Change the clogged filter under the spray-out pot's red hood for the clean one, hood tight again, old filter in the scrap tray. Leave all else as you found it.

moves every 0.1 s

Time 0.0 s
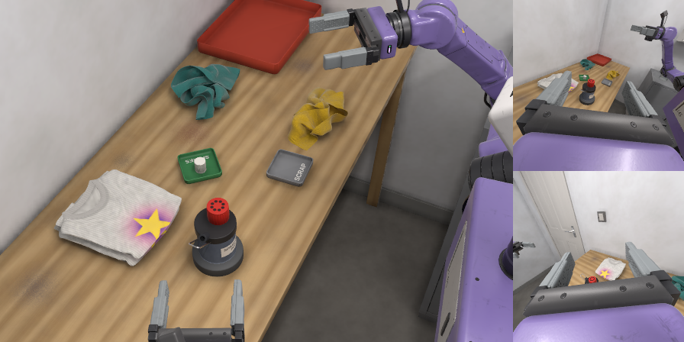C547 R524665480402507481481495598094e637719505 L478691370501507600600497499094e537700258

R500500500500500500470
R498503499497500497500 L500504503499499500500
R494508497492501493500 L501510509498496500500
R488516493484503487500 L502518515496494500500
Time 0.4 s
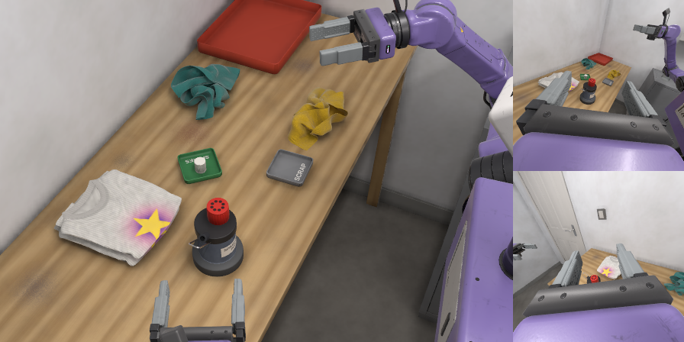C547 R523667479402511481481501598064e636719505 L478693371499508600600497502094e537700258

R482523490476505482500 L502523520495492500500
R478528488471507478500 L502528523494490501500
R477530488469508476500 L502532527493488501500
R477531488469511475500 L503535529493488501500
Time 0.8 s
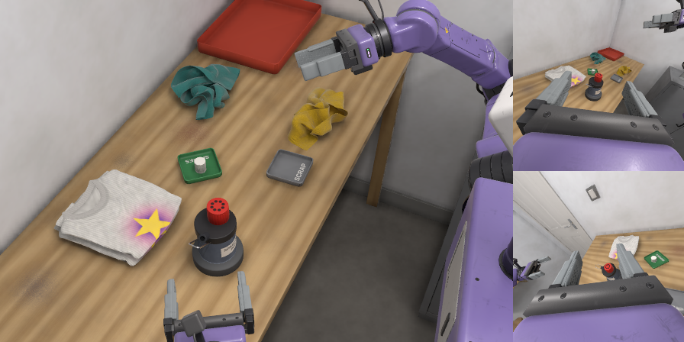C547 R516676475406530482494536593064e631712508 L478702380487516598599499514094e536698258

R478531488470513475500 L504535530493489501500
R478531488470515475500 L504536529494490502500
R478531488471517475500 L504535529494490503500
R478530488472519475500 L504536529495491503500
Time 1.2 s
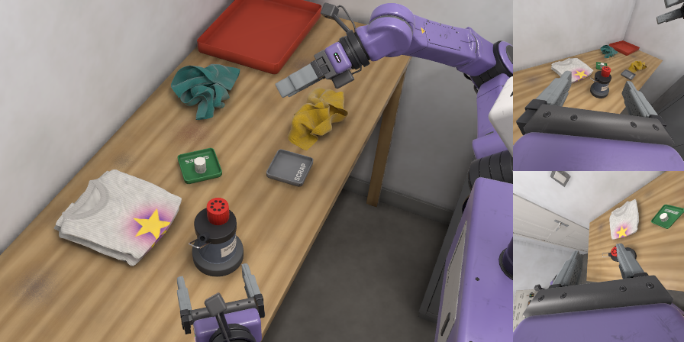C547 R508687471416551484525564573064e622702509 L480714390474522594597503526094e532691263

R478531488474520475500 L504535530495491503500
R478530487475522476500 L504536530496492503500
R478530487476524477500 L505535530497492503500
R479530487478526477500 L505535530498493503500e469492537
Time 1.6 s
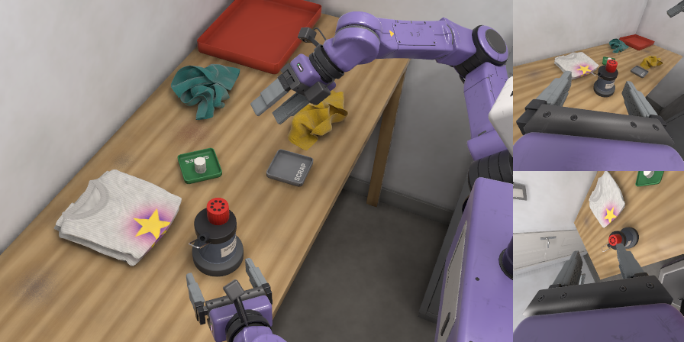C547 R500697467429569487560569541064e611692509 L481727400465525590594507535094e523686273

R480529488479527477500 L505534530499493502500
R480529488480528477500 L505534530499493502500
R480529488482530478500 L505534530500493501500
R479529488484531478500 L505534530501493501500
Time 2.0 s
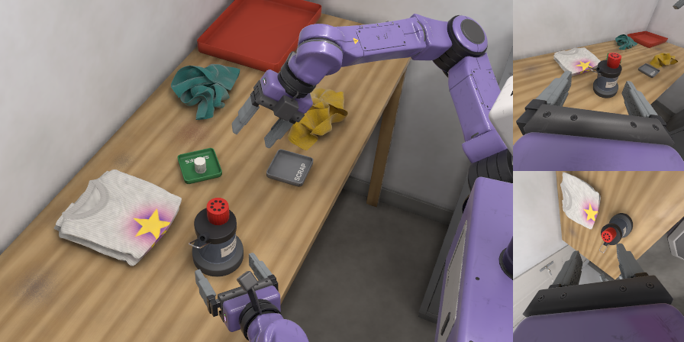C547 R493708463447584490584554501064e597684505 L483738411457525587590510542094e512685287

R480528488486532478500 L505534530502493501500
R480528488487533478500 L505534530502493500500
R480528488489534479500 L505533530502493499500
R480528488491534480500 L505533530503493498500
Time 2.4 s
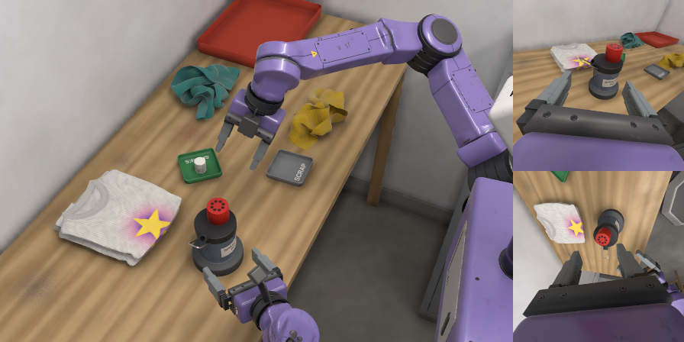C547 R486717458467594494587528460064e582678498 L484750421450523583586508550094e503690304

R480528488494535480500 L505533529504492497500
R481527488496535480500 L504532527504492497500
R481527488498536481500 L503528525504493497500
R483527489499533483500 L501523522503494497500
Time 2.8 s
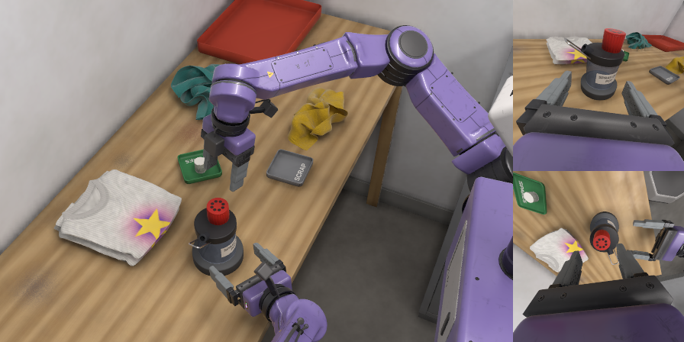C547 R480727454489599498567506426064e566677486 L485761431443521580582503557094e499700319

R486528491500527486500 L499517520503496498500
R491527494500518491500 L497512517502497498500
R495524497 L495508514
R498517499501503499500 L495505510
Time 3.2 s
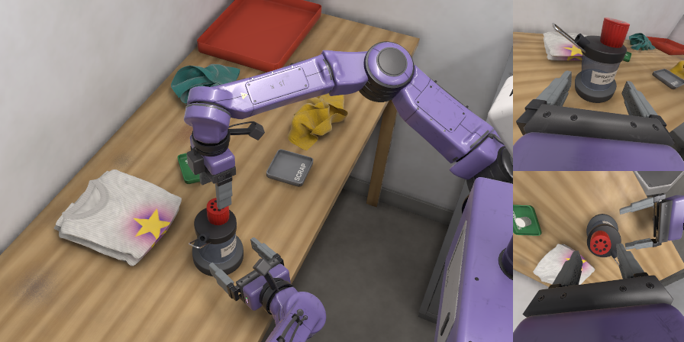C547 R476736452500600499550500413064e556680479 L484765437441521578580500560094e499705327

hold
hold
hold
hold
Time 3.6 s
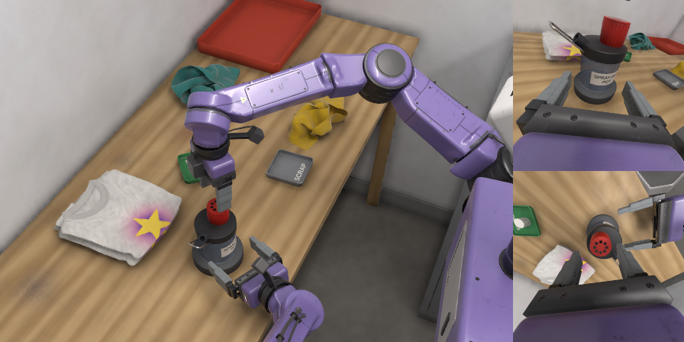C547 R476737452500600500550500413064e556681479 L484766437441521578580500560094e499706328

R500501500499501500500 L499500501
R501507499499507500500 L494502507
R501514497500514500500 L488504515499500500500
R501520497500520500500 L482506522
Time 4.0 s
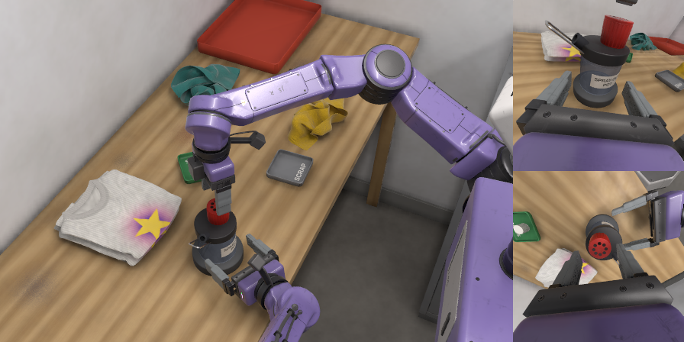C547 R477740452500600500541500409064e556682479 L481766440441521578580500560094e499707329

R501522497500522500500 L480507526e503507521
R501522499500521500500e499508503 L480507527e504509522
R501521499500519500500e498514505 L482507526e504509521
R501518500500515500500e498513505 L485505521
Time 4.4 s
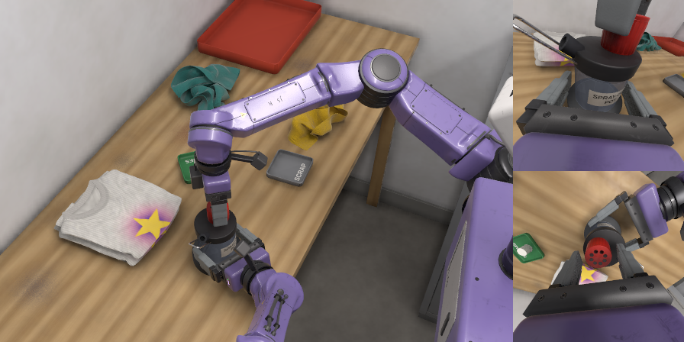C547 R477748451500600500518500402064e555686480 L474769450441521578580500560094e500710337

R500515500499511500500e499512505 L490503514
R500510500 L494502507
R500505499500503500500
hold
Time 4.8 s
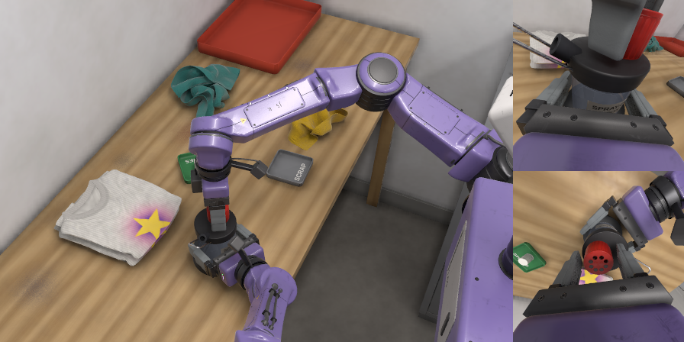C547 R477751451500600499510499400064e555689482 L472770452441521578580500560094e501711340

hold
hold
R500500500500500500460 L500499500500500500460
R500500500500500500460 L500499500500500500460
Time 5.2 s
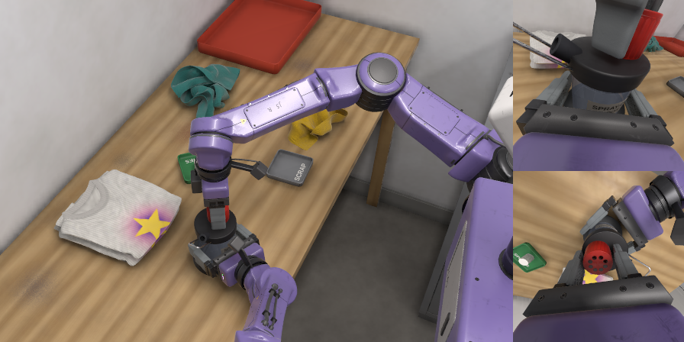C547 R477751451500600500509500400045e555689481 L472770452441521578580500560085e501711340

R500500500500500500460 L500499500500500500460
R500500500500499500490 L500500499500500500490
R500500500500496500490 L500500500500500500490
R500500500500478500490 L500500500500500500490
R500500500500458500500
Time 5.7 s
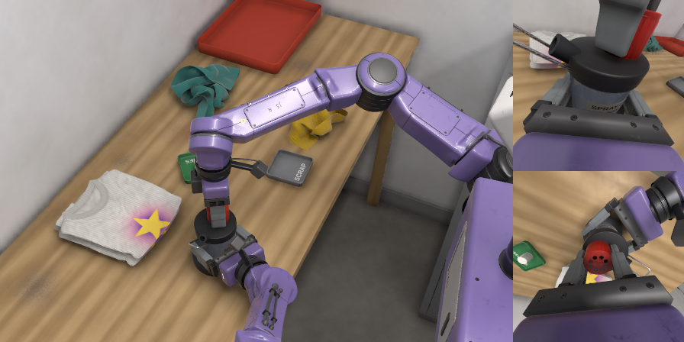C547 R477751451500600500516500401044e555689481 L472770452441522578580500560085e501711340

R500500500500441501500
R500499500500435501500
R500499500500434501500
R500499500500435500500
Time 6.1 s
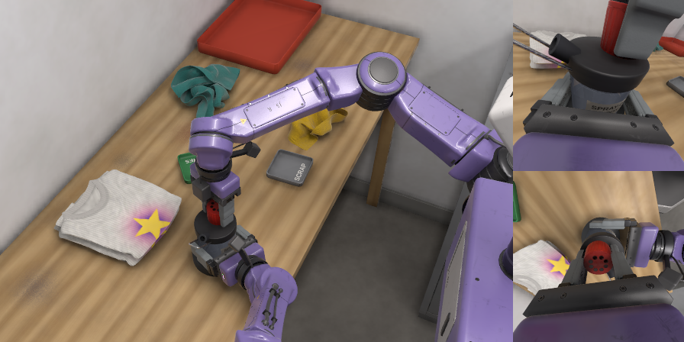C547 R477751451500600500577500436044e555688481 L472770452441521578580500560085e501711340

R500500500500435501500
R500500500500435501500
R500500500500435501500
R500500500500435501500
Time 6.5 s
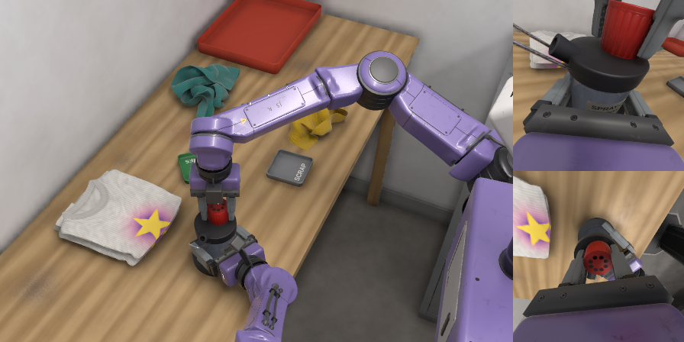C547 R477751451500600500600500508044e555687481 L472770452441521578580500560085e501711340

R499500500500434501500
R499500500500434501500
R499500500500434501500
R499500500500435501500
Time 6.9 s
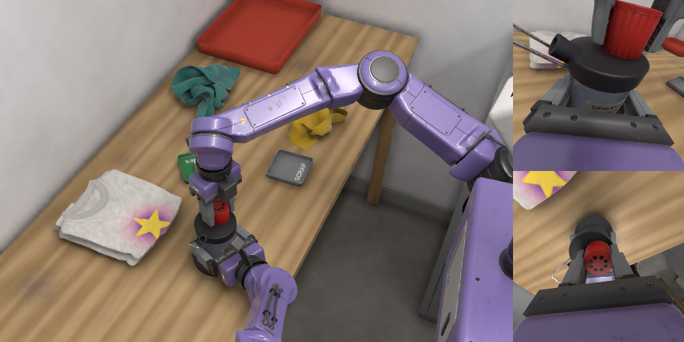C547 R477751451500600500565500576044e555687481 L472770452441521578580500560085e501711340

R499500500499435501500
R499500500499435501500
R499499500499435501500
R499499500499434501500
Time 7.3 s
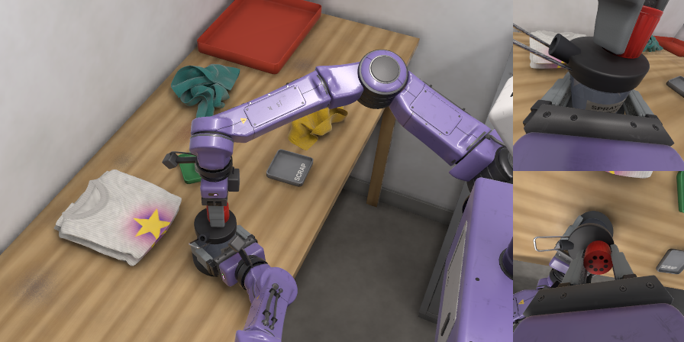C547 R477751451500600500494500600044e555686480 L472770452441521578580500560085e501711340

R499499499499434501500
R499499499499434500500
R499500499499435500500
R499500499499435500500
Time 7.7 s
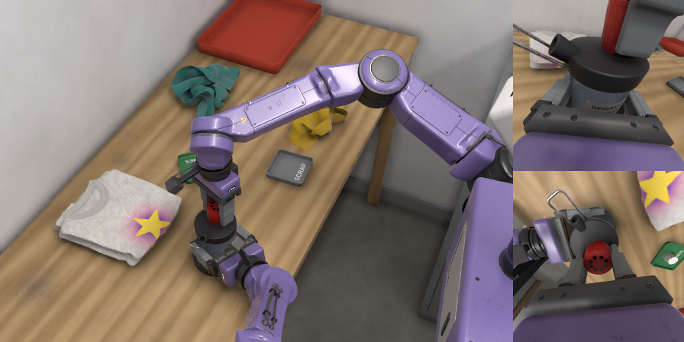C547 R477751451500600500425500566044e555686480 L472770452441521578580500560085e501711340

R499500499499435500500
R499500499499435500500
R499500499499435500500
R499500499500434500500
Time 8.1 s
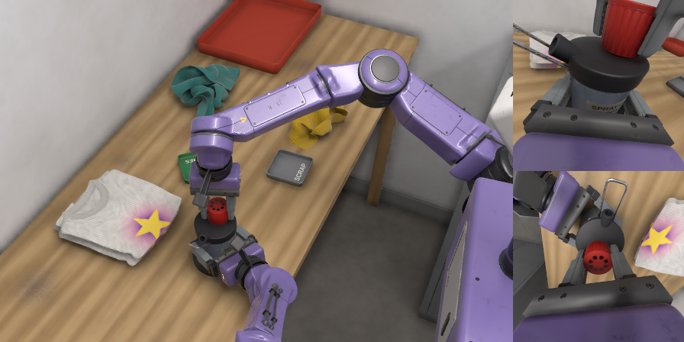C547 R477751451500600500400500495044e555685480 L472770452441521578580500560085e501711340

R500500499500434500500
R500500499500434500500
R500499499500435500500
R500500499500438500500
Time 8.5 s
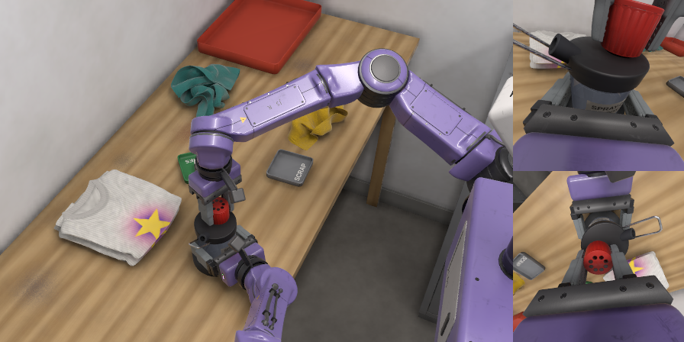C547 R477750451500600500432500426044e555685480 L472770452441521578580500560085e501711340

R500500499500456500500
hold
hold
hold
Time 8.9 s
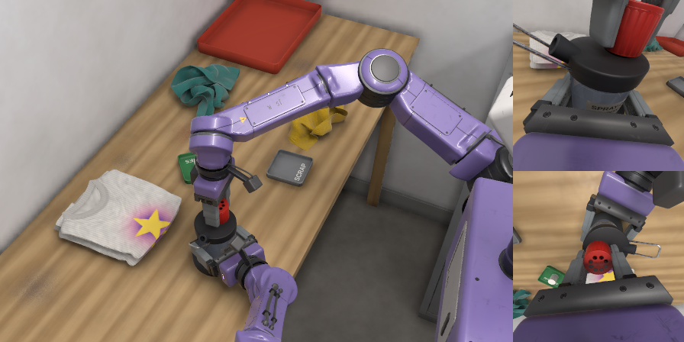C547 R477750451500600500465500406044e555685480 L472770452441521578580500560085e501711340

hold
R500500499500503500512
R500500499500509500500
R500500500500527500500
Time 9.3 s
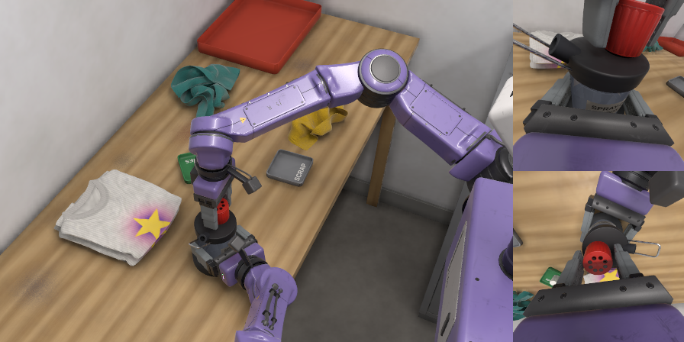C547 R477750451500600500460500409056e555685480 L472770452441521578580500560085e501711340

R500500501500545500500
R500500501500559500500
R500500500500564500500
R500499500500566500500
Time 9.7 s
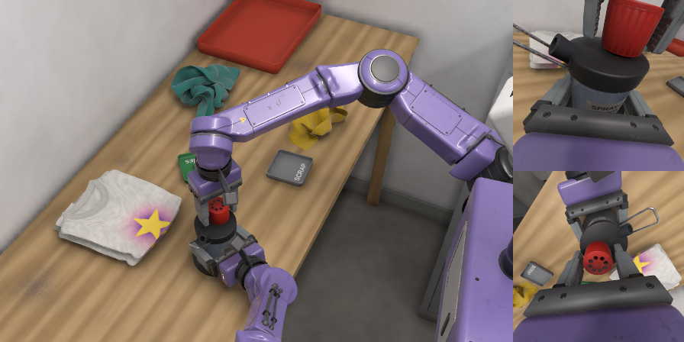C547 R477750451500600500411500454056e555685480 L472770452441521578580500560085e501711340

R500500500499566500500
R500500500499566500500
R500500500500565500500
R500500500500565500500
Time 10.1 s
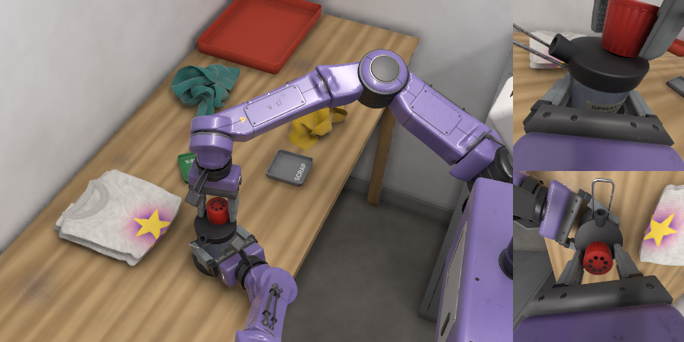C547 R477750451500600500404500530056e555686480 L472770452441521578580500560085e501711340

R500500500500565500500
R500500500500565500500
R500500500500566500500
R500500500500566500500
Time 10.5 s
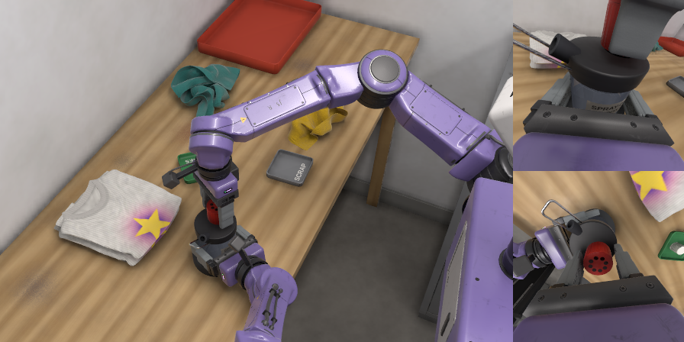C547 R477750451500600500453500588056e555686480 L472770452441521578580500560085e501711340

R500500500500566500500
R500500500499565500500
R500500500499565500500
R500500500500565499500
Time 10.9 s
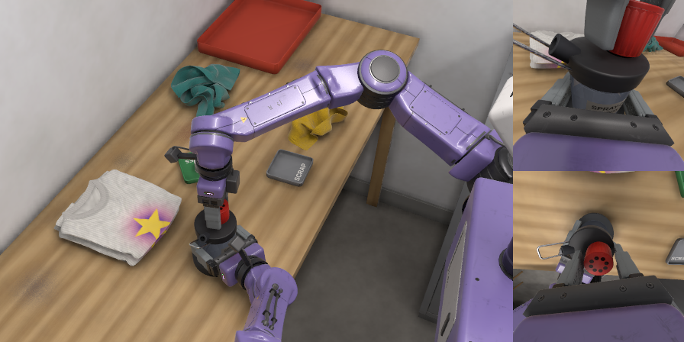C547 R477750451499600499528501596056e555687481 L472770452441521578580500560085e501711340

R500500500500562499500
R500500500500544499500
R500500500500523500500
hold
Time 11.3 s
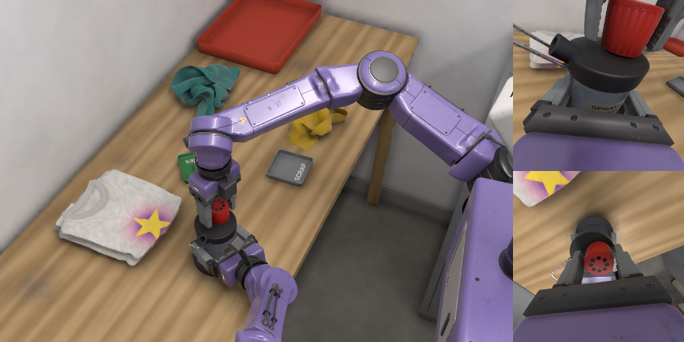C547 R477750451500600499570500572056e555687481 L472770452441521578580500560085e501711340

hold
hold
R500500500500497500460
R500500500500491500460
R500500500500473500460
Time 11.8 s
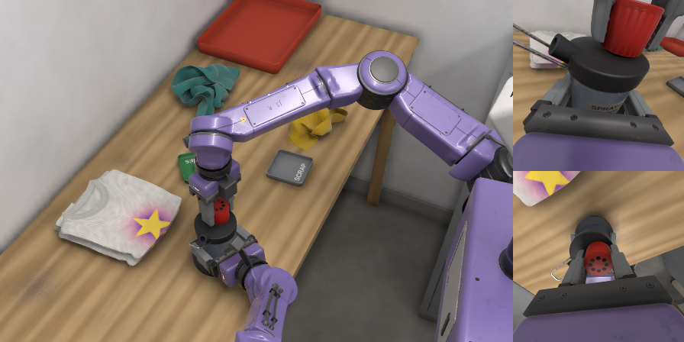C547 R477750451500600500568500574044e555687481 L472770452441521578580500560085e501711340

R500500500500454500490
R500499500500441500490
R500499500500436501490
R500499500500435501500
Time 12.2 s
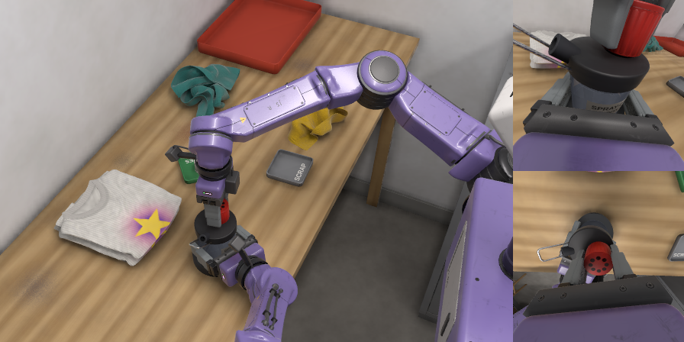C547 R477750451500600500514500599044e555687481 L472770452441521578580500560085e501711340

R500499500500434501500
R500499500500435501500
R500499500500435501500
R500499500500435501500
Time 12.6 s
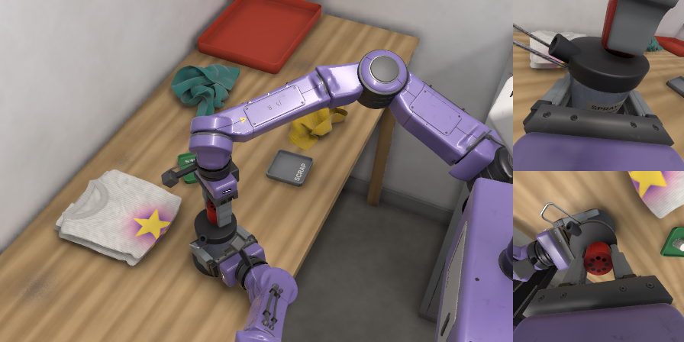C547 R477750451500600500441500580044e555686480 L472770452441521578580500560085e501711340

R500499501500434501500
R500499501500434501500
R499499501500434501500
R499499501500435501500
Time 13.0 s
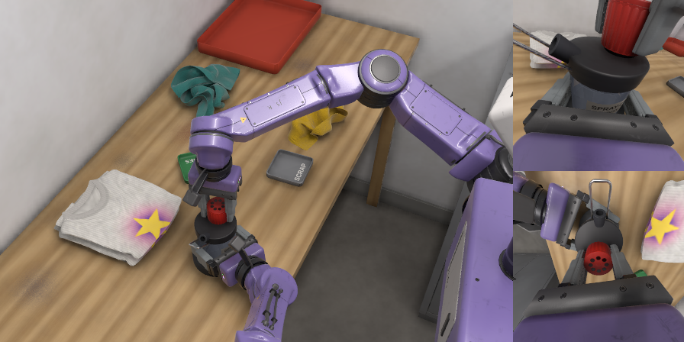C547 R477750451500600500401500515044e555686480 L472770452441521578580500560085e501711340

R499499501500435501500
R499499501500435501500
R499499501500434501500
R499499501500434501500
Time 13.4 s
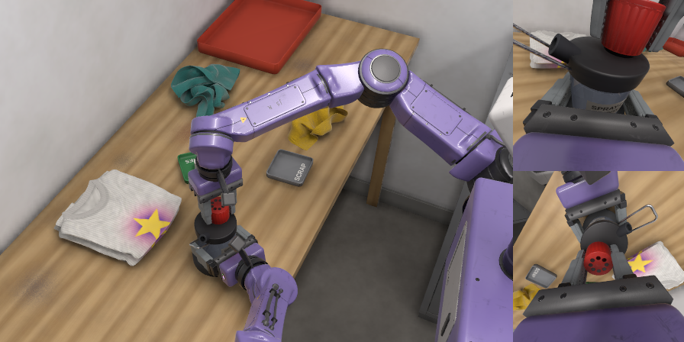C547 R477750451500600500419500442044e555685480 L472770452441521578580500560085e501711340

R499499501500438501500
R499500501499456501500
hold
hold
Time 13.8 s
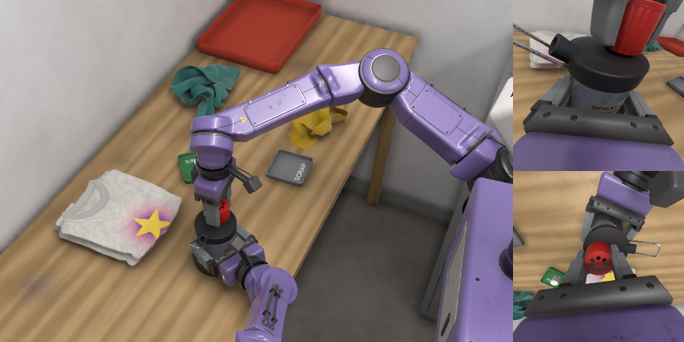C547 R477750451500600500464500407044e555685480 L472770452441521578580500560085e501711340

hold
hold
R498500501499503500512
R498500501499509500500
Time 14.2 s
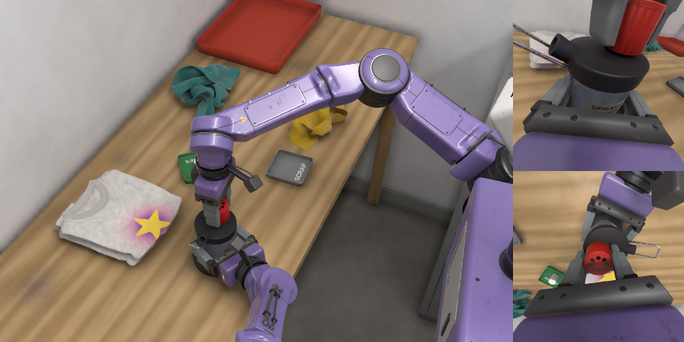C547 R477750451500600500464500407057e555685480 L472770452441521578580500560085e501711340

R499500500499527500500
R500500500500546500500
R500500500500559500500
R500500500500564500500
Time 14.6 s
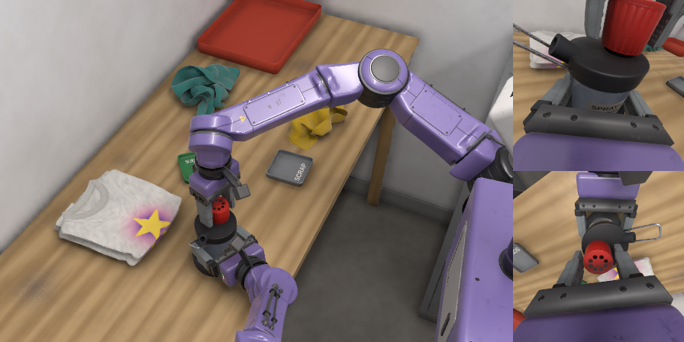C547 R477750451500600499428500431056e555685480 L472770452441521578580500560085e501711340

R500500500500565500500
R500500500500565500500
R500500500500565500500
R500500500500565500500
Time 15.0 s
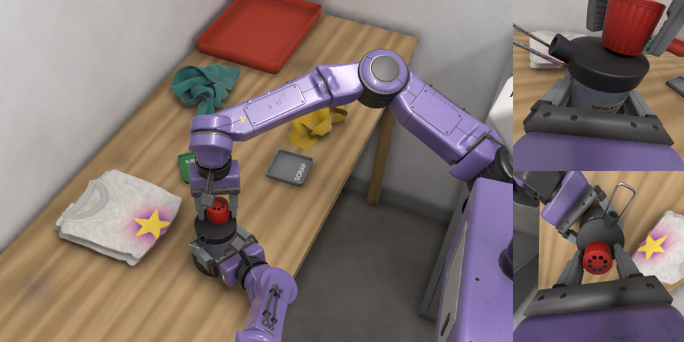C547 R477750451500600500400500500056e555686480 L472770452441521578580500560085e501711340

R500500500500566500500
R500500500500566500500
R500500500500565500500
R500500500500565500500
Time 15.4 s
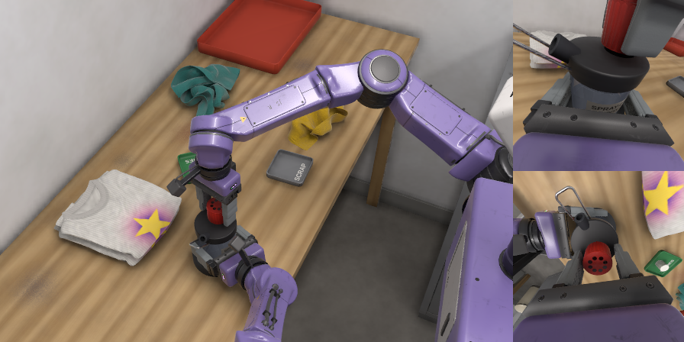C547 R477750451500600500429500571056e555686480 L472770452441521578580500560085e501711340

R500500500499565500500
R500500500499565500500
R500500500500565500500
R500500500500565499500
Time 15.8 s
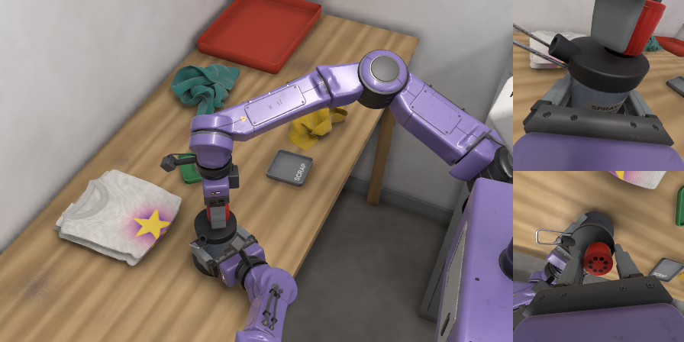C547 R477750451500600499499501600056e555687481 L472770452441521578580500560085e501711340

R500500500500565499500
R500500500500562499500
R500500500500544500500
R500500500500523500500
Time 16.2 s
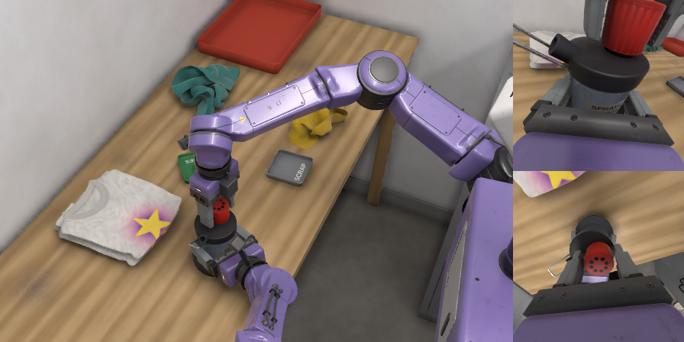C547 R477750451500600500565500576056e555687481 L472770452441521578580500560085e501711340

hold
hold
hold
R500500500500497500460
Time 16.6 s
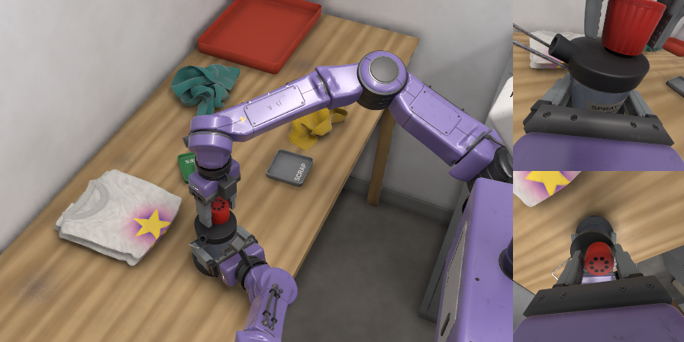C547 R477750451500600499569500572056e555687481 L472770452441521578580500560085e501711340

R500500500500491500460
R500499500500473500460
R499499500500455500490
R499499500500441501490
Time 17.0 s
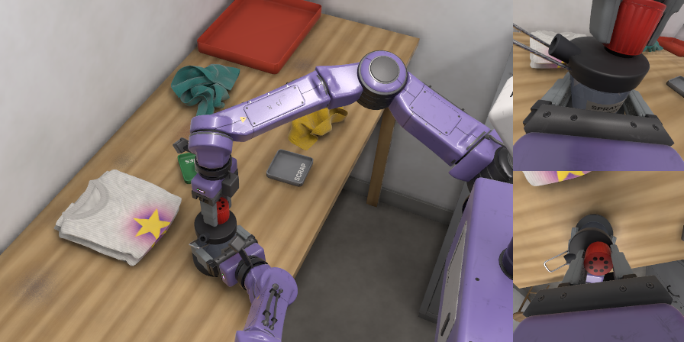C547 R477750451500600499541500591044e555687481 L472770452441521578580500560085e501711340

R500499500500436501490
R500499500500435501500
R500499500500435501500
R500499501500435501500
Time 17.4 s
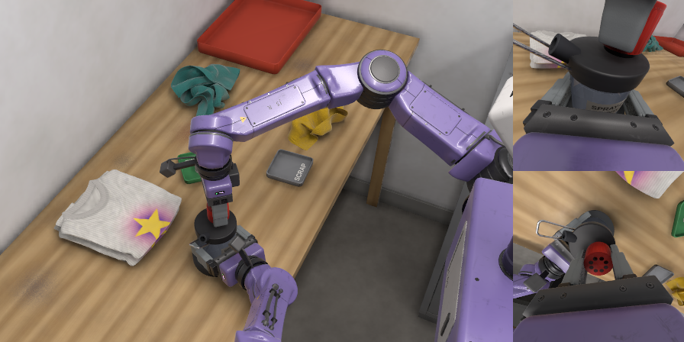C547 R477750451500600500466500594044e555686480 L472770452441521578580500560085e501711340

R500499501500435501500
R499499501500435501500
R499499501500435501500
R499499501500435501500
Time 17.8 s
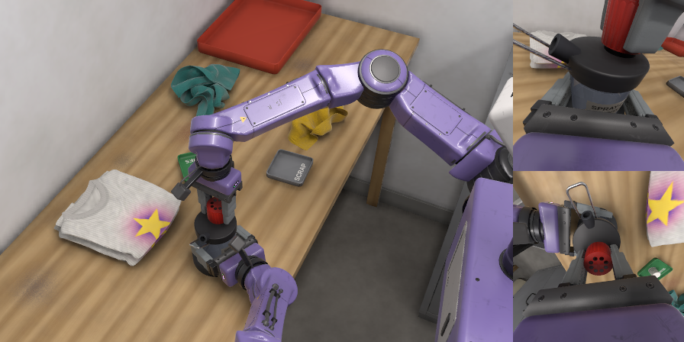C547 R477750451500600499410500543044e555686480 L472770452441521578580500560085e501711340

R499499501500435501500
R499499501500435501500
R499498502500435501500
R499497502500435501500
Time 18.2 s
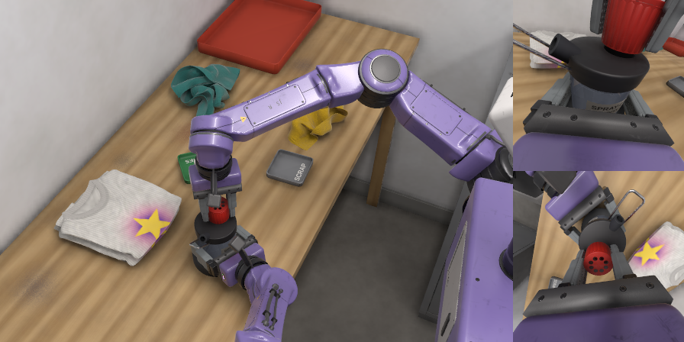C547 R477750451500600500405500468044e555685480 L472770452441521578580500560085e501711340

R498497502500435501500
R498496501500435501500
R498496501500439501500
R498496501500457501500
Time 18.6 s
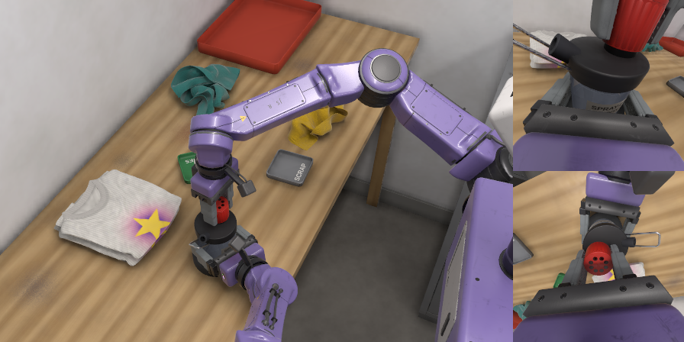C547 R477749451500600500452500412044e555685480 L472770452441522578580500560085e501711340

R498497501500477501500
hold
hold
hold
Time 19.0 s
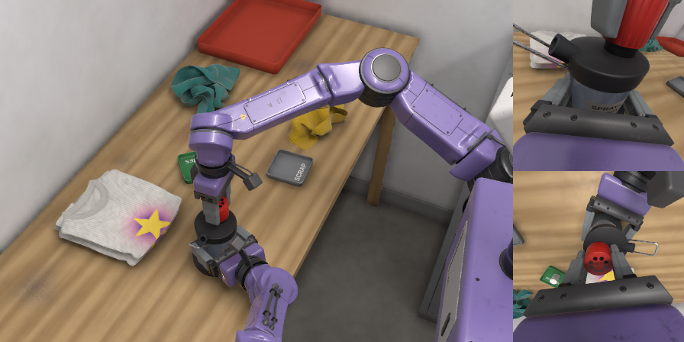C547 R477749451500600499464500407044e555685480 L472770452441522578580500560085e501711340

R498489501500510501500
R499479502500520501500
R500469505500532500500
R504470511500540499500
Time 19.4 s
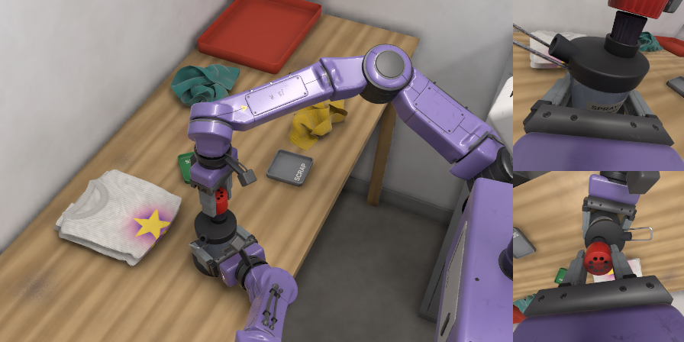C547 R477742452500600500442499419044e556682479 L472770452441521578580500560085e501711340

R508481525500547499500
R513497539500551500500
R515516546500554500500
R515529545500556500500
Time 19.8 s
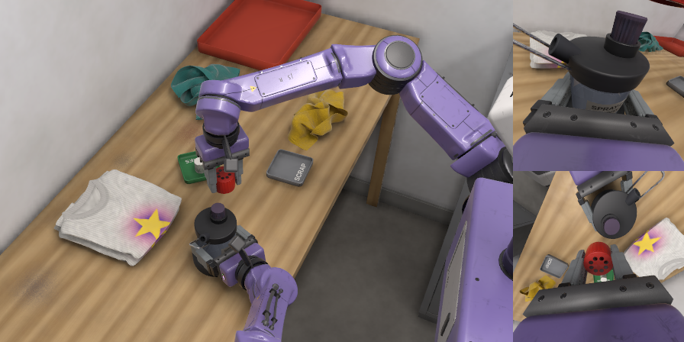C547 R481741464500600500406499466044e561681485 L472770452441521578580500560085e501711340

R513542538500557499500
R510551532500557499500
R509556528500556500500
R508557526500556500500
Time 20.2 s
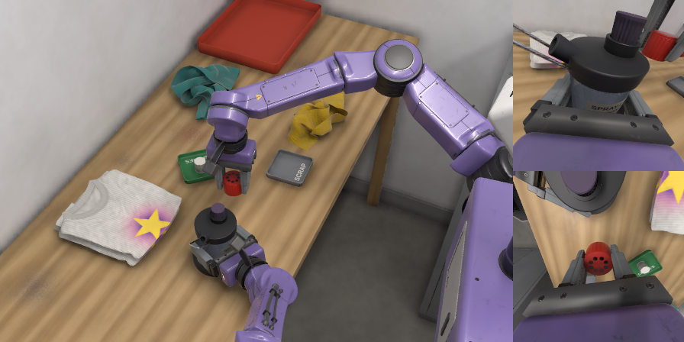C547 R484758476500600499406501533044e565688492 L472770452441521578580500560085e501711340

R508553524500552500500
R507548521500547500500
R505540515500534500500
R504533509501521500500
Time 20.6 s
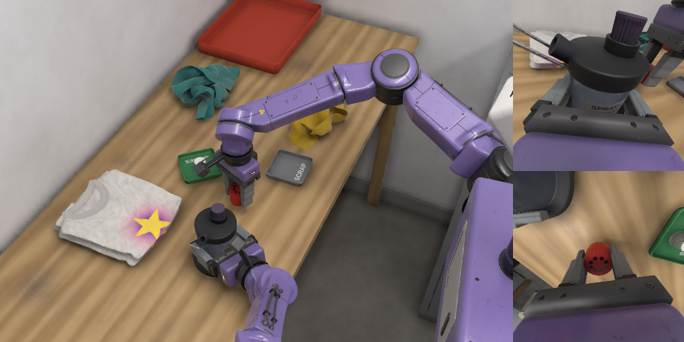C547 R487775483500600499434501575044e567697496 L472770452441521578580500560085e501711340

R502525504
R501519501
R500512500
R500506500500500501500
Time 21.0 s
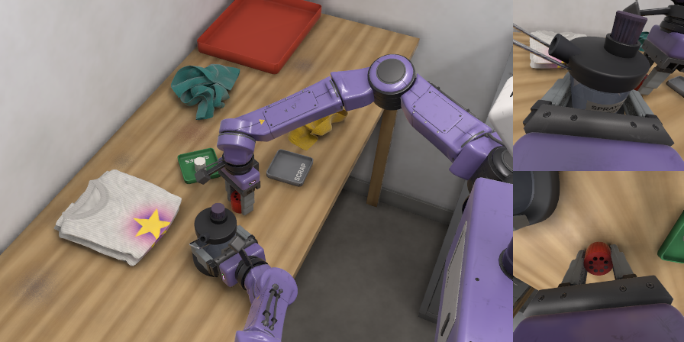C547 R487781483500600500438500578044e566700496 L472770452441521578580500560085e501711340

hold
hold
hold
R500501500499500500510
R500498500499500500509
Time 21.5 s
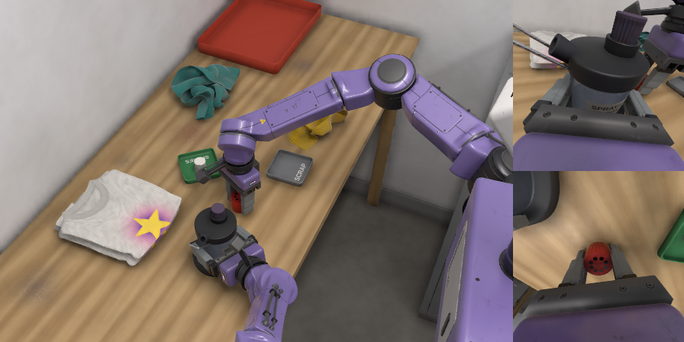C547 R487781483500600500438500578052e566700496 L472770452441521578580500560085e501711340

R499488500499502503500
R498475500498504506500
R497462497497506509500
R496454493496508510500
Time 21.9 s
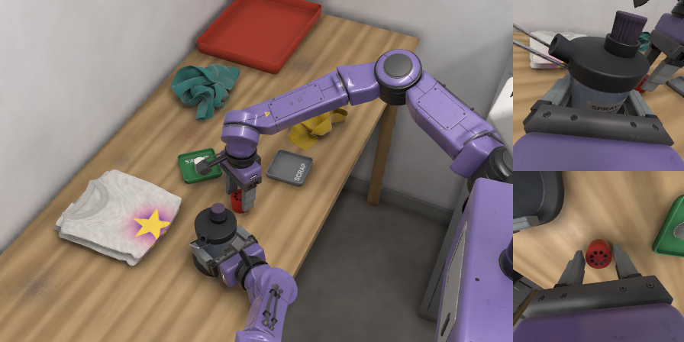C547 R487774483494600498441498581053e570698498 L472770452441521578580500560085e501711340

R493444488495509512500
R491438483494510514500
R490434479493511515500
R489437473492511516500
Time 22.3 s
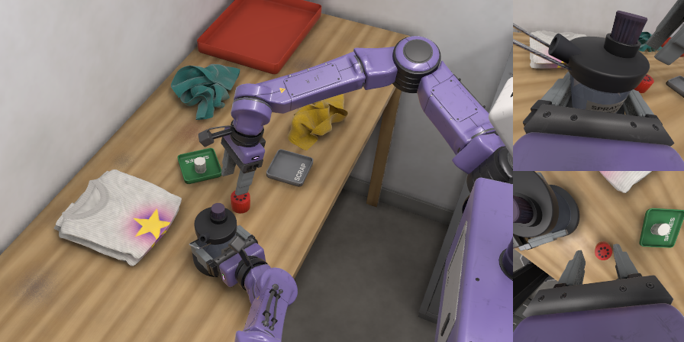C547 R484754478478597493451495587053e577692501 L472770452441521578580500560085e501711340

R486448462491512516500
R482463450490512516500
R481482443490511515500
R481496445491509513500
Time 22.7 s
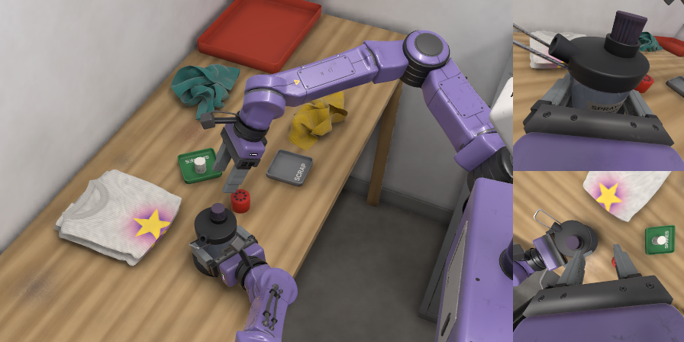C547 R479739462459590487465497594053e579690501 L472770452441521578580500560085e501711340

R486510457493506510500
R491517471495504507500
R496522485
R499520495
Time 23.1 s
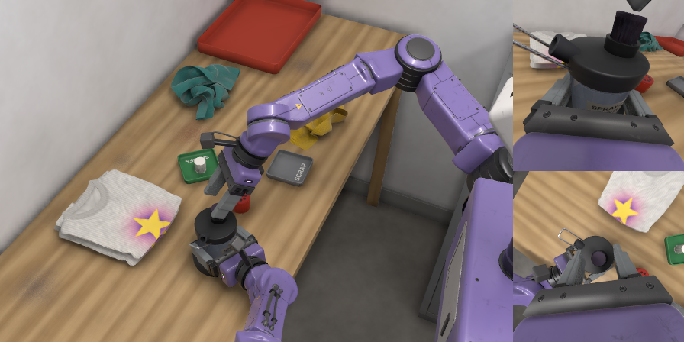C547 R475743450449585485471500596053e576692500 L472770452441521578580500560085e501711340

R500514499
hold
hold
hold
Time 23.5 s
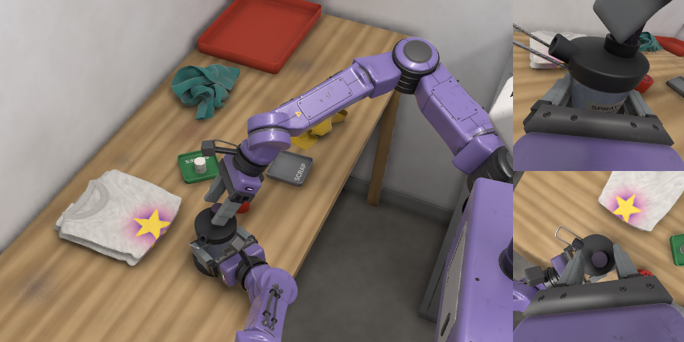C547 R475747450449585484471500596053e575693500 L472770452441521578580500560085e501711340

R500500501500500500470
hold
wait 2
R500499500
R500490500500503500496
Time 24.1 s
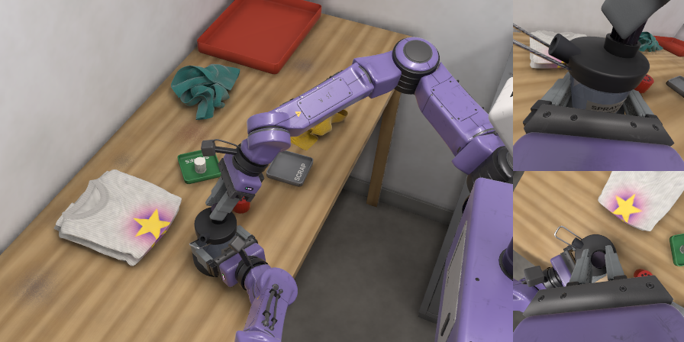C547 R475747450449585484471500596027e575693500 L472770452441521578580500560085e501711340

R500481502500506500500
R504476508500509500500
R509480517500511500500
R519491531500514500500
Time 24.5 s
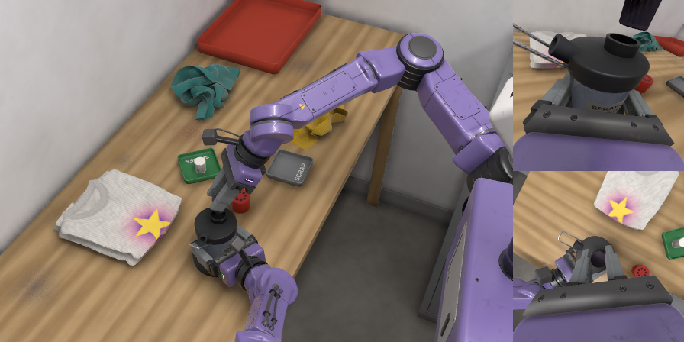C547 R476740452448585489480500598027e577690501 L472770452441521578580500560085e501711340

R527502544500516500500
R533511552500518499500
R535516555500518499500
R535519554500518499500
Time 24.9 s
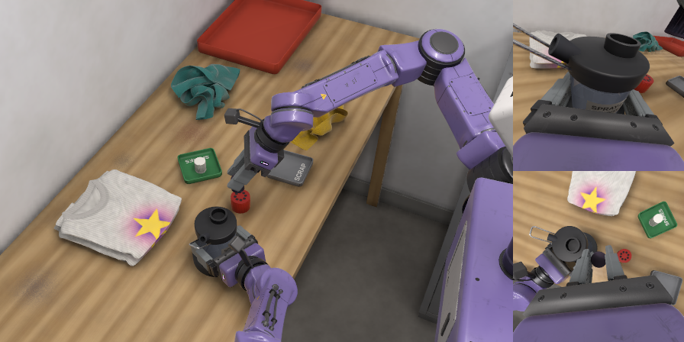C547 R486742468447585499499501600027e590693506 L472770452441521578580500560085e501711339

R535522554500518499500
R535524553501519499500
R535526554501519499500
R535526553501519500500
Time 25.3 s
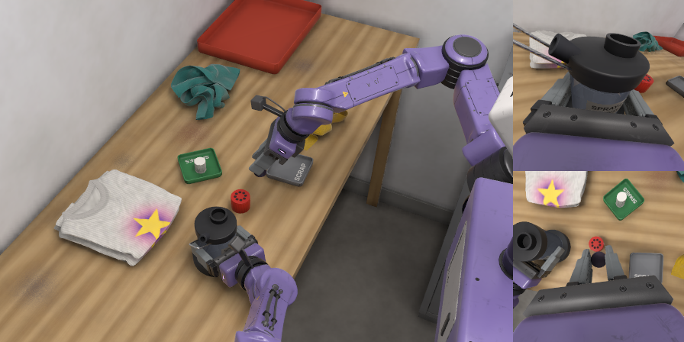C547 R498750487448585511521500598027e605699510 L472770452441521578580500560085e501711339

R534526553500518500500
R534525552500518500500
R533525550500518499500
R528524543501515499500
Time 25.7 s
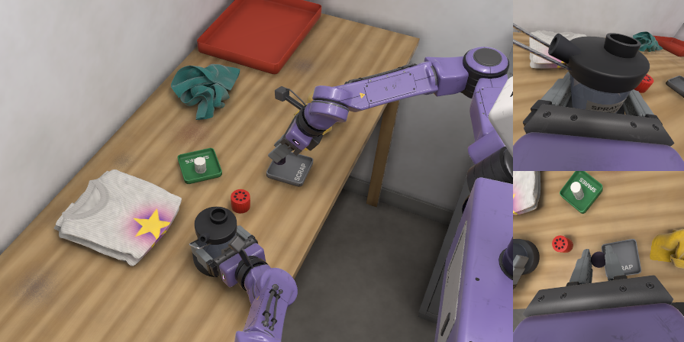C547 R509758505451585522542501591027e618707510 L472770452441521578580500560085e501711339

R522524534501512499500
R514522521
R507520510500504500500
R502512503
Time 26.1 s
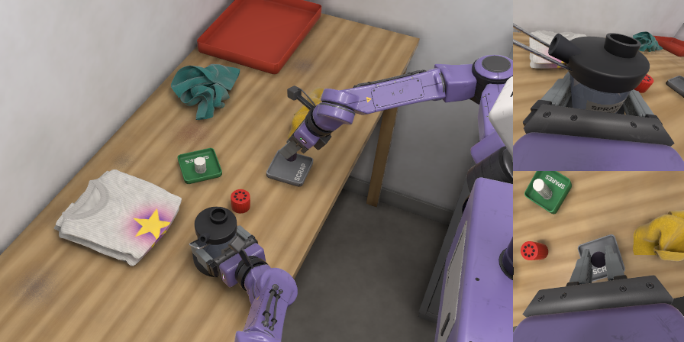C547 R515766514455585527551500586027e623711510 L472770452441521578580500560085e501711339

R500506500
hold
hold
hold
R500509500
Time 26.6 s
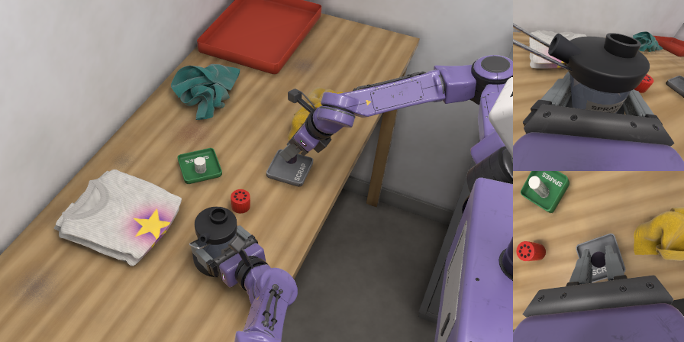C547 R515768514455585527552500586027e623711510 L472770452441521578580500560085e501711339

R501518500
R501523500
R500520499
R500513499
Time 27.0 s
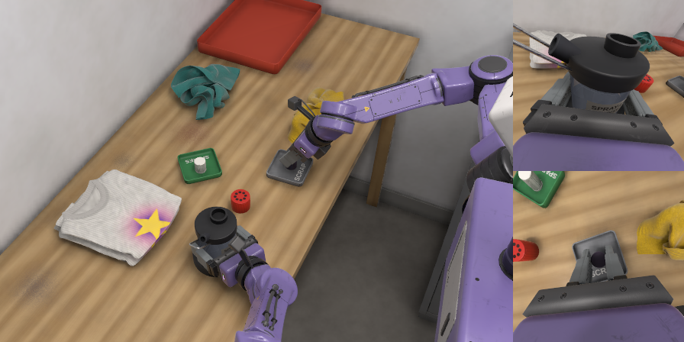C547 R516774514455585527552500586027e622711510 L472770452441521578580500560085e501711339

hold
hold
hold
R500500501500500499525
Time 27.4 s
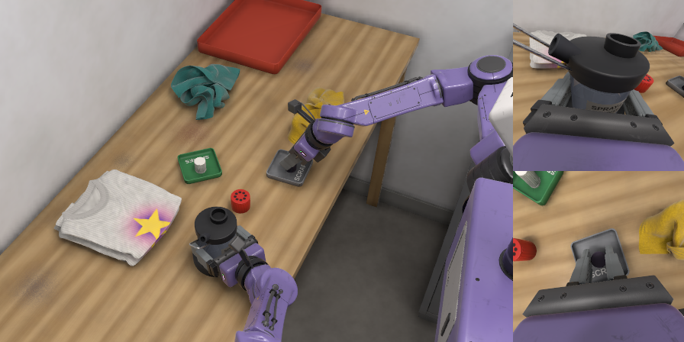C547 R516775514454585527552500586027e622711510 L472770452441521578580500560085e501711340

R500498501
R500489501
R498479500
R490473500500499501500
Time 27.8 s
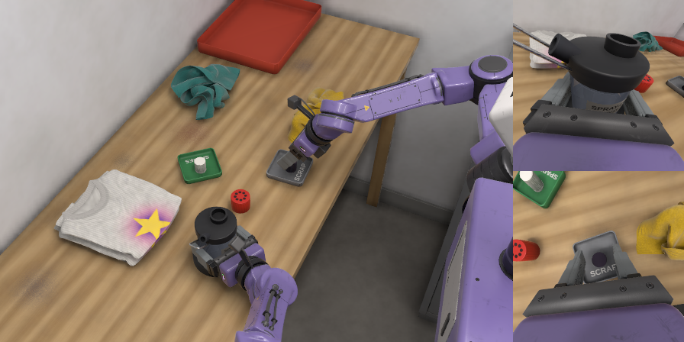C547 R515771514455585528552500586052e622711510 L472770452441521578580500560085e501711339

R479473500500498501500
R462480501500497501500
R447487501501496501500
R438493500501495501500e439477499
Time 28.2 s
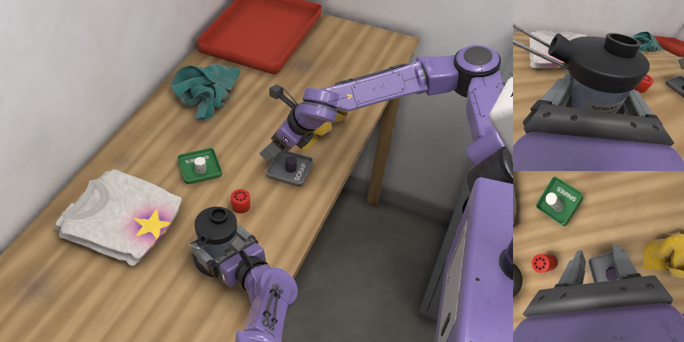C547 R502765514453584526548500587052e613705511 L472770452441521578580500560085e501711339

R434494500501495502500e438483495
R434494500501494502500
R433494500501494502500 L499499501
R434495500501494502500
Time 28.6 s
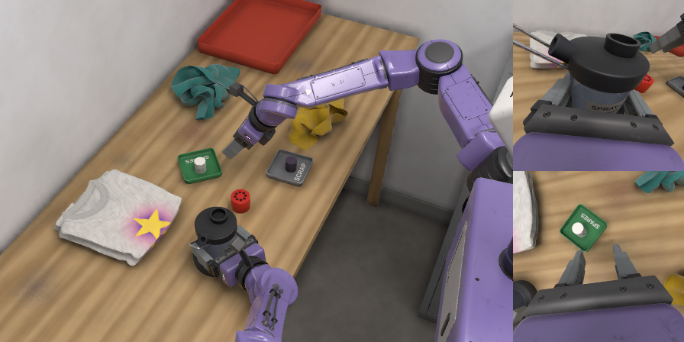C547 R479763514450583524542500591052e591700508 L472770452441521578580500560085e501711340

R436495500501495502500
R445498500501496502500
R456502500501496502500
R473508500
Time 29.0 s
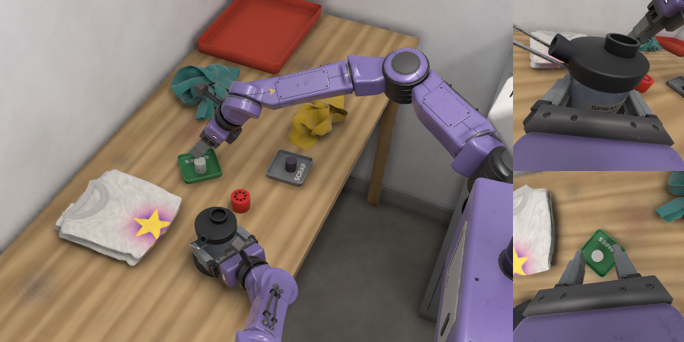C547 R461762514448583522538499593052e574700501 L472770452441522578580500560085e501711340

R486513501
R496511501500500501500
R499507501
hold
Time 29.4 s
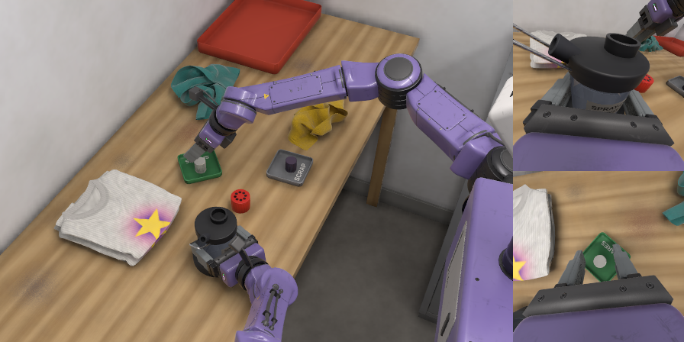C547 R459765514447582521537500593052e570702499 L472770452441522578580500560085e501711340

hold
hold
R501507499
R502514497
R503521497
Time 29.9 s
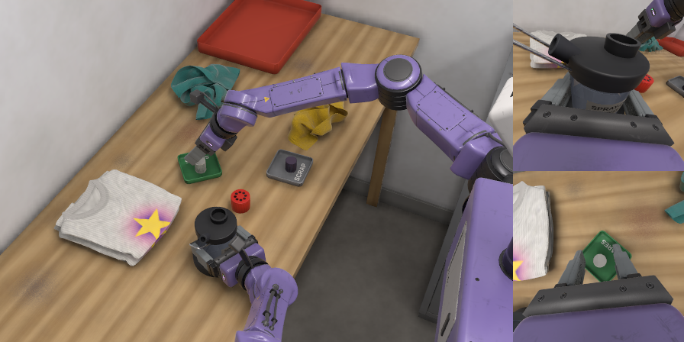C547 R459768513447582521537500593052e570703499 L472770452441522578580500560085e501711340

R502522498
R501520500
R500515500
R500509500
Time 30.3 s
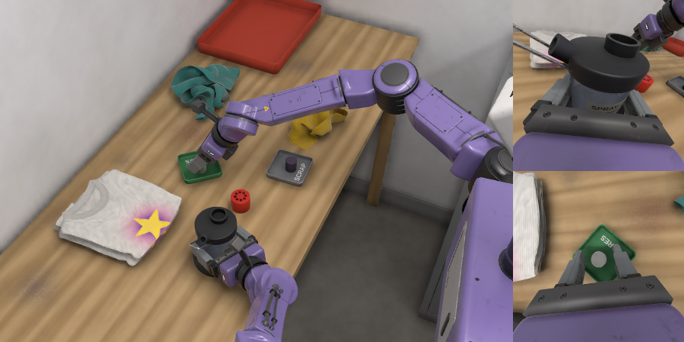C547 R460775513447582521537500593052e569706499 L472770452441522578580500560085e501711339

R500504500
hold
hold
hold
R500500500500500500471
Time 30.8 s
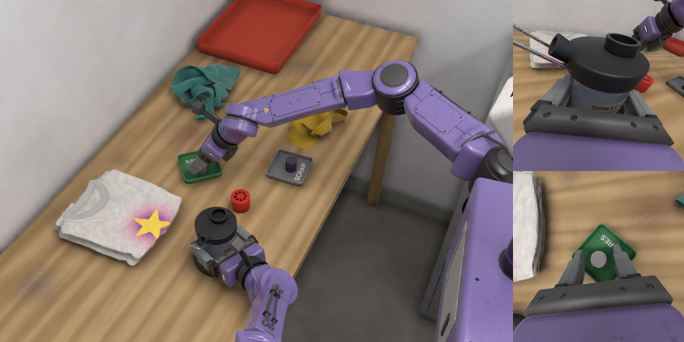C547 R460775513447582521537500593052e569706499 L472770452441522578580500560085e501711339

hold
hold
hold
R500494500500498501500
R500483500500496501500
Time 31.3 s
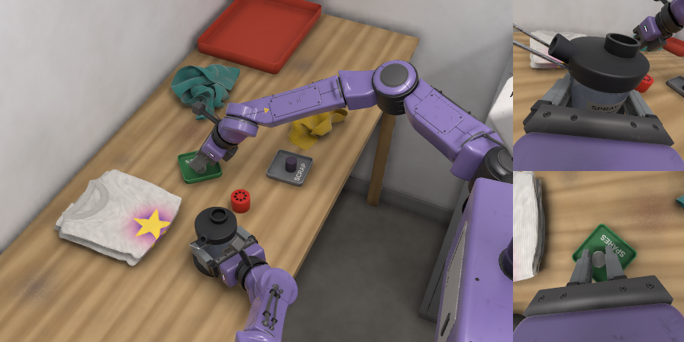C547 R460775513447582521537500593027e569706499 L472770452441522578580500560085e501711339

R501472494500492500500
R503465483500489500500
R507464468500487500500
R510463456500485500500
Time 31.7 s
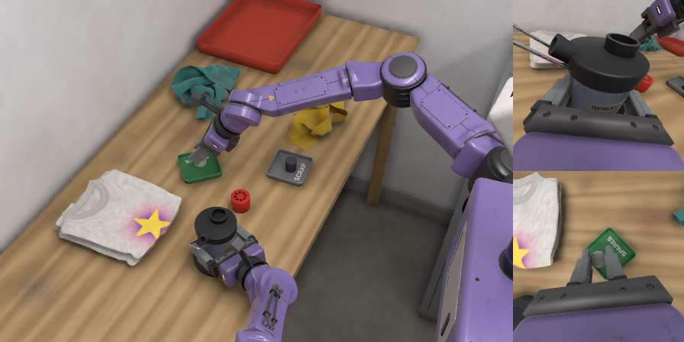C547 R461764508444581516526500596027e573702501 L472770452441522578580500560085e501711339

R512465447500484499500
R513466443499483499500
R513468441499483499500
R514470441499483500500
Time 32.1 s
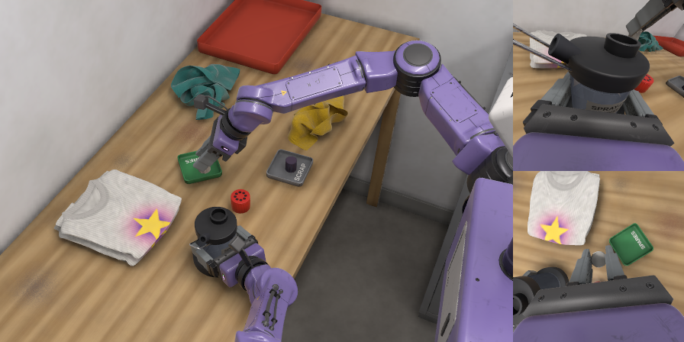C547 R465752490442582505507500600027e578696503 L472770452441521578580500560085e501711340

R514473439500483500500
R515475438500483500500
R515477437500483500500
R515479438499483499500
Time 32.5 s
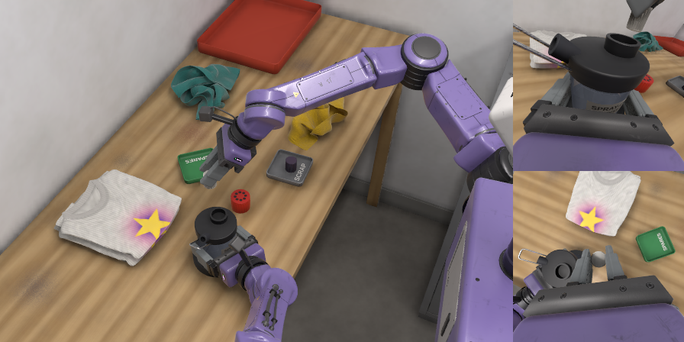C547 R470743469442581493487499599027e580692502 L472770452441521578580500560085e501711340

R514484445499485499500
R511492454499488499500
R508502468500492500500
R504511482500495500500
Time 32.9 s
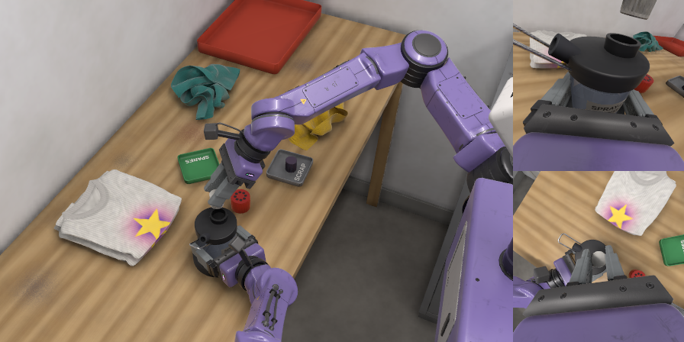C547 R474739452445582484473500596027e578689501 L472770452441521578580500560085e501711340

R502513493
hold
hold
R500501501
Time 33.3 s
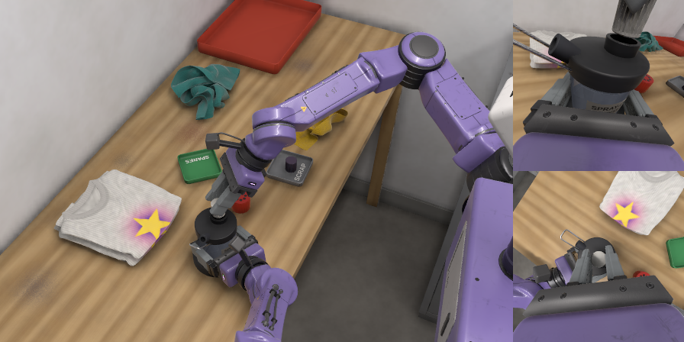C547 R475743450445582483470500596027e578690501 L472770452441521578580500560085e501711339

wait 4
R499501500
R499503500
R499505500
R500506500
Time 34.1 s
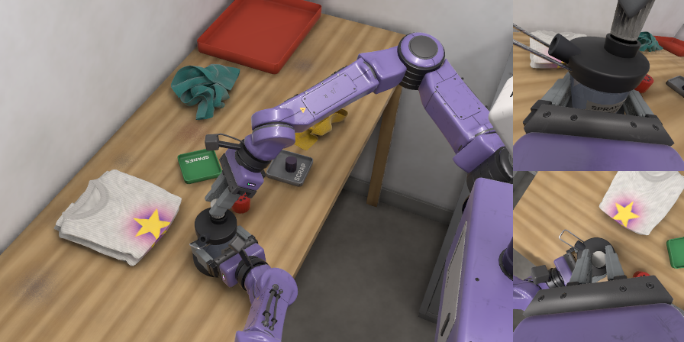C547 R475744450445582483471500596027e577691501 L472770452441522578580500560085e501711339

R500506500
R500507500
R500509500
R499506500
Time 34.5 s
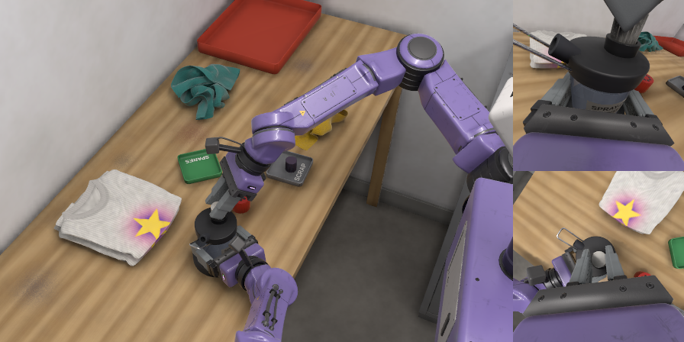C547 R475746450445582483471500596027e577692501 L472770452441521578580500560085e501711339

R500504500
hold
R500502500
hold
hold
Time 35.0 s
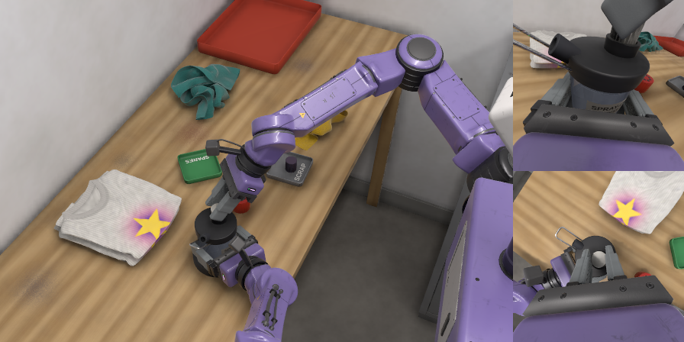C547 R475747450445582483471500596027e577692501 L472770452441522578580500560085e501711339

hold
R500501501500500500533
hold
hold
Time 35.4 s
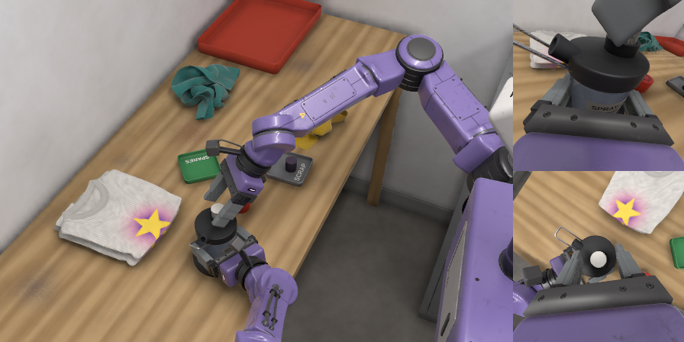C547 R475747450445582483471500596060e577692501 L472770452441522578580500560085e501711339

hold
R500498500500500499500
R500489500502499497500
R502480502504497494500
R505478510506494490500
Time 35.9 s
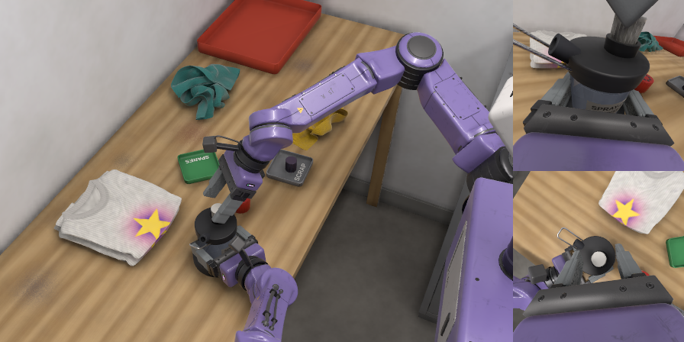C547 R475743450449584485469498595060e576690500 L472770452441521578580500560085e501711339

R509483522508492487500
R513494537509491485500
R517506550510489483500
R519518555510488482500
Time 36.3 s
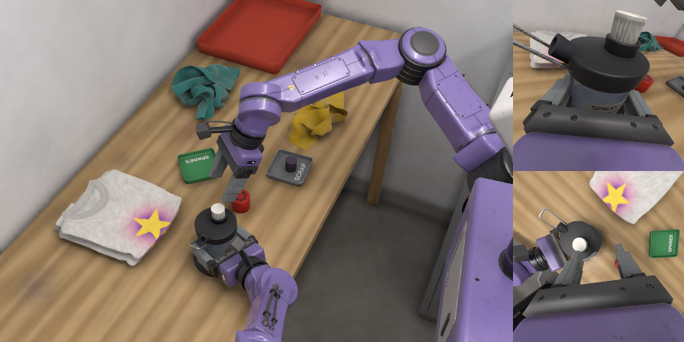C547 R479742463466593489458495590060e577686499 L472770452441521578580500560085e501711340

R519529553510488481500
R517540545509488481500
R515548537508488480500
R512550529507489482500
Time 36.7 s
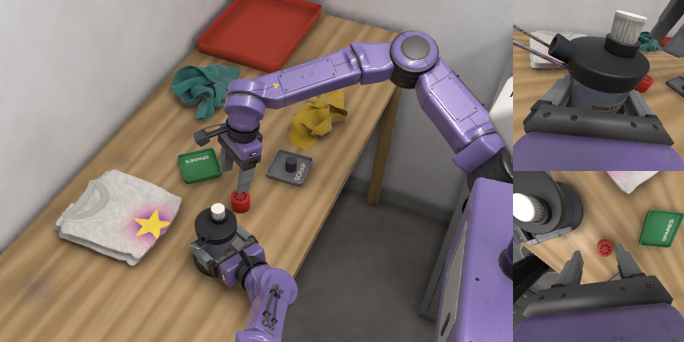C547 R485755479489599496444498583060e574688497 L472770452441522578580500560085e501711339

R509547522506491485500
R506537514504494491500
R503527506
R501514502
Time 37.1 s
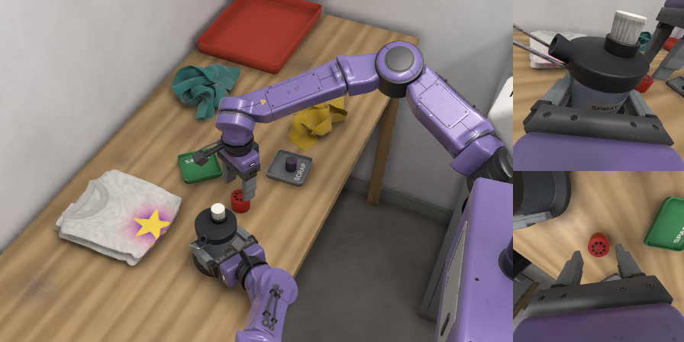C547 R487768483500600500438501578060e568692495 L472770452441521578580500560085e501711339

R500506500
hold
hold
hold
R500509500
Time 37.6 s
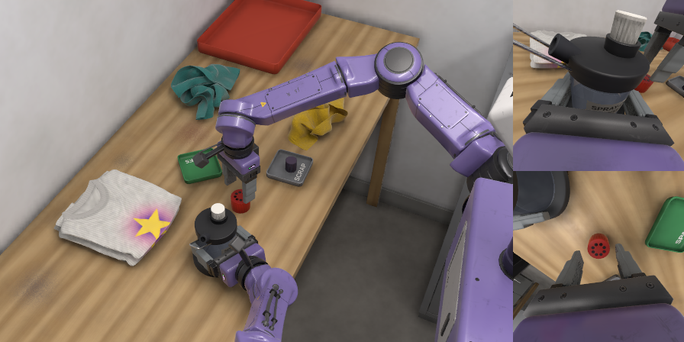C547 R487768483500600500438500579060e567692495 L472770452441521578580500560085e501711339

R500518500
R501527500
R500528501
R500525501
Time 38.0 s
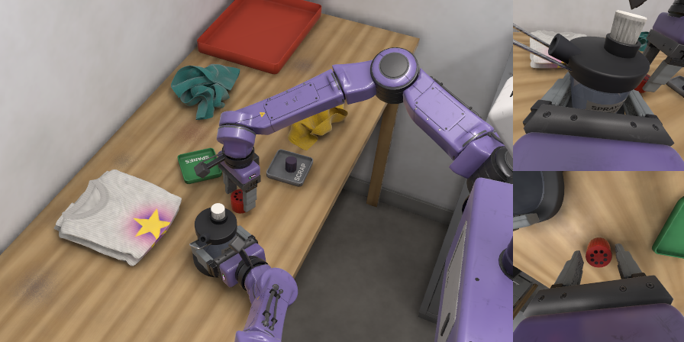C547 R487777483500600500438500579060e566696495 L472770452441522578580500560085e501711339

R500519500
R500511500
hold
R500501500
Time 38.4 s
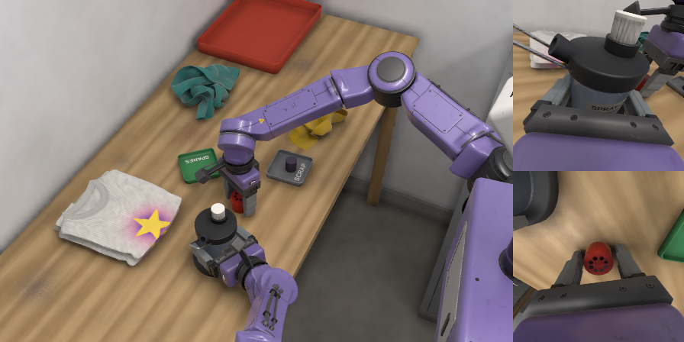C547 R487781483500600500438500579060e565698495 L472770452441522578580500560085e501711339

hold
hold
R500500500500500500460
R500500500500500500460
R500500500500500500460
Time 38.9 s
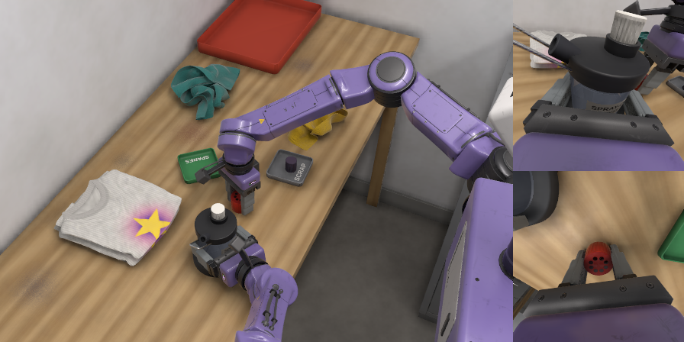C547 R487781483500600500438500579044e565698495 L472770452441522578580500560085e501711339

R500500500500500500490
R500494500500494500490
R500484500500484500490
R499471497500472500500
R497461491500460500500
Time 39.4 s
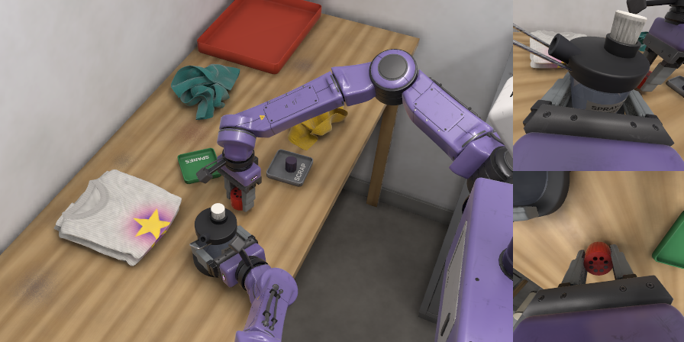C547 R487776483500600500427500568044e566696495 L472770452441521578580500560085e501711339

R495454484500451500500
R493450478500445500500
R493448475500443500500
R492447474500442500500
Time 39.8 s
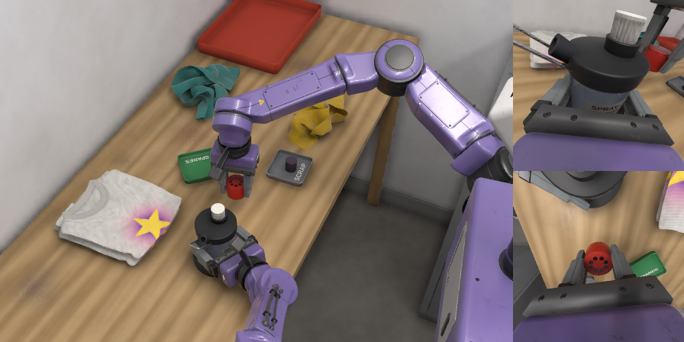C547 R485760476499600500401499513044e566688492 L472770452441521578580500560085e501711340

R492449473500441499500
R490453470500441499500
R488461464500441500500
R487470458500442500500
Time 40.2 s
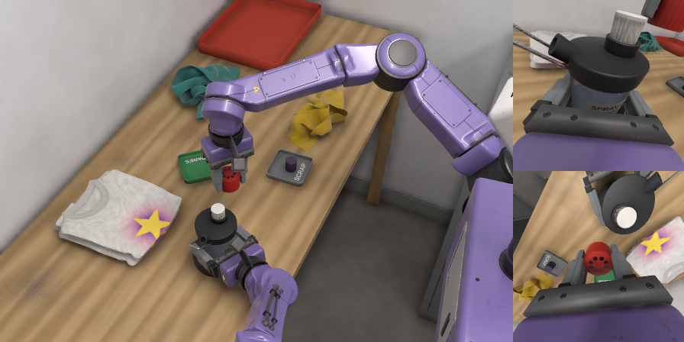C547 R482743466500600500416500446044e563680486 L472770452441521578580500560085e501711340

R487483457500446500500
R489495463500454500500
R492508473500467500500
R495518484
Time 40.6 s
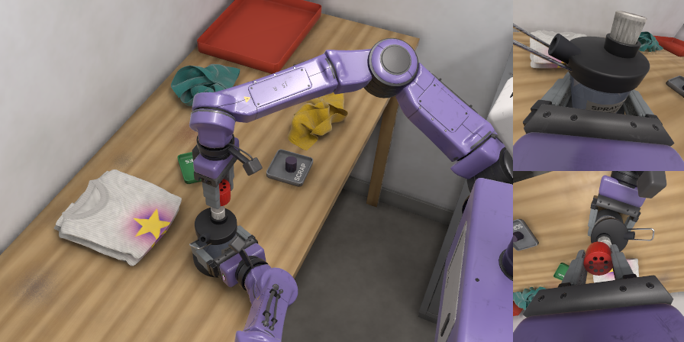C547 R478740453500600500458500409044e558679479 L472770452441522578580500560085e501711340

R497523492
R498521497
R500516499
R500508500
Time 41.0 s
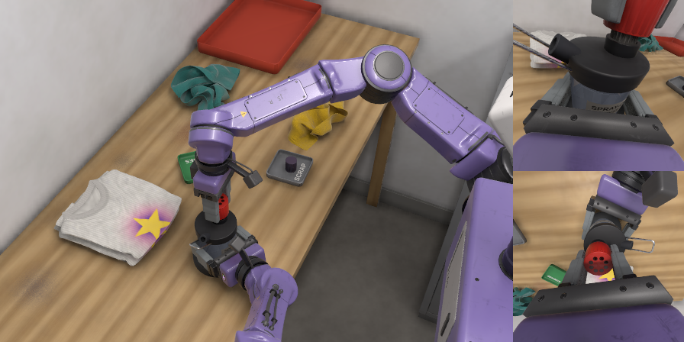C547 R477747451500600500463500407044e556682479 L472770452441522578580500560085e501711340

hold
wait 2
R501501500
R501502500
R501503501
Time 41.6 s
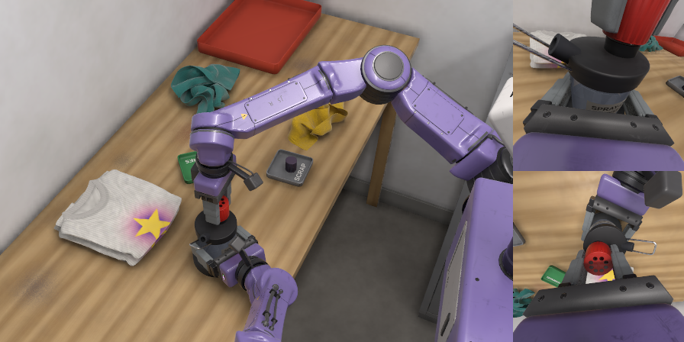C547 R477748450500600500463500407044e556682479 L472770452441521578580500560085e501711339

R500505501
R500505501
R500505500500503500500
R499503500500522500500
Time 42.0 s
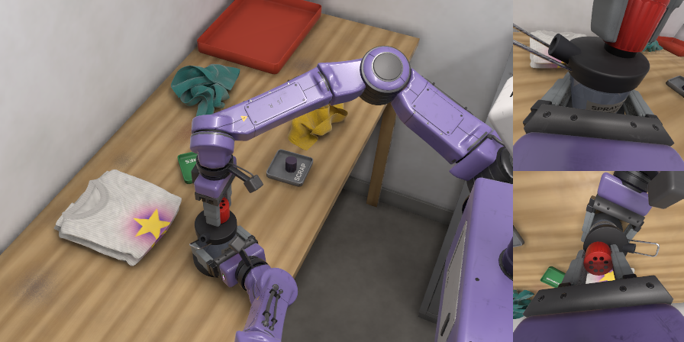C547 R477749451500600500462500407044e556683479 L472770452441521578580500560085e501711339

R499502500500544500500
R499501501500561500500
R499501501500567500500
R499501501500568500500
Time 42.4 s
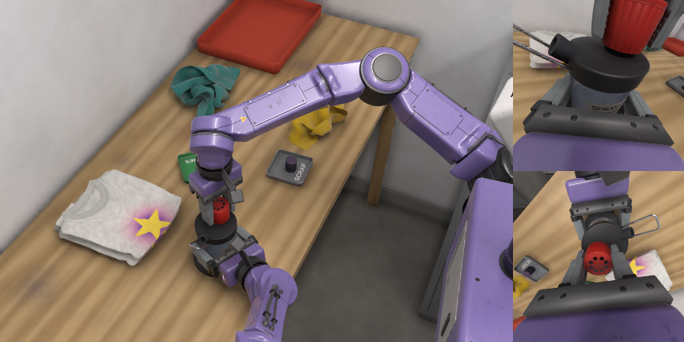C547 R477750451500600500417500445044e555683479 L472770452441521578580500560085e501711339

R499501501500569500500
R499501501500569500500
R499501501500569500500
R500501501500568500500
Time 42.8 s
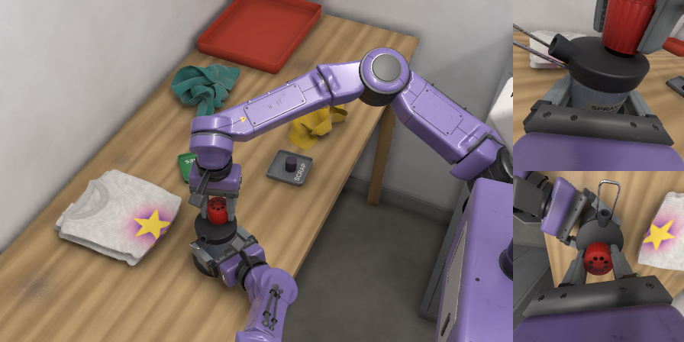C547 R477750451500600500403500523044e555684479 L472770452441521578580500560085e501711339

R500501501500568500500
R500501501500568500500
R500501501500569500500
R500501501500569500500
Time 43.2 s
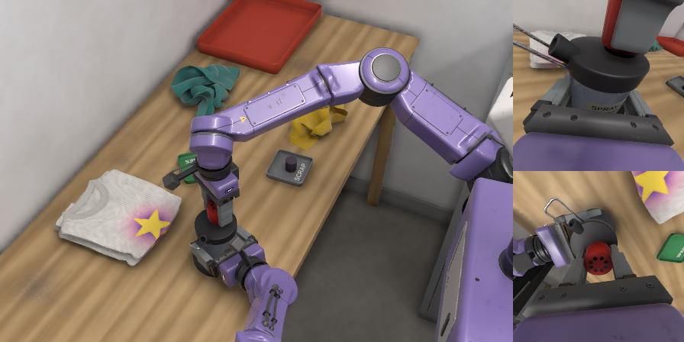C547 R477750451500600500450500587044e555684479 L472770452441521578580500560085e501711339

R500501501500569500500
R500501500500569500500
R500501500500569500500
R500501500500568500500
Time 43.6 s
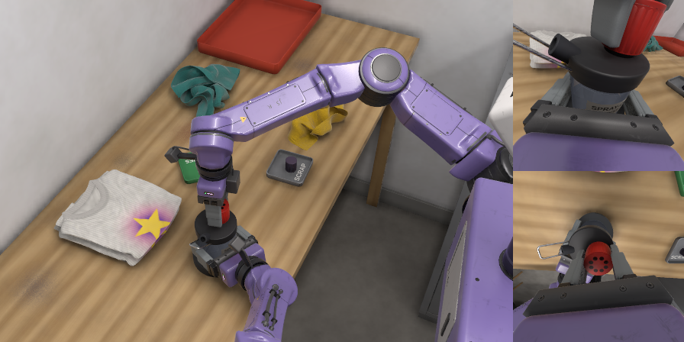C547 R477750451500600500529500596044e555684480 L472770452441521578580500560085e501711339

R500501500500568500500
R500501500500568500500
R500501500500569500500
R500501500500569500500
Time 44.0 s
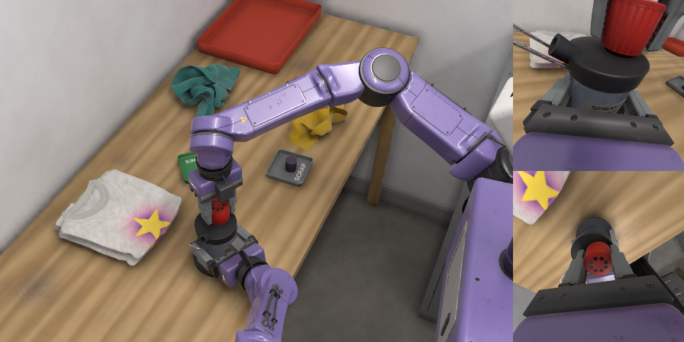C547 R477750451500600500590500545044e555684480 L472770452441522578580500560085e501711339

R500501500500569500500
R500501499500568500500
R500501499500568500500
R499501499500568500500
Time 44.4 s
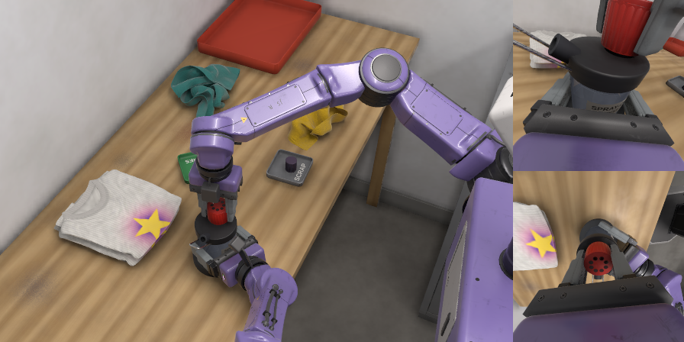C547 R477750451500600500594500465044e555685480 L472770452441521578580500560085e501711339

R499501499500569500500
R499501500500569500500
R499501500500565500500
R499501500500546500500
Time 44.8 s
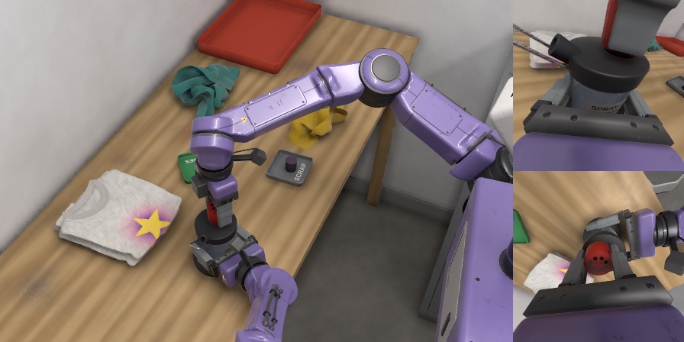C547 R477750451500600500540500408044e555685480 L472770452441521578580500560085e501711339

R499501500500524500500
hold
hold
hold
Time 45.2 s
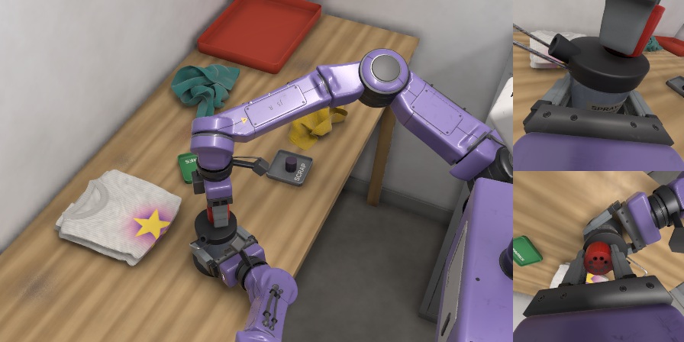C547 R477750451500600500519500402044e555685480 L472770452441522578580500560085e501711339

R499500500500497500512
R499500500500491500500
R499499500500474500500
R500499500500456500500
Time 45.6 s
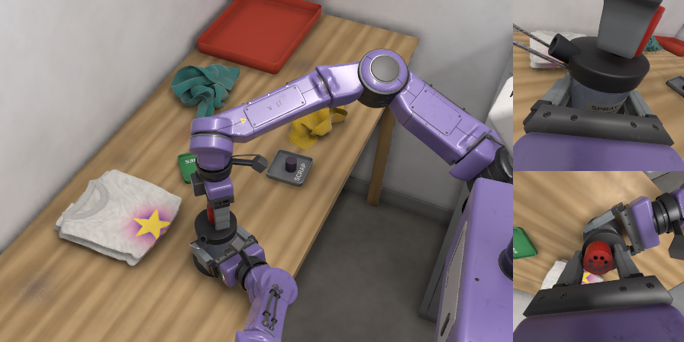C547 R477750451500600500536500407056e555685480 L472770452441522578580500560085e501711339

R500499500500443500500
R500500500500438500500
R500500500500437500500
R500500501500437500500
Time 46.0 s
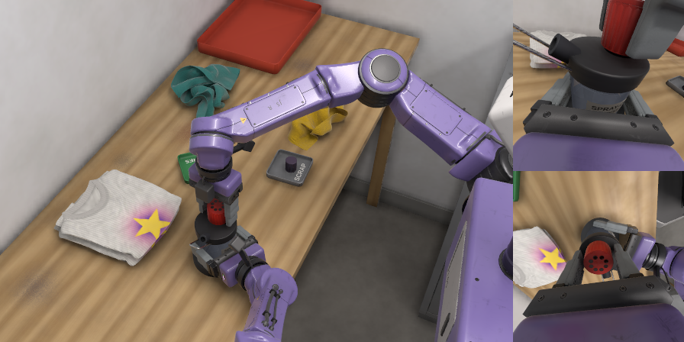C547 R477750451500600500589500454056e555685480 L472770452441521578580500560085e501711339

R500500501500437500500
R500500501500437500500
R500500500500437500500
R500500500500437500500
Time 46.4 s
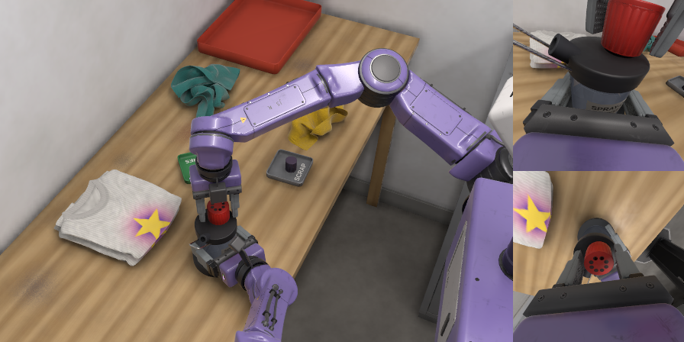C547 R477750451500600500596500527056e555685480 L472770452441521578580500560085e501711339

R500500500500438500500
R500500500500438500500
R500500500500437500500
R500500500500437500500
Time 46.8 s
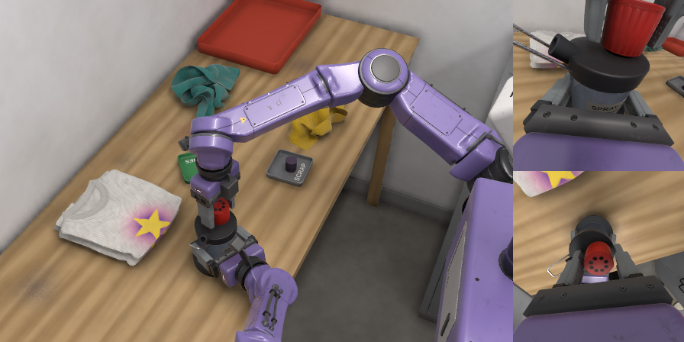C547 R477750451500600500553500585056e555685480 L472770452441521578580500560085e501711339

R500500500500437500500
R500500500500437500500
R500500500500437500500
R500500500500437500500
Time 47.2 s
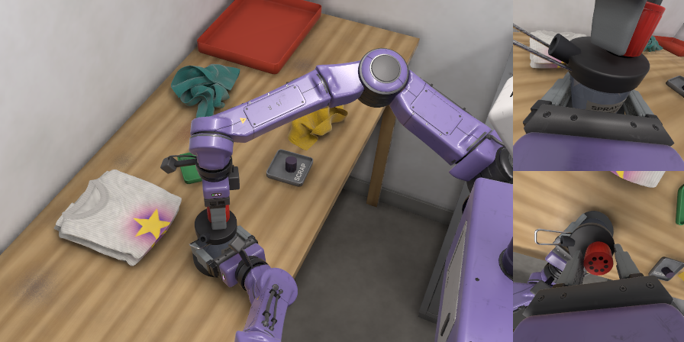C547 R477750451500600500480500598056e555685480 L472770452441521578580500560085e501711339

R500500500500437500500
R500500500500441500500
R500500500500458500500
hold
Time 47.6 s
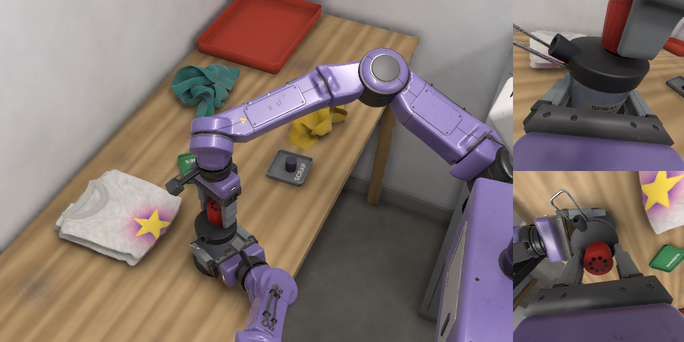C547 R477750451500600500427500568056e555684480 L472770452441521578580500560085e501711339

hold
hold
hold
R500500500500503500460
R500500500500509500460
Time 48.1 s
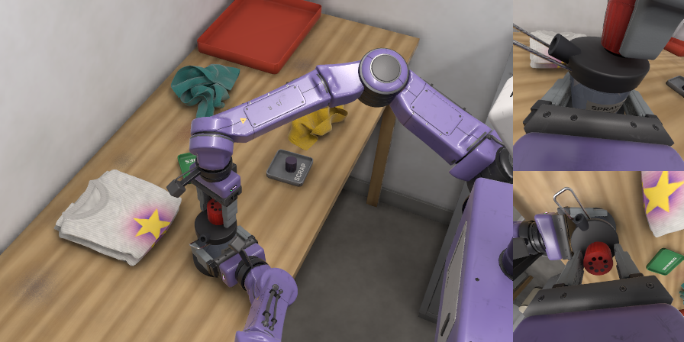C547 R477750451500600500425500567055e555684480 L472770452441521578580500560085e501711339

R500500500500526500460
R500500501500544500490
R500500501500557500490
R500500501500561500490
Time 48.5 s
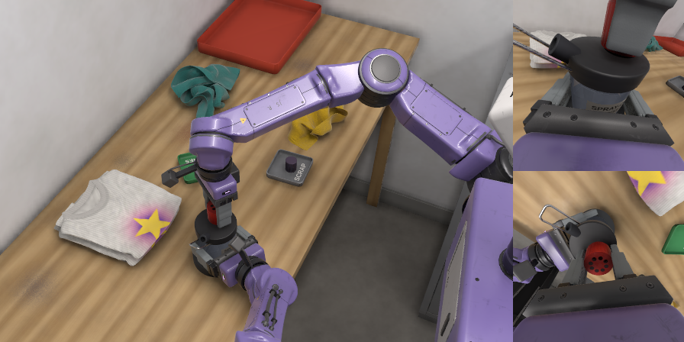C547 R477750451500600500459500591045e555685480 L472770452441521578580500560085e501711339

R500500500500562500500
R500500500500563500500
R500500500500563500500
R500500500500563500500
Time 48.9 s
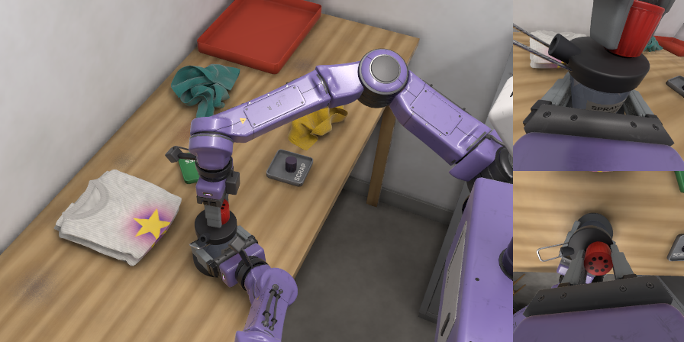C547 R477750451500600500532500595045e555685480 L472770452441521578580500560085e501711339

R500500500500563500500
R500500500500563501500e501497500
R500500500500563501500
R500500500500563500500
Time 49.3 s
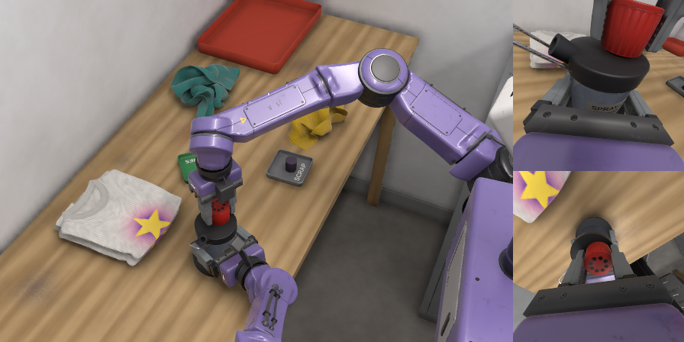C547 R477751451500600500588500547045e555685480 L472770452441521578580500560085e501711339

R500500499500563500500
R500500499500563500500
R500500499500563501500
R499500499500563501500
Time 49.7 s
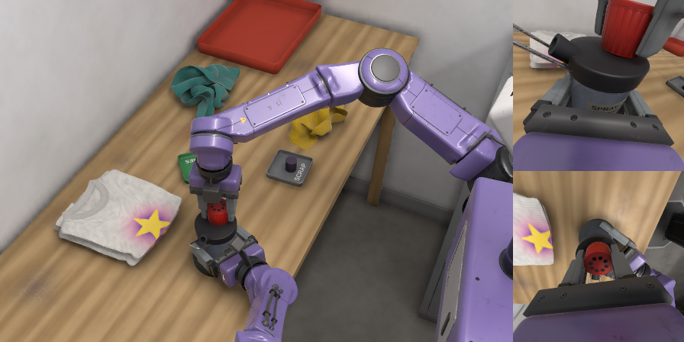C547 R477751451500600500597500475045e555685480 L472770452441521578580500560085e501711339

R499500499500562500500
R499500500500562500500
R499500500500563500500
R499500500501560500500
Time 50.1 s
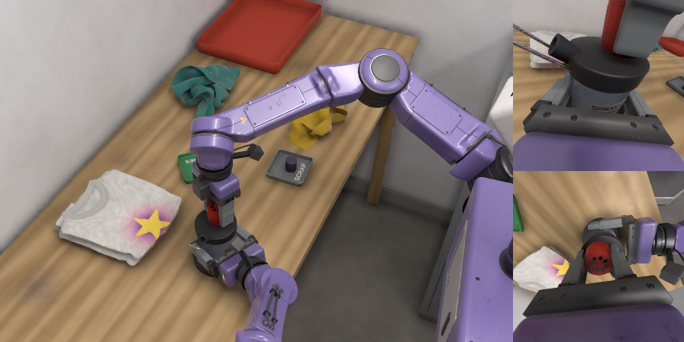C547 R477751451500600500554499416045e555685480 L472770452441521578580500560085e501711340

R499500500501542500500
R499500500501522500500
hold
hold
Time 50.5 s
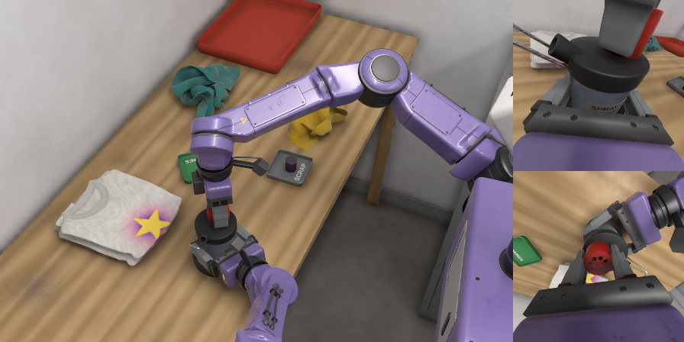C547 R477751451500600500519500402045e555685480 L472770452441521578580500561085e501711340

hold
R499500500500497500512
R499500500500491500500
R499500500501473500500
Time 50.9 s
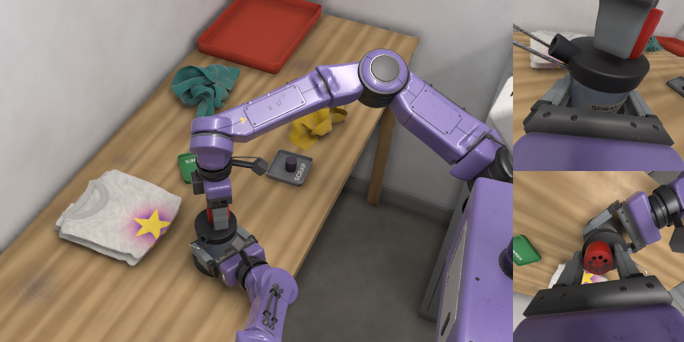C547 R477751451500600499522499403057e555685480 L472770452441522578580500560085e501711340

R500500500501456500500
R500500500500443500500
R500500500500438500500
R500500500500437500500
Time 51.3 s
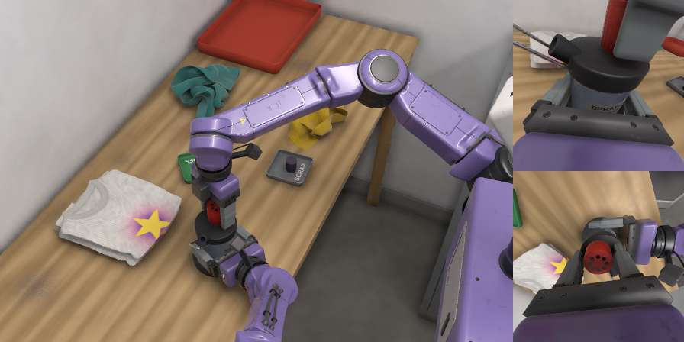C547 R477751451500600500572500431057e555685480 L472770452441522578580500560085e501711340

R501500501500437500500
R501499500500437500500
R500499500500437500500
R500500500500437500500
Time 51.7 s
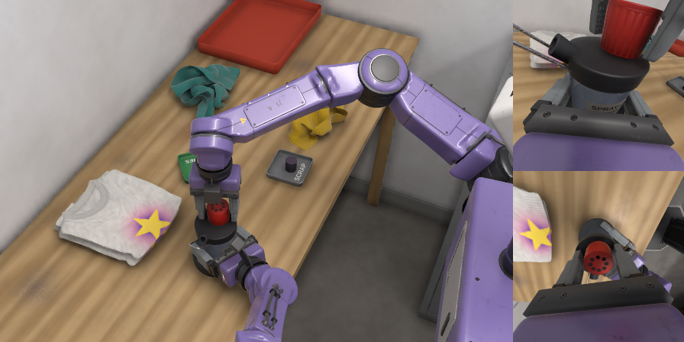C547 R477751451500600500600500499057e555685480 L472770452441521578580500560085e501711340

R500500500500438500500
R500500500500438500500
R500500500500437500500
R500500500500437500500
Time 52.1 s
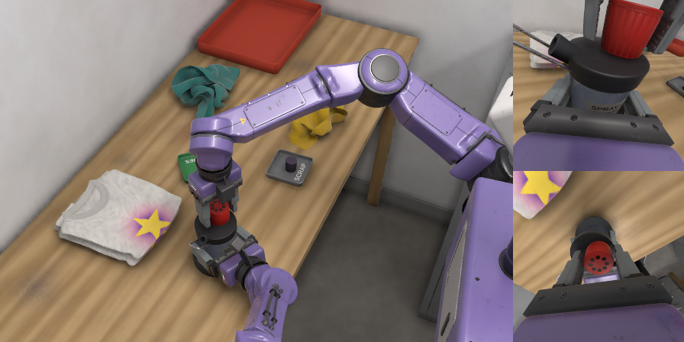C547 R477751451500600500580500560057e555685480 L472770452441521578580500560085e501711340

R500500500500437500500
R500500500500437500500
R500500500500437500500
R500500500500437500500
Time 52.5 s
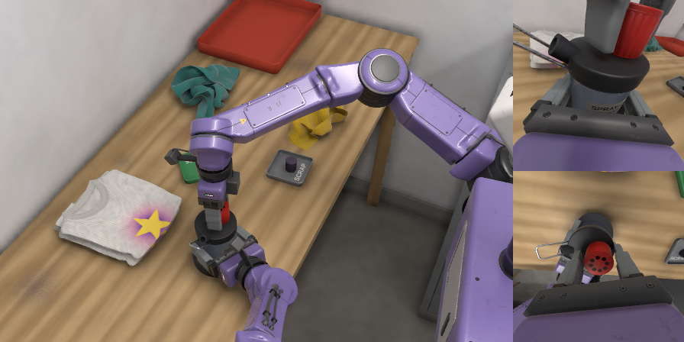C547 R477751451500600501508499600057e555685480 L472770452441521578580500560085e501711340

R500499500499437500500
R500500500499437500500
R500500501500441500500
R500500500500458500500
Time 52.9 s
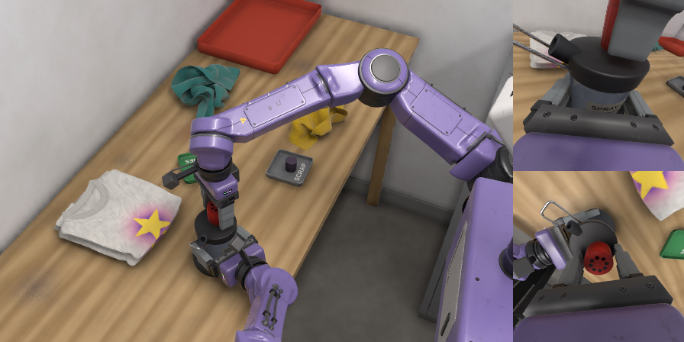C547 R477751451500600500439500579057e555685480 L472770452441522578580500560085e501711340

hold
hold
R500500500500499500500
hold
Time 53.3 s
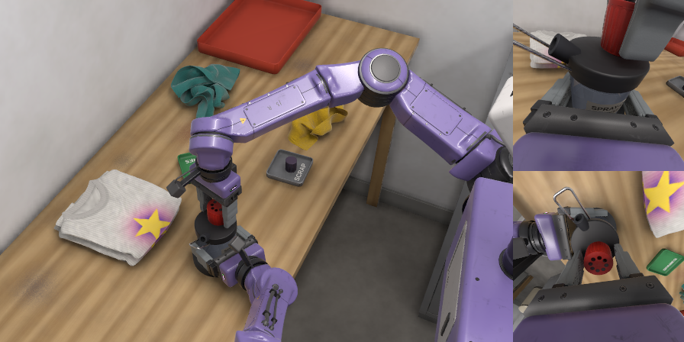C547 R477751451500600500425500566057e555685480 L472770452441522578580500560085e501711340

R500500501500501500460
R501500500500503500460
R501500500500509500460
R500500501500526500490
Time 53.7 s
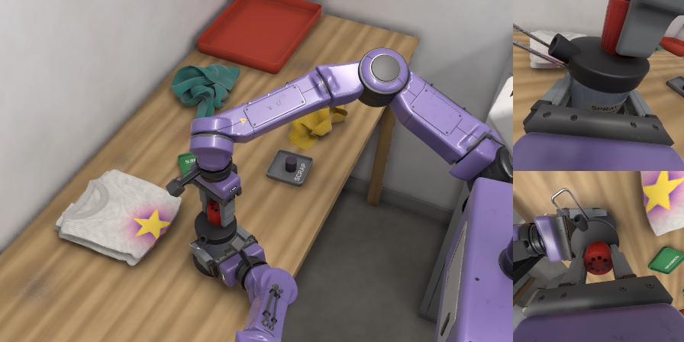C547 R477751451500600500429500570044e555684480 L472770452441521578580500560085e501711340

R500500501500544500490
R500500500500557500490
R500500500500561500500
R500500500500562500500
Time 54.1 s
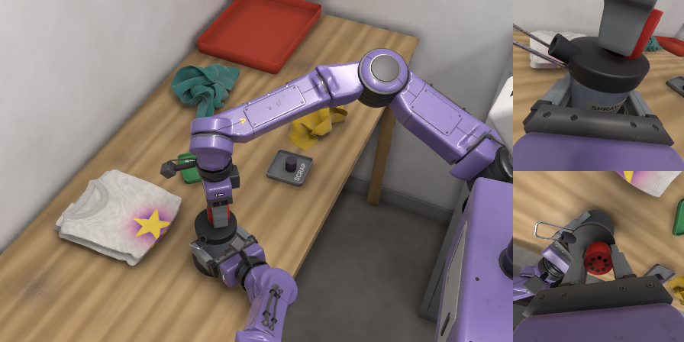C547 R477751451500600500486500599044e555685480 L472770452441521578580500560085e501711340

R500500500500563500500
R501500500500563500500
R501500500500563500500
R500500500500563500500
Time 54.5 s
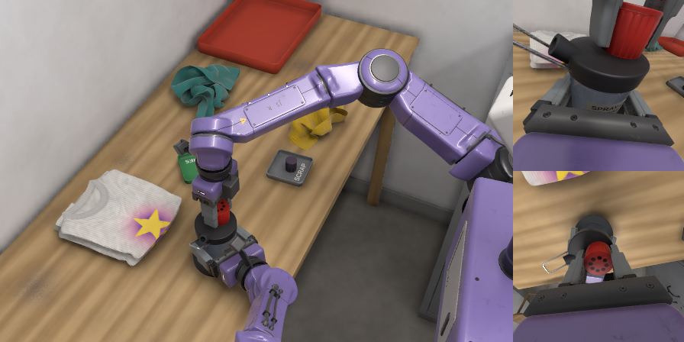C547 R477751451500600500557500582044e555685480 L472770452441521578580500560085e501711339

R500500500500563500500
R500500500500563500500
R500500499500563500500e500499499
R500500499500563500500
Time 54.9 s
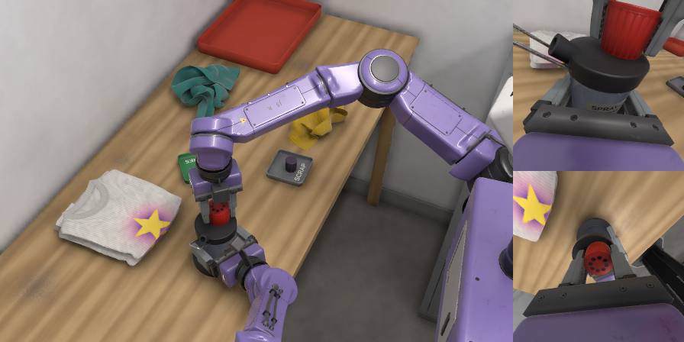C547 R477751451500600500598500521045e555685480 L472770452441521578580500560085e501711339

R500500499500563500500
R500500499500563500500
R500500499500563500500
R500500499500563500500
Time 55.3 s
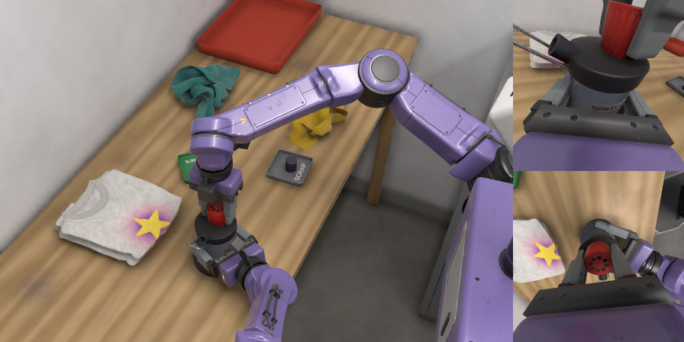C547 R477751451500600500586500449045e555685480 L472770452441521578580500560085e501711339

R499500500500563500500
R499500500500563500500
R500500500500561500500
R500500500500544500500
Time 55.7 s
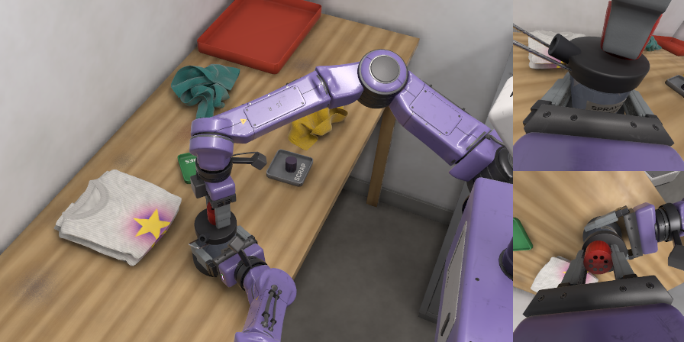C547 R477751451500600500540500408045e555686480 L472770452442522579581500559086e500711339

R500500500500524500500
hold
R500500500
hold
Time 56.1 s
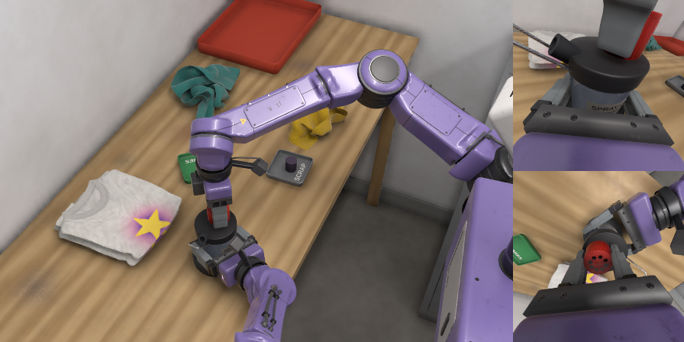C547 R477751451500600500521500402045e555686480 L472770452442522579581500559085e500711339

R500500500500502500518 L499499500500498501510
hold
L500501500500499500500
hold
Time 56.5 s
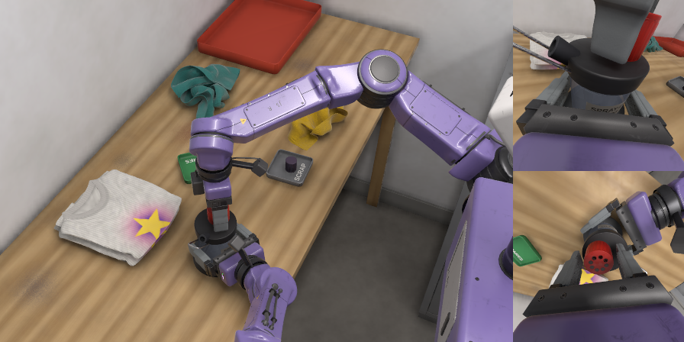C547 R477751451500600500520500402063e555686480 L472769452441521578580501560094e501711340

R500499500500499500500 L501500498
R500492500500490502500 L507498491500501500500
R499483500500479505500 L514496482
R497471501500465508500 L519494474499501500500
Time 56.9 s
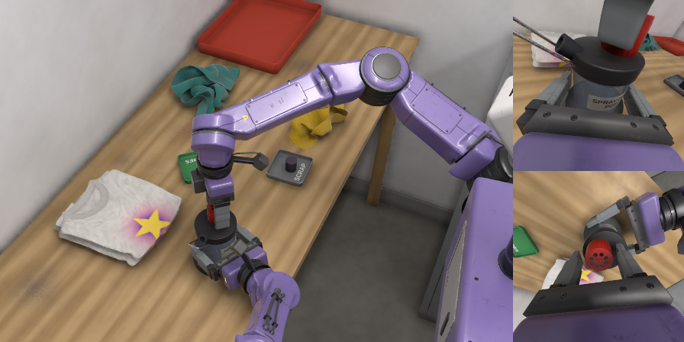C547 R477748451497600500534501406063e556685481 L475769449442521579580500559094e500710337

R494464504500455510500 L522492471
R487465512502448512500 L523491470
R481469520504446513500 L522492471
R476473526506446513500 L517494476
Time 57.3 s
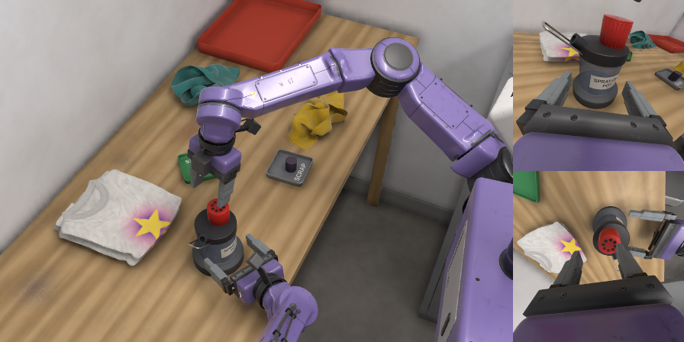C547 R472736455484599496581511442063e560682484 L482766438442522579581501559094e499706329

R473474529508446514500 L512495483
R472475530510446514500 L507497491
R472476531511446515500
R473476531513447516500 L501500499
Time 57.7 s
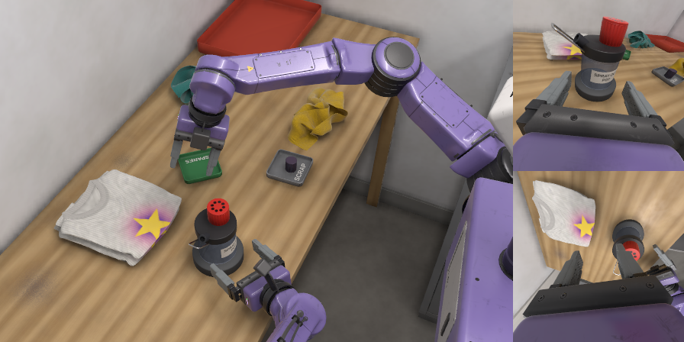C547 R463728465471595492596529503063e561682485 L485765435442522579581501559094e499704326

R473476531515448516500
R473476530517449517500
R474476529518451517500
R477479525518456516500
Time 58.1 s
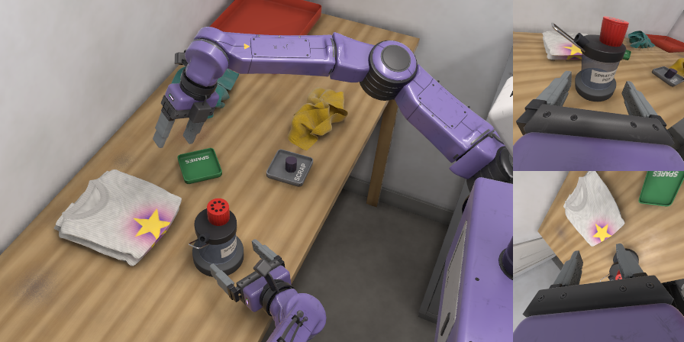C547 R453719476459590489569539561063e559684484 L485765435442522579581501559094e499704326

R480482522516464513500
R486488516512474510500
R491491510508484506500
R496496504504492504500
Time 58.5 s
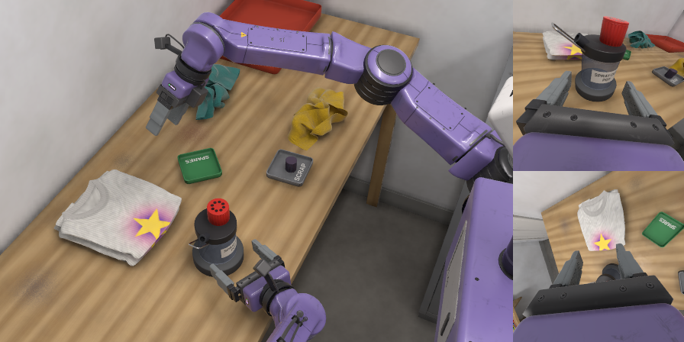C547 R449715481452587487543536583063e557685482 L485765435442522579581501559094e499704326

R498498501
hold
R500500500500500500500
hold
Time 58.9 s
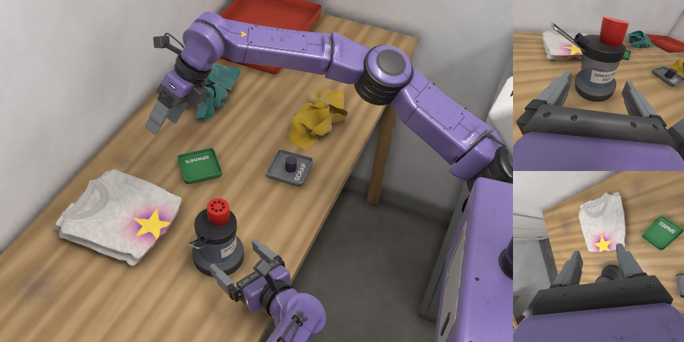C547 R448715481451586487541535584063e557685482 L485765435442522579581501559094e499704326

hold
hold
hold
hold
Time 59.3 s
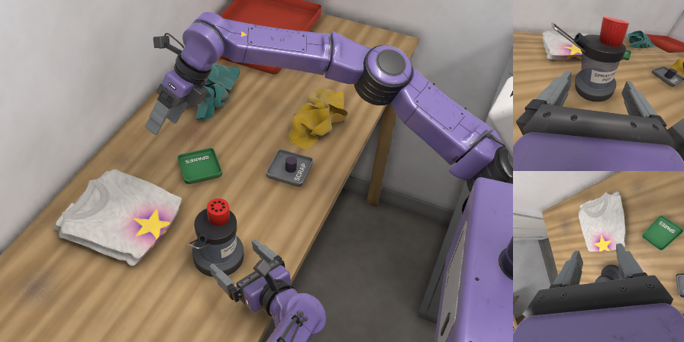C547 R448715481452587487541535584063e557685482 L485765435442522579581501559094e499704326

done
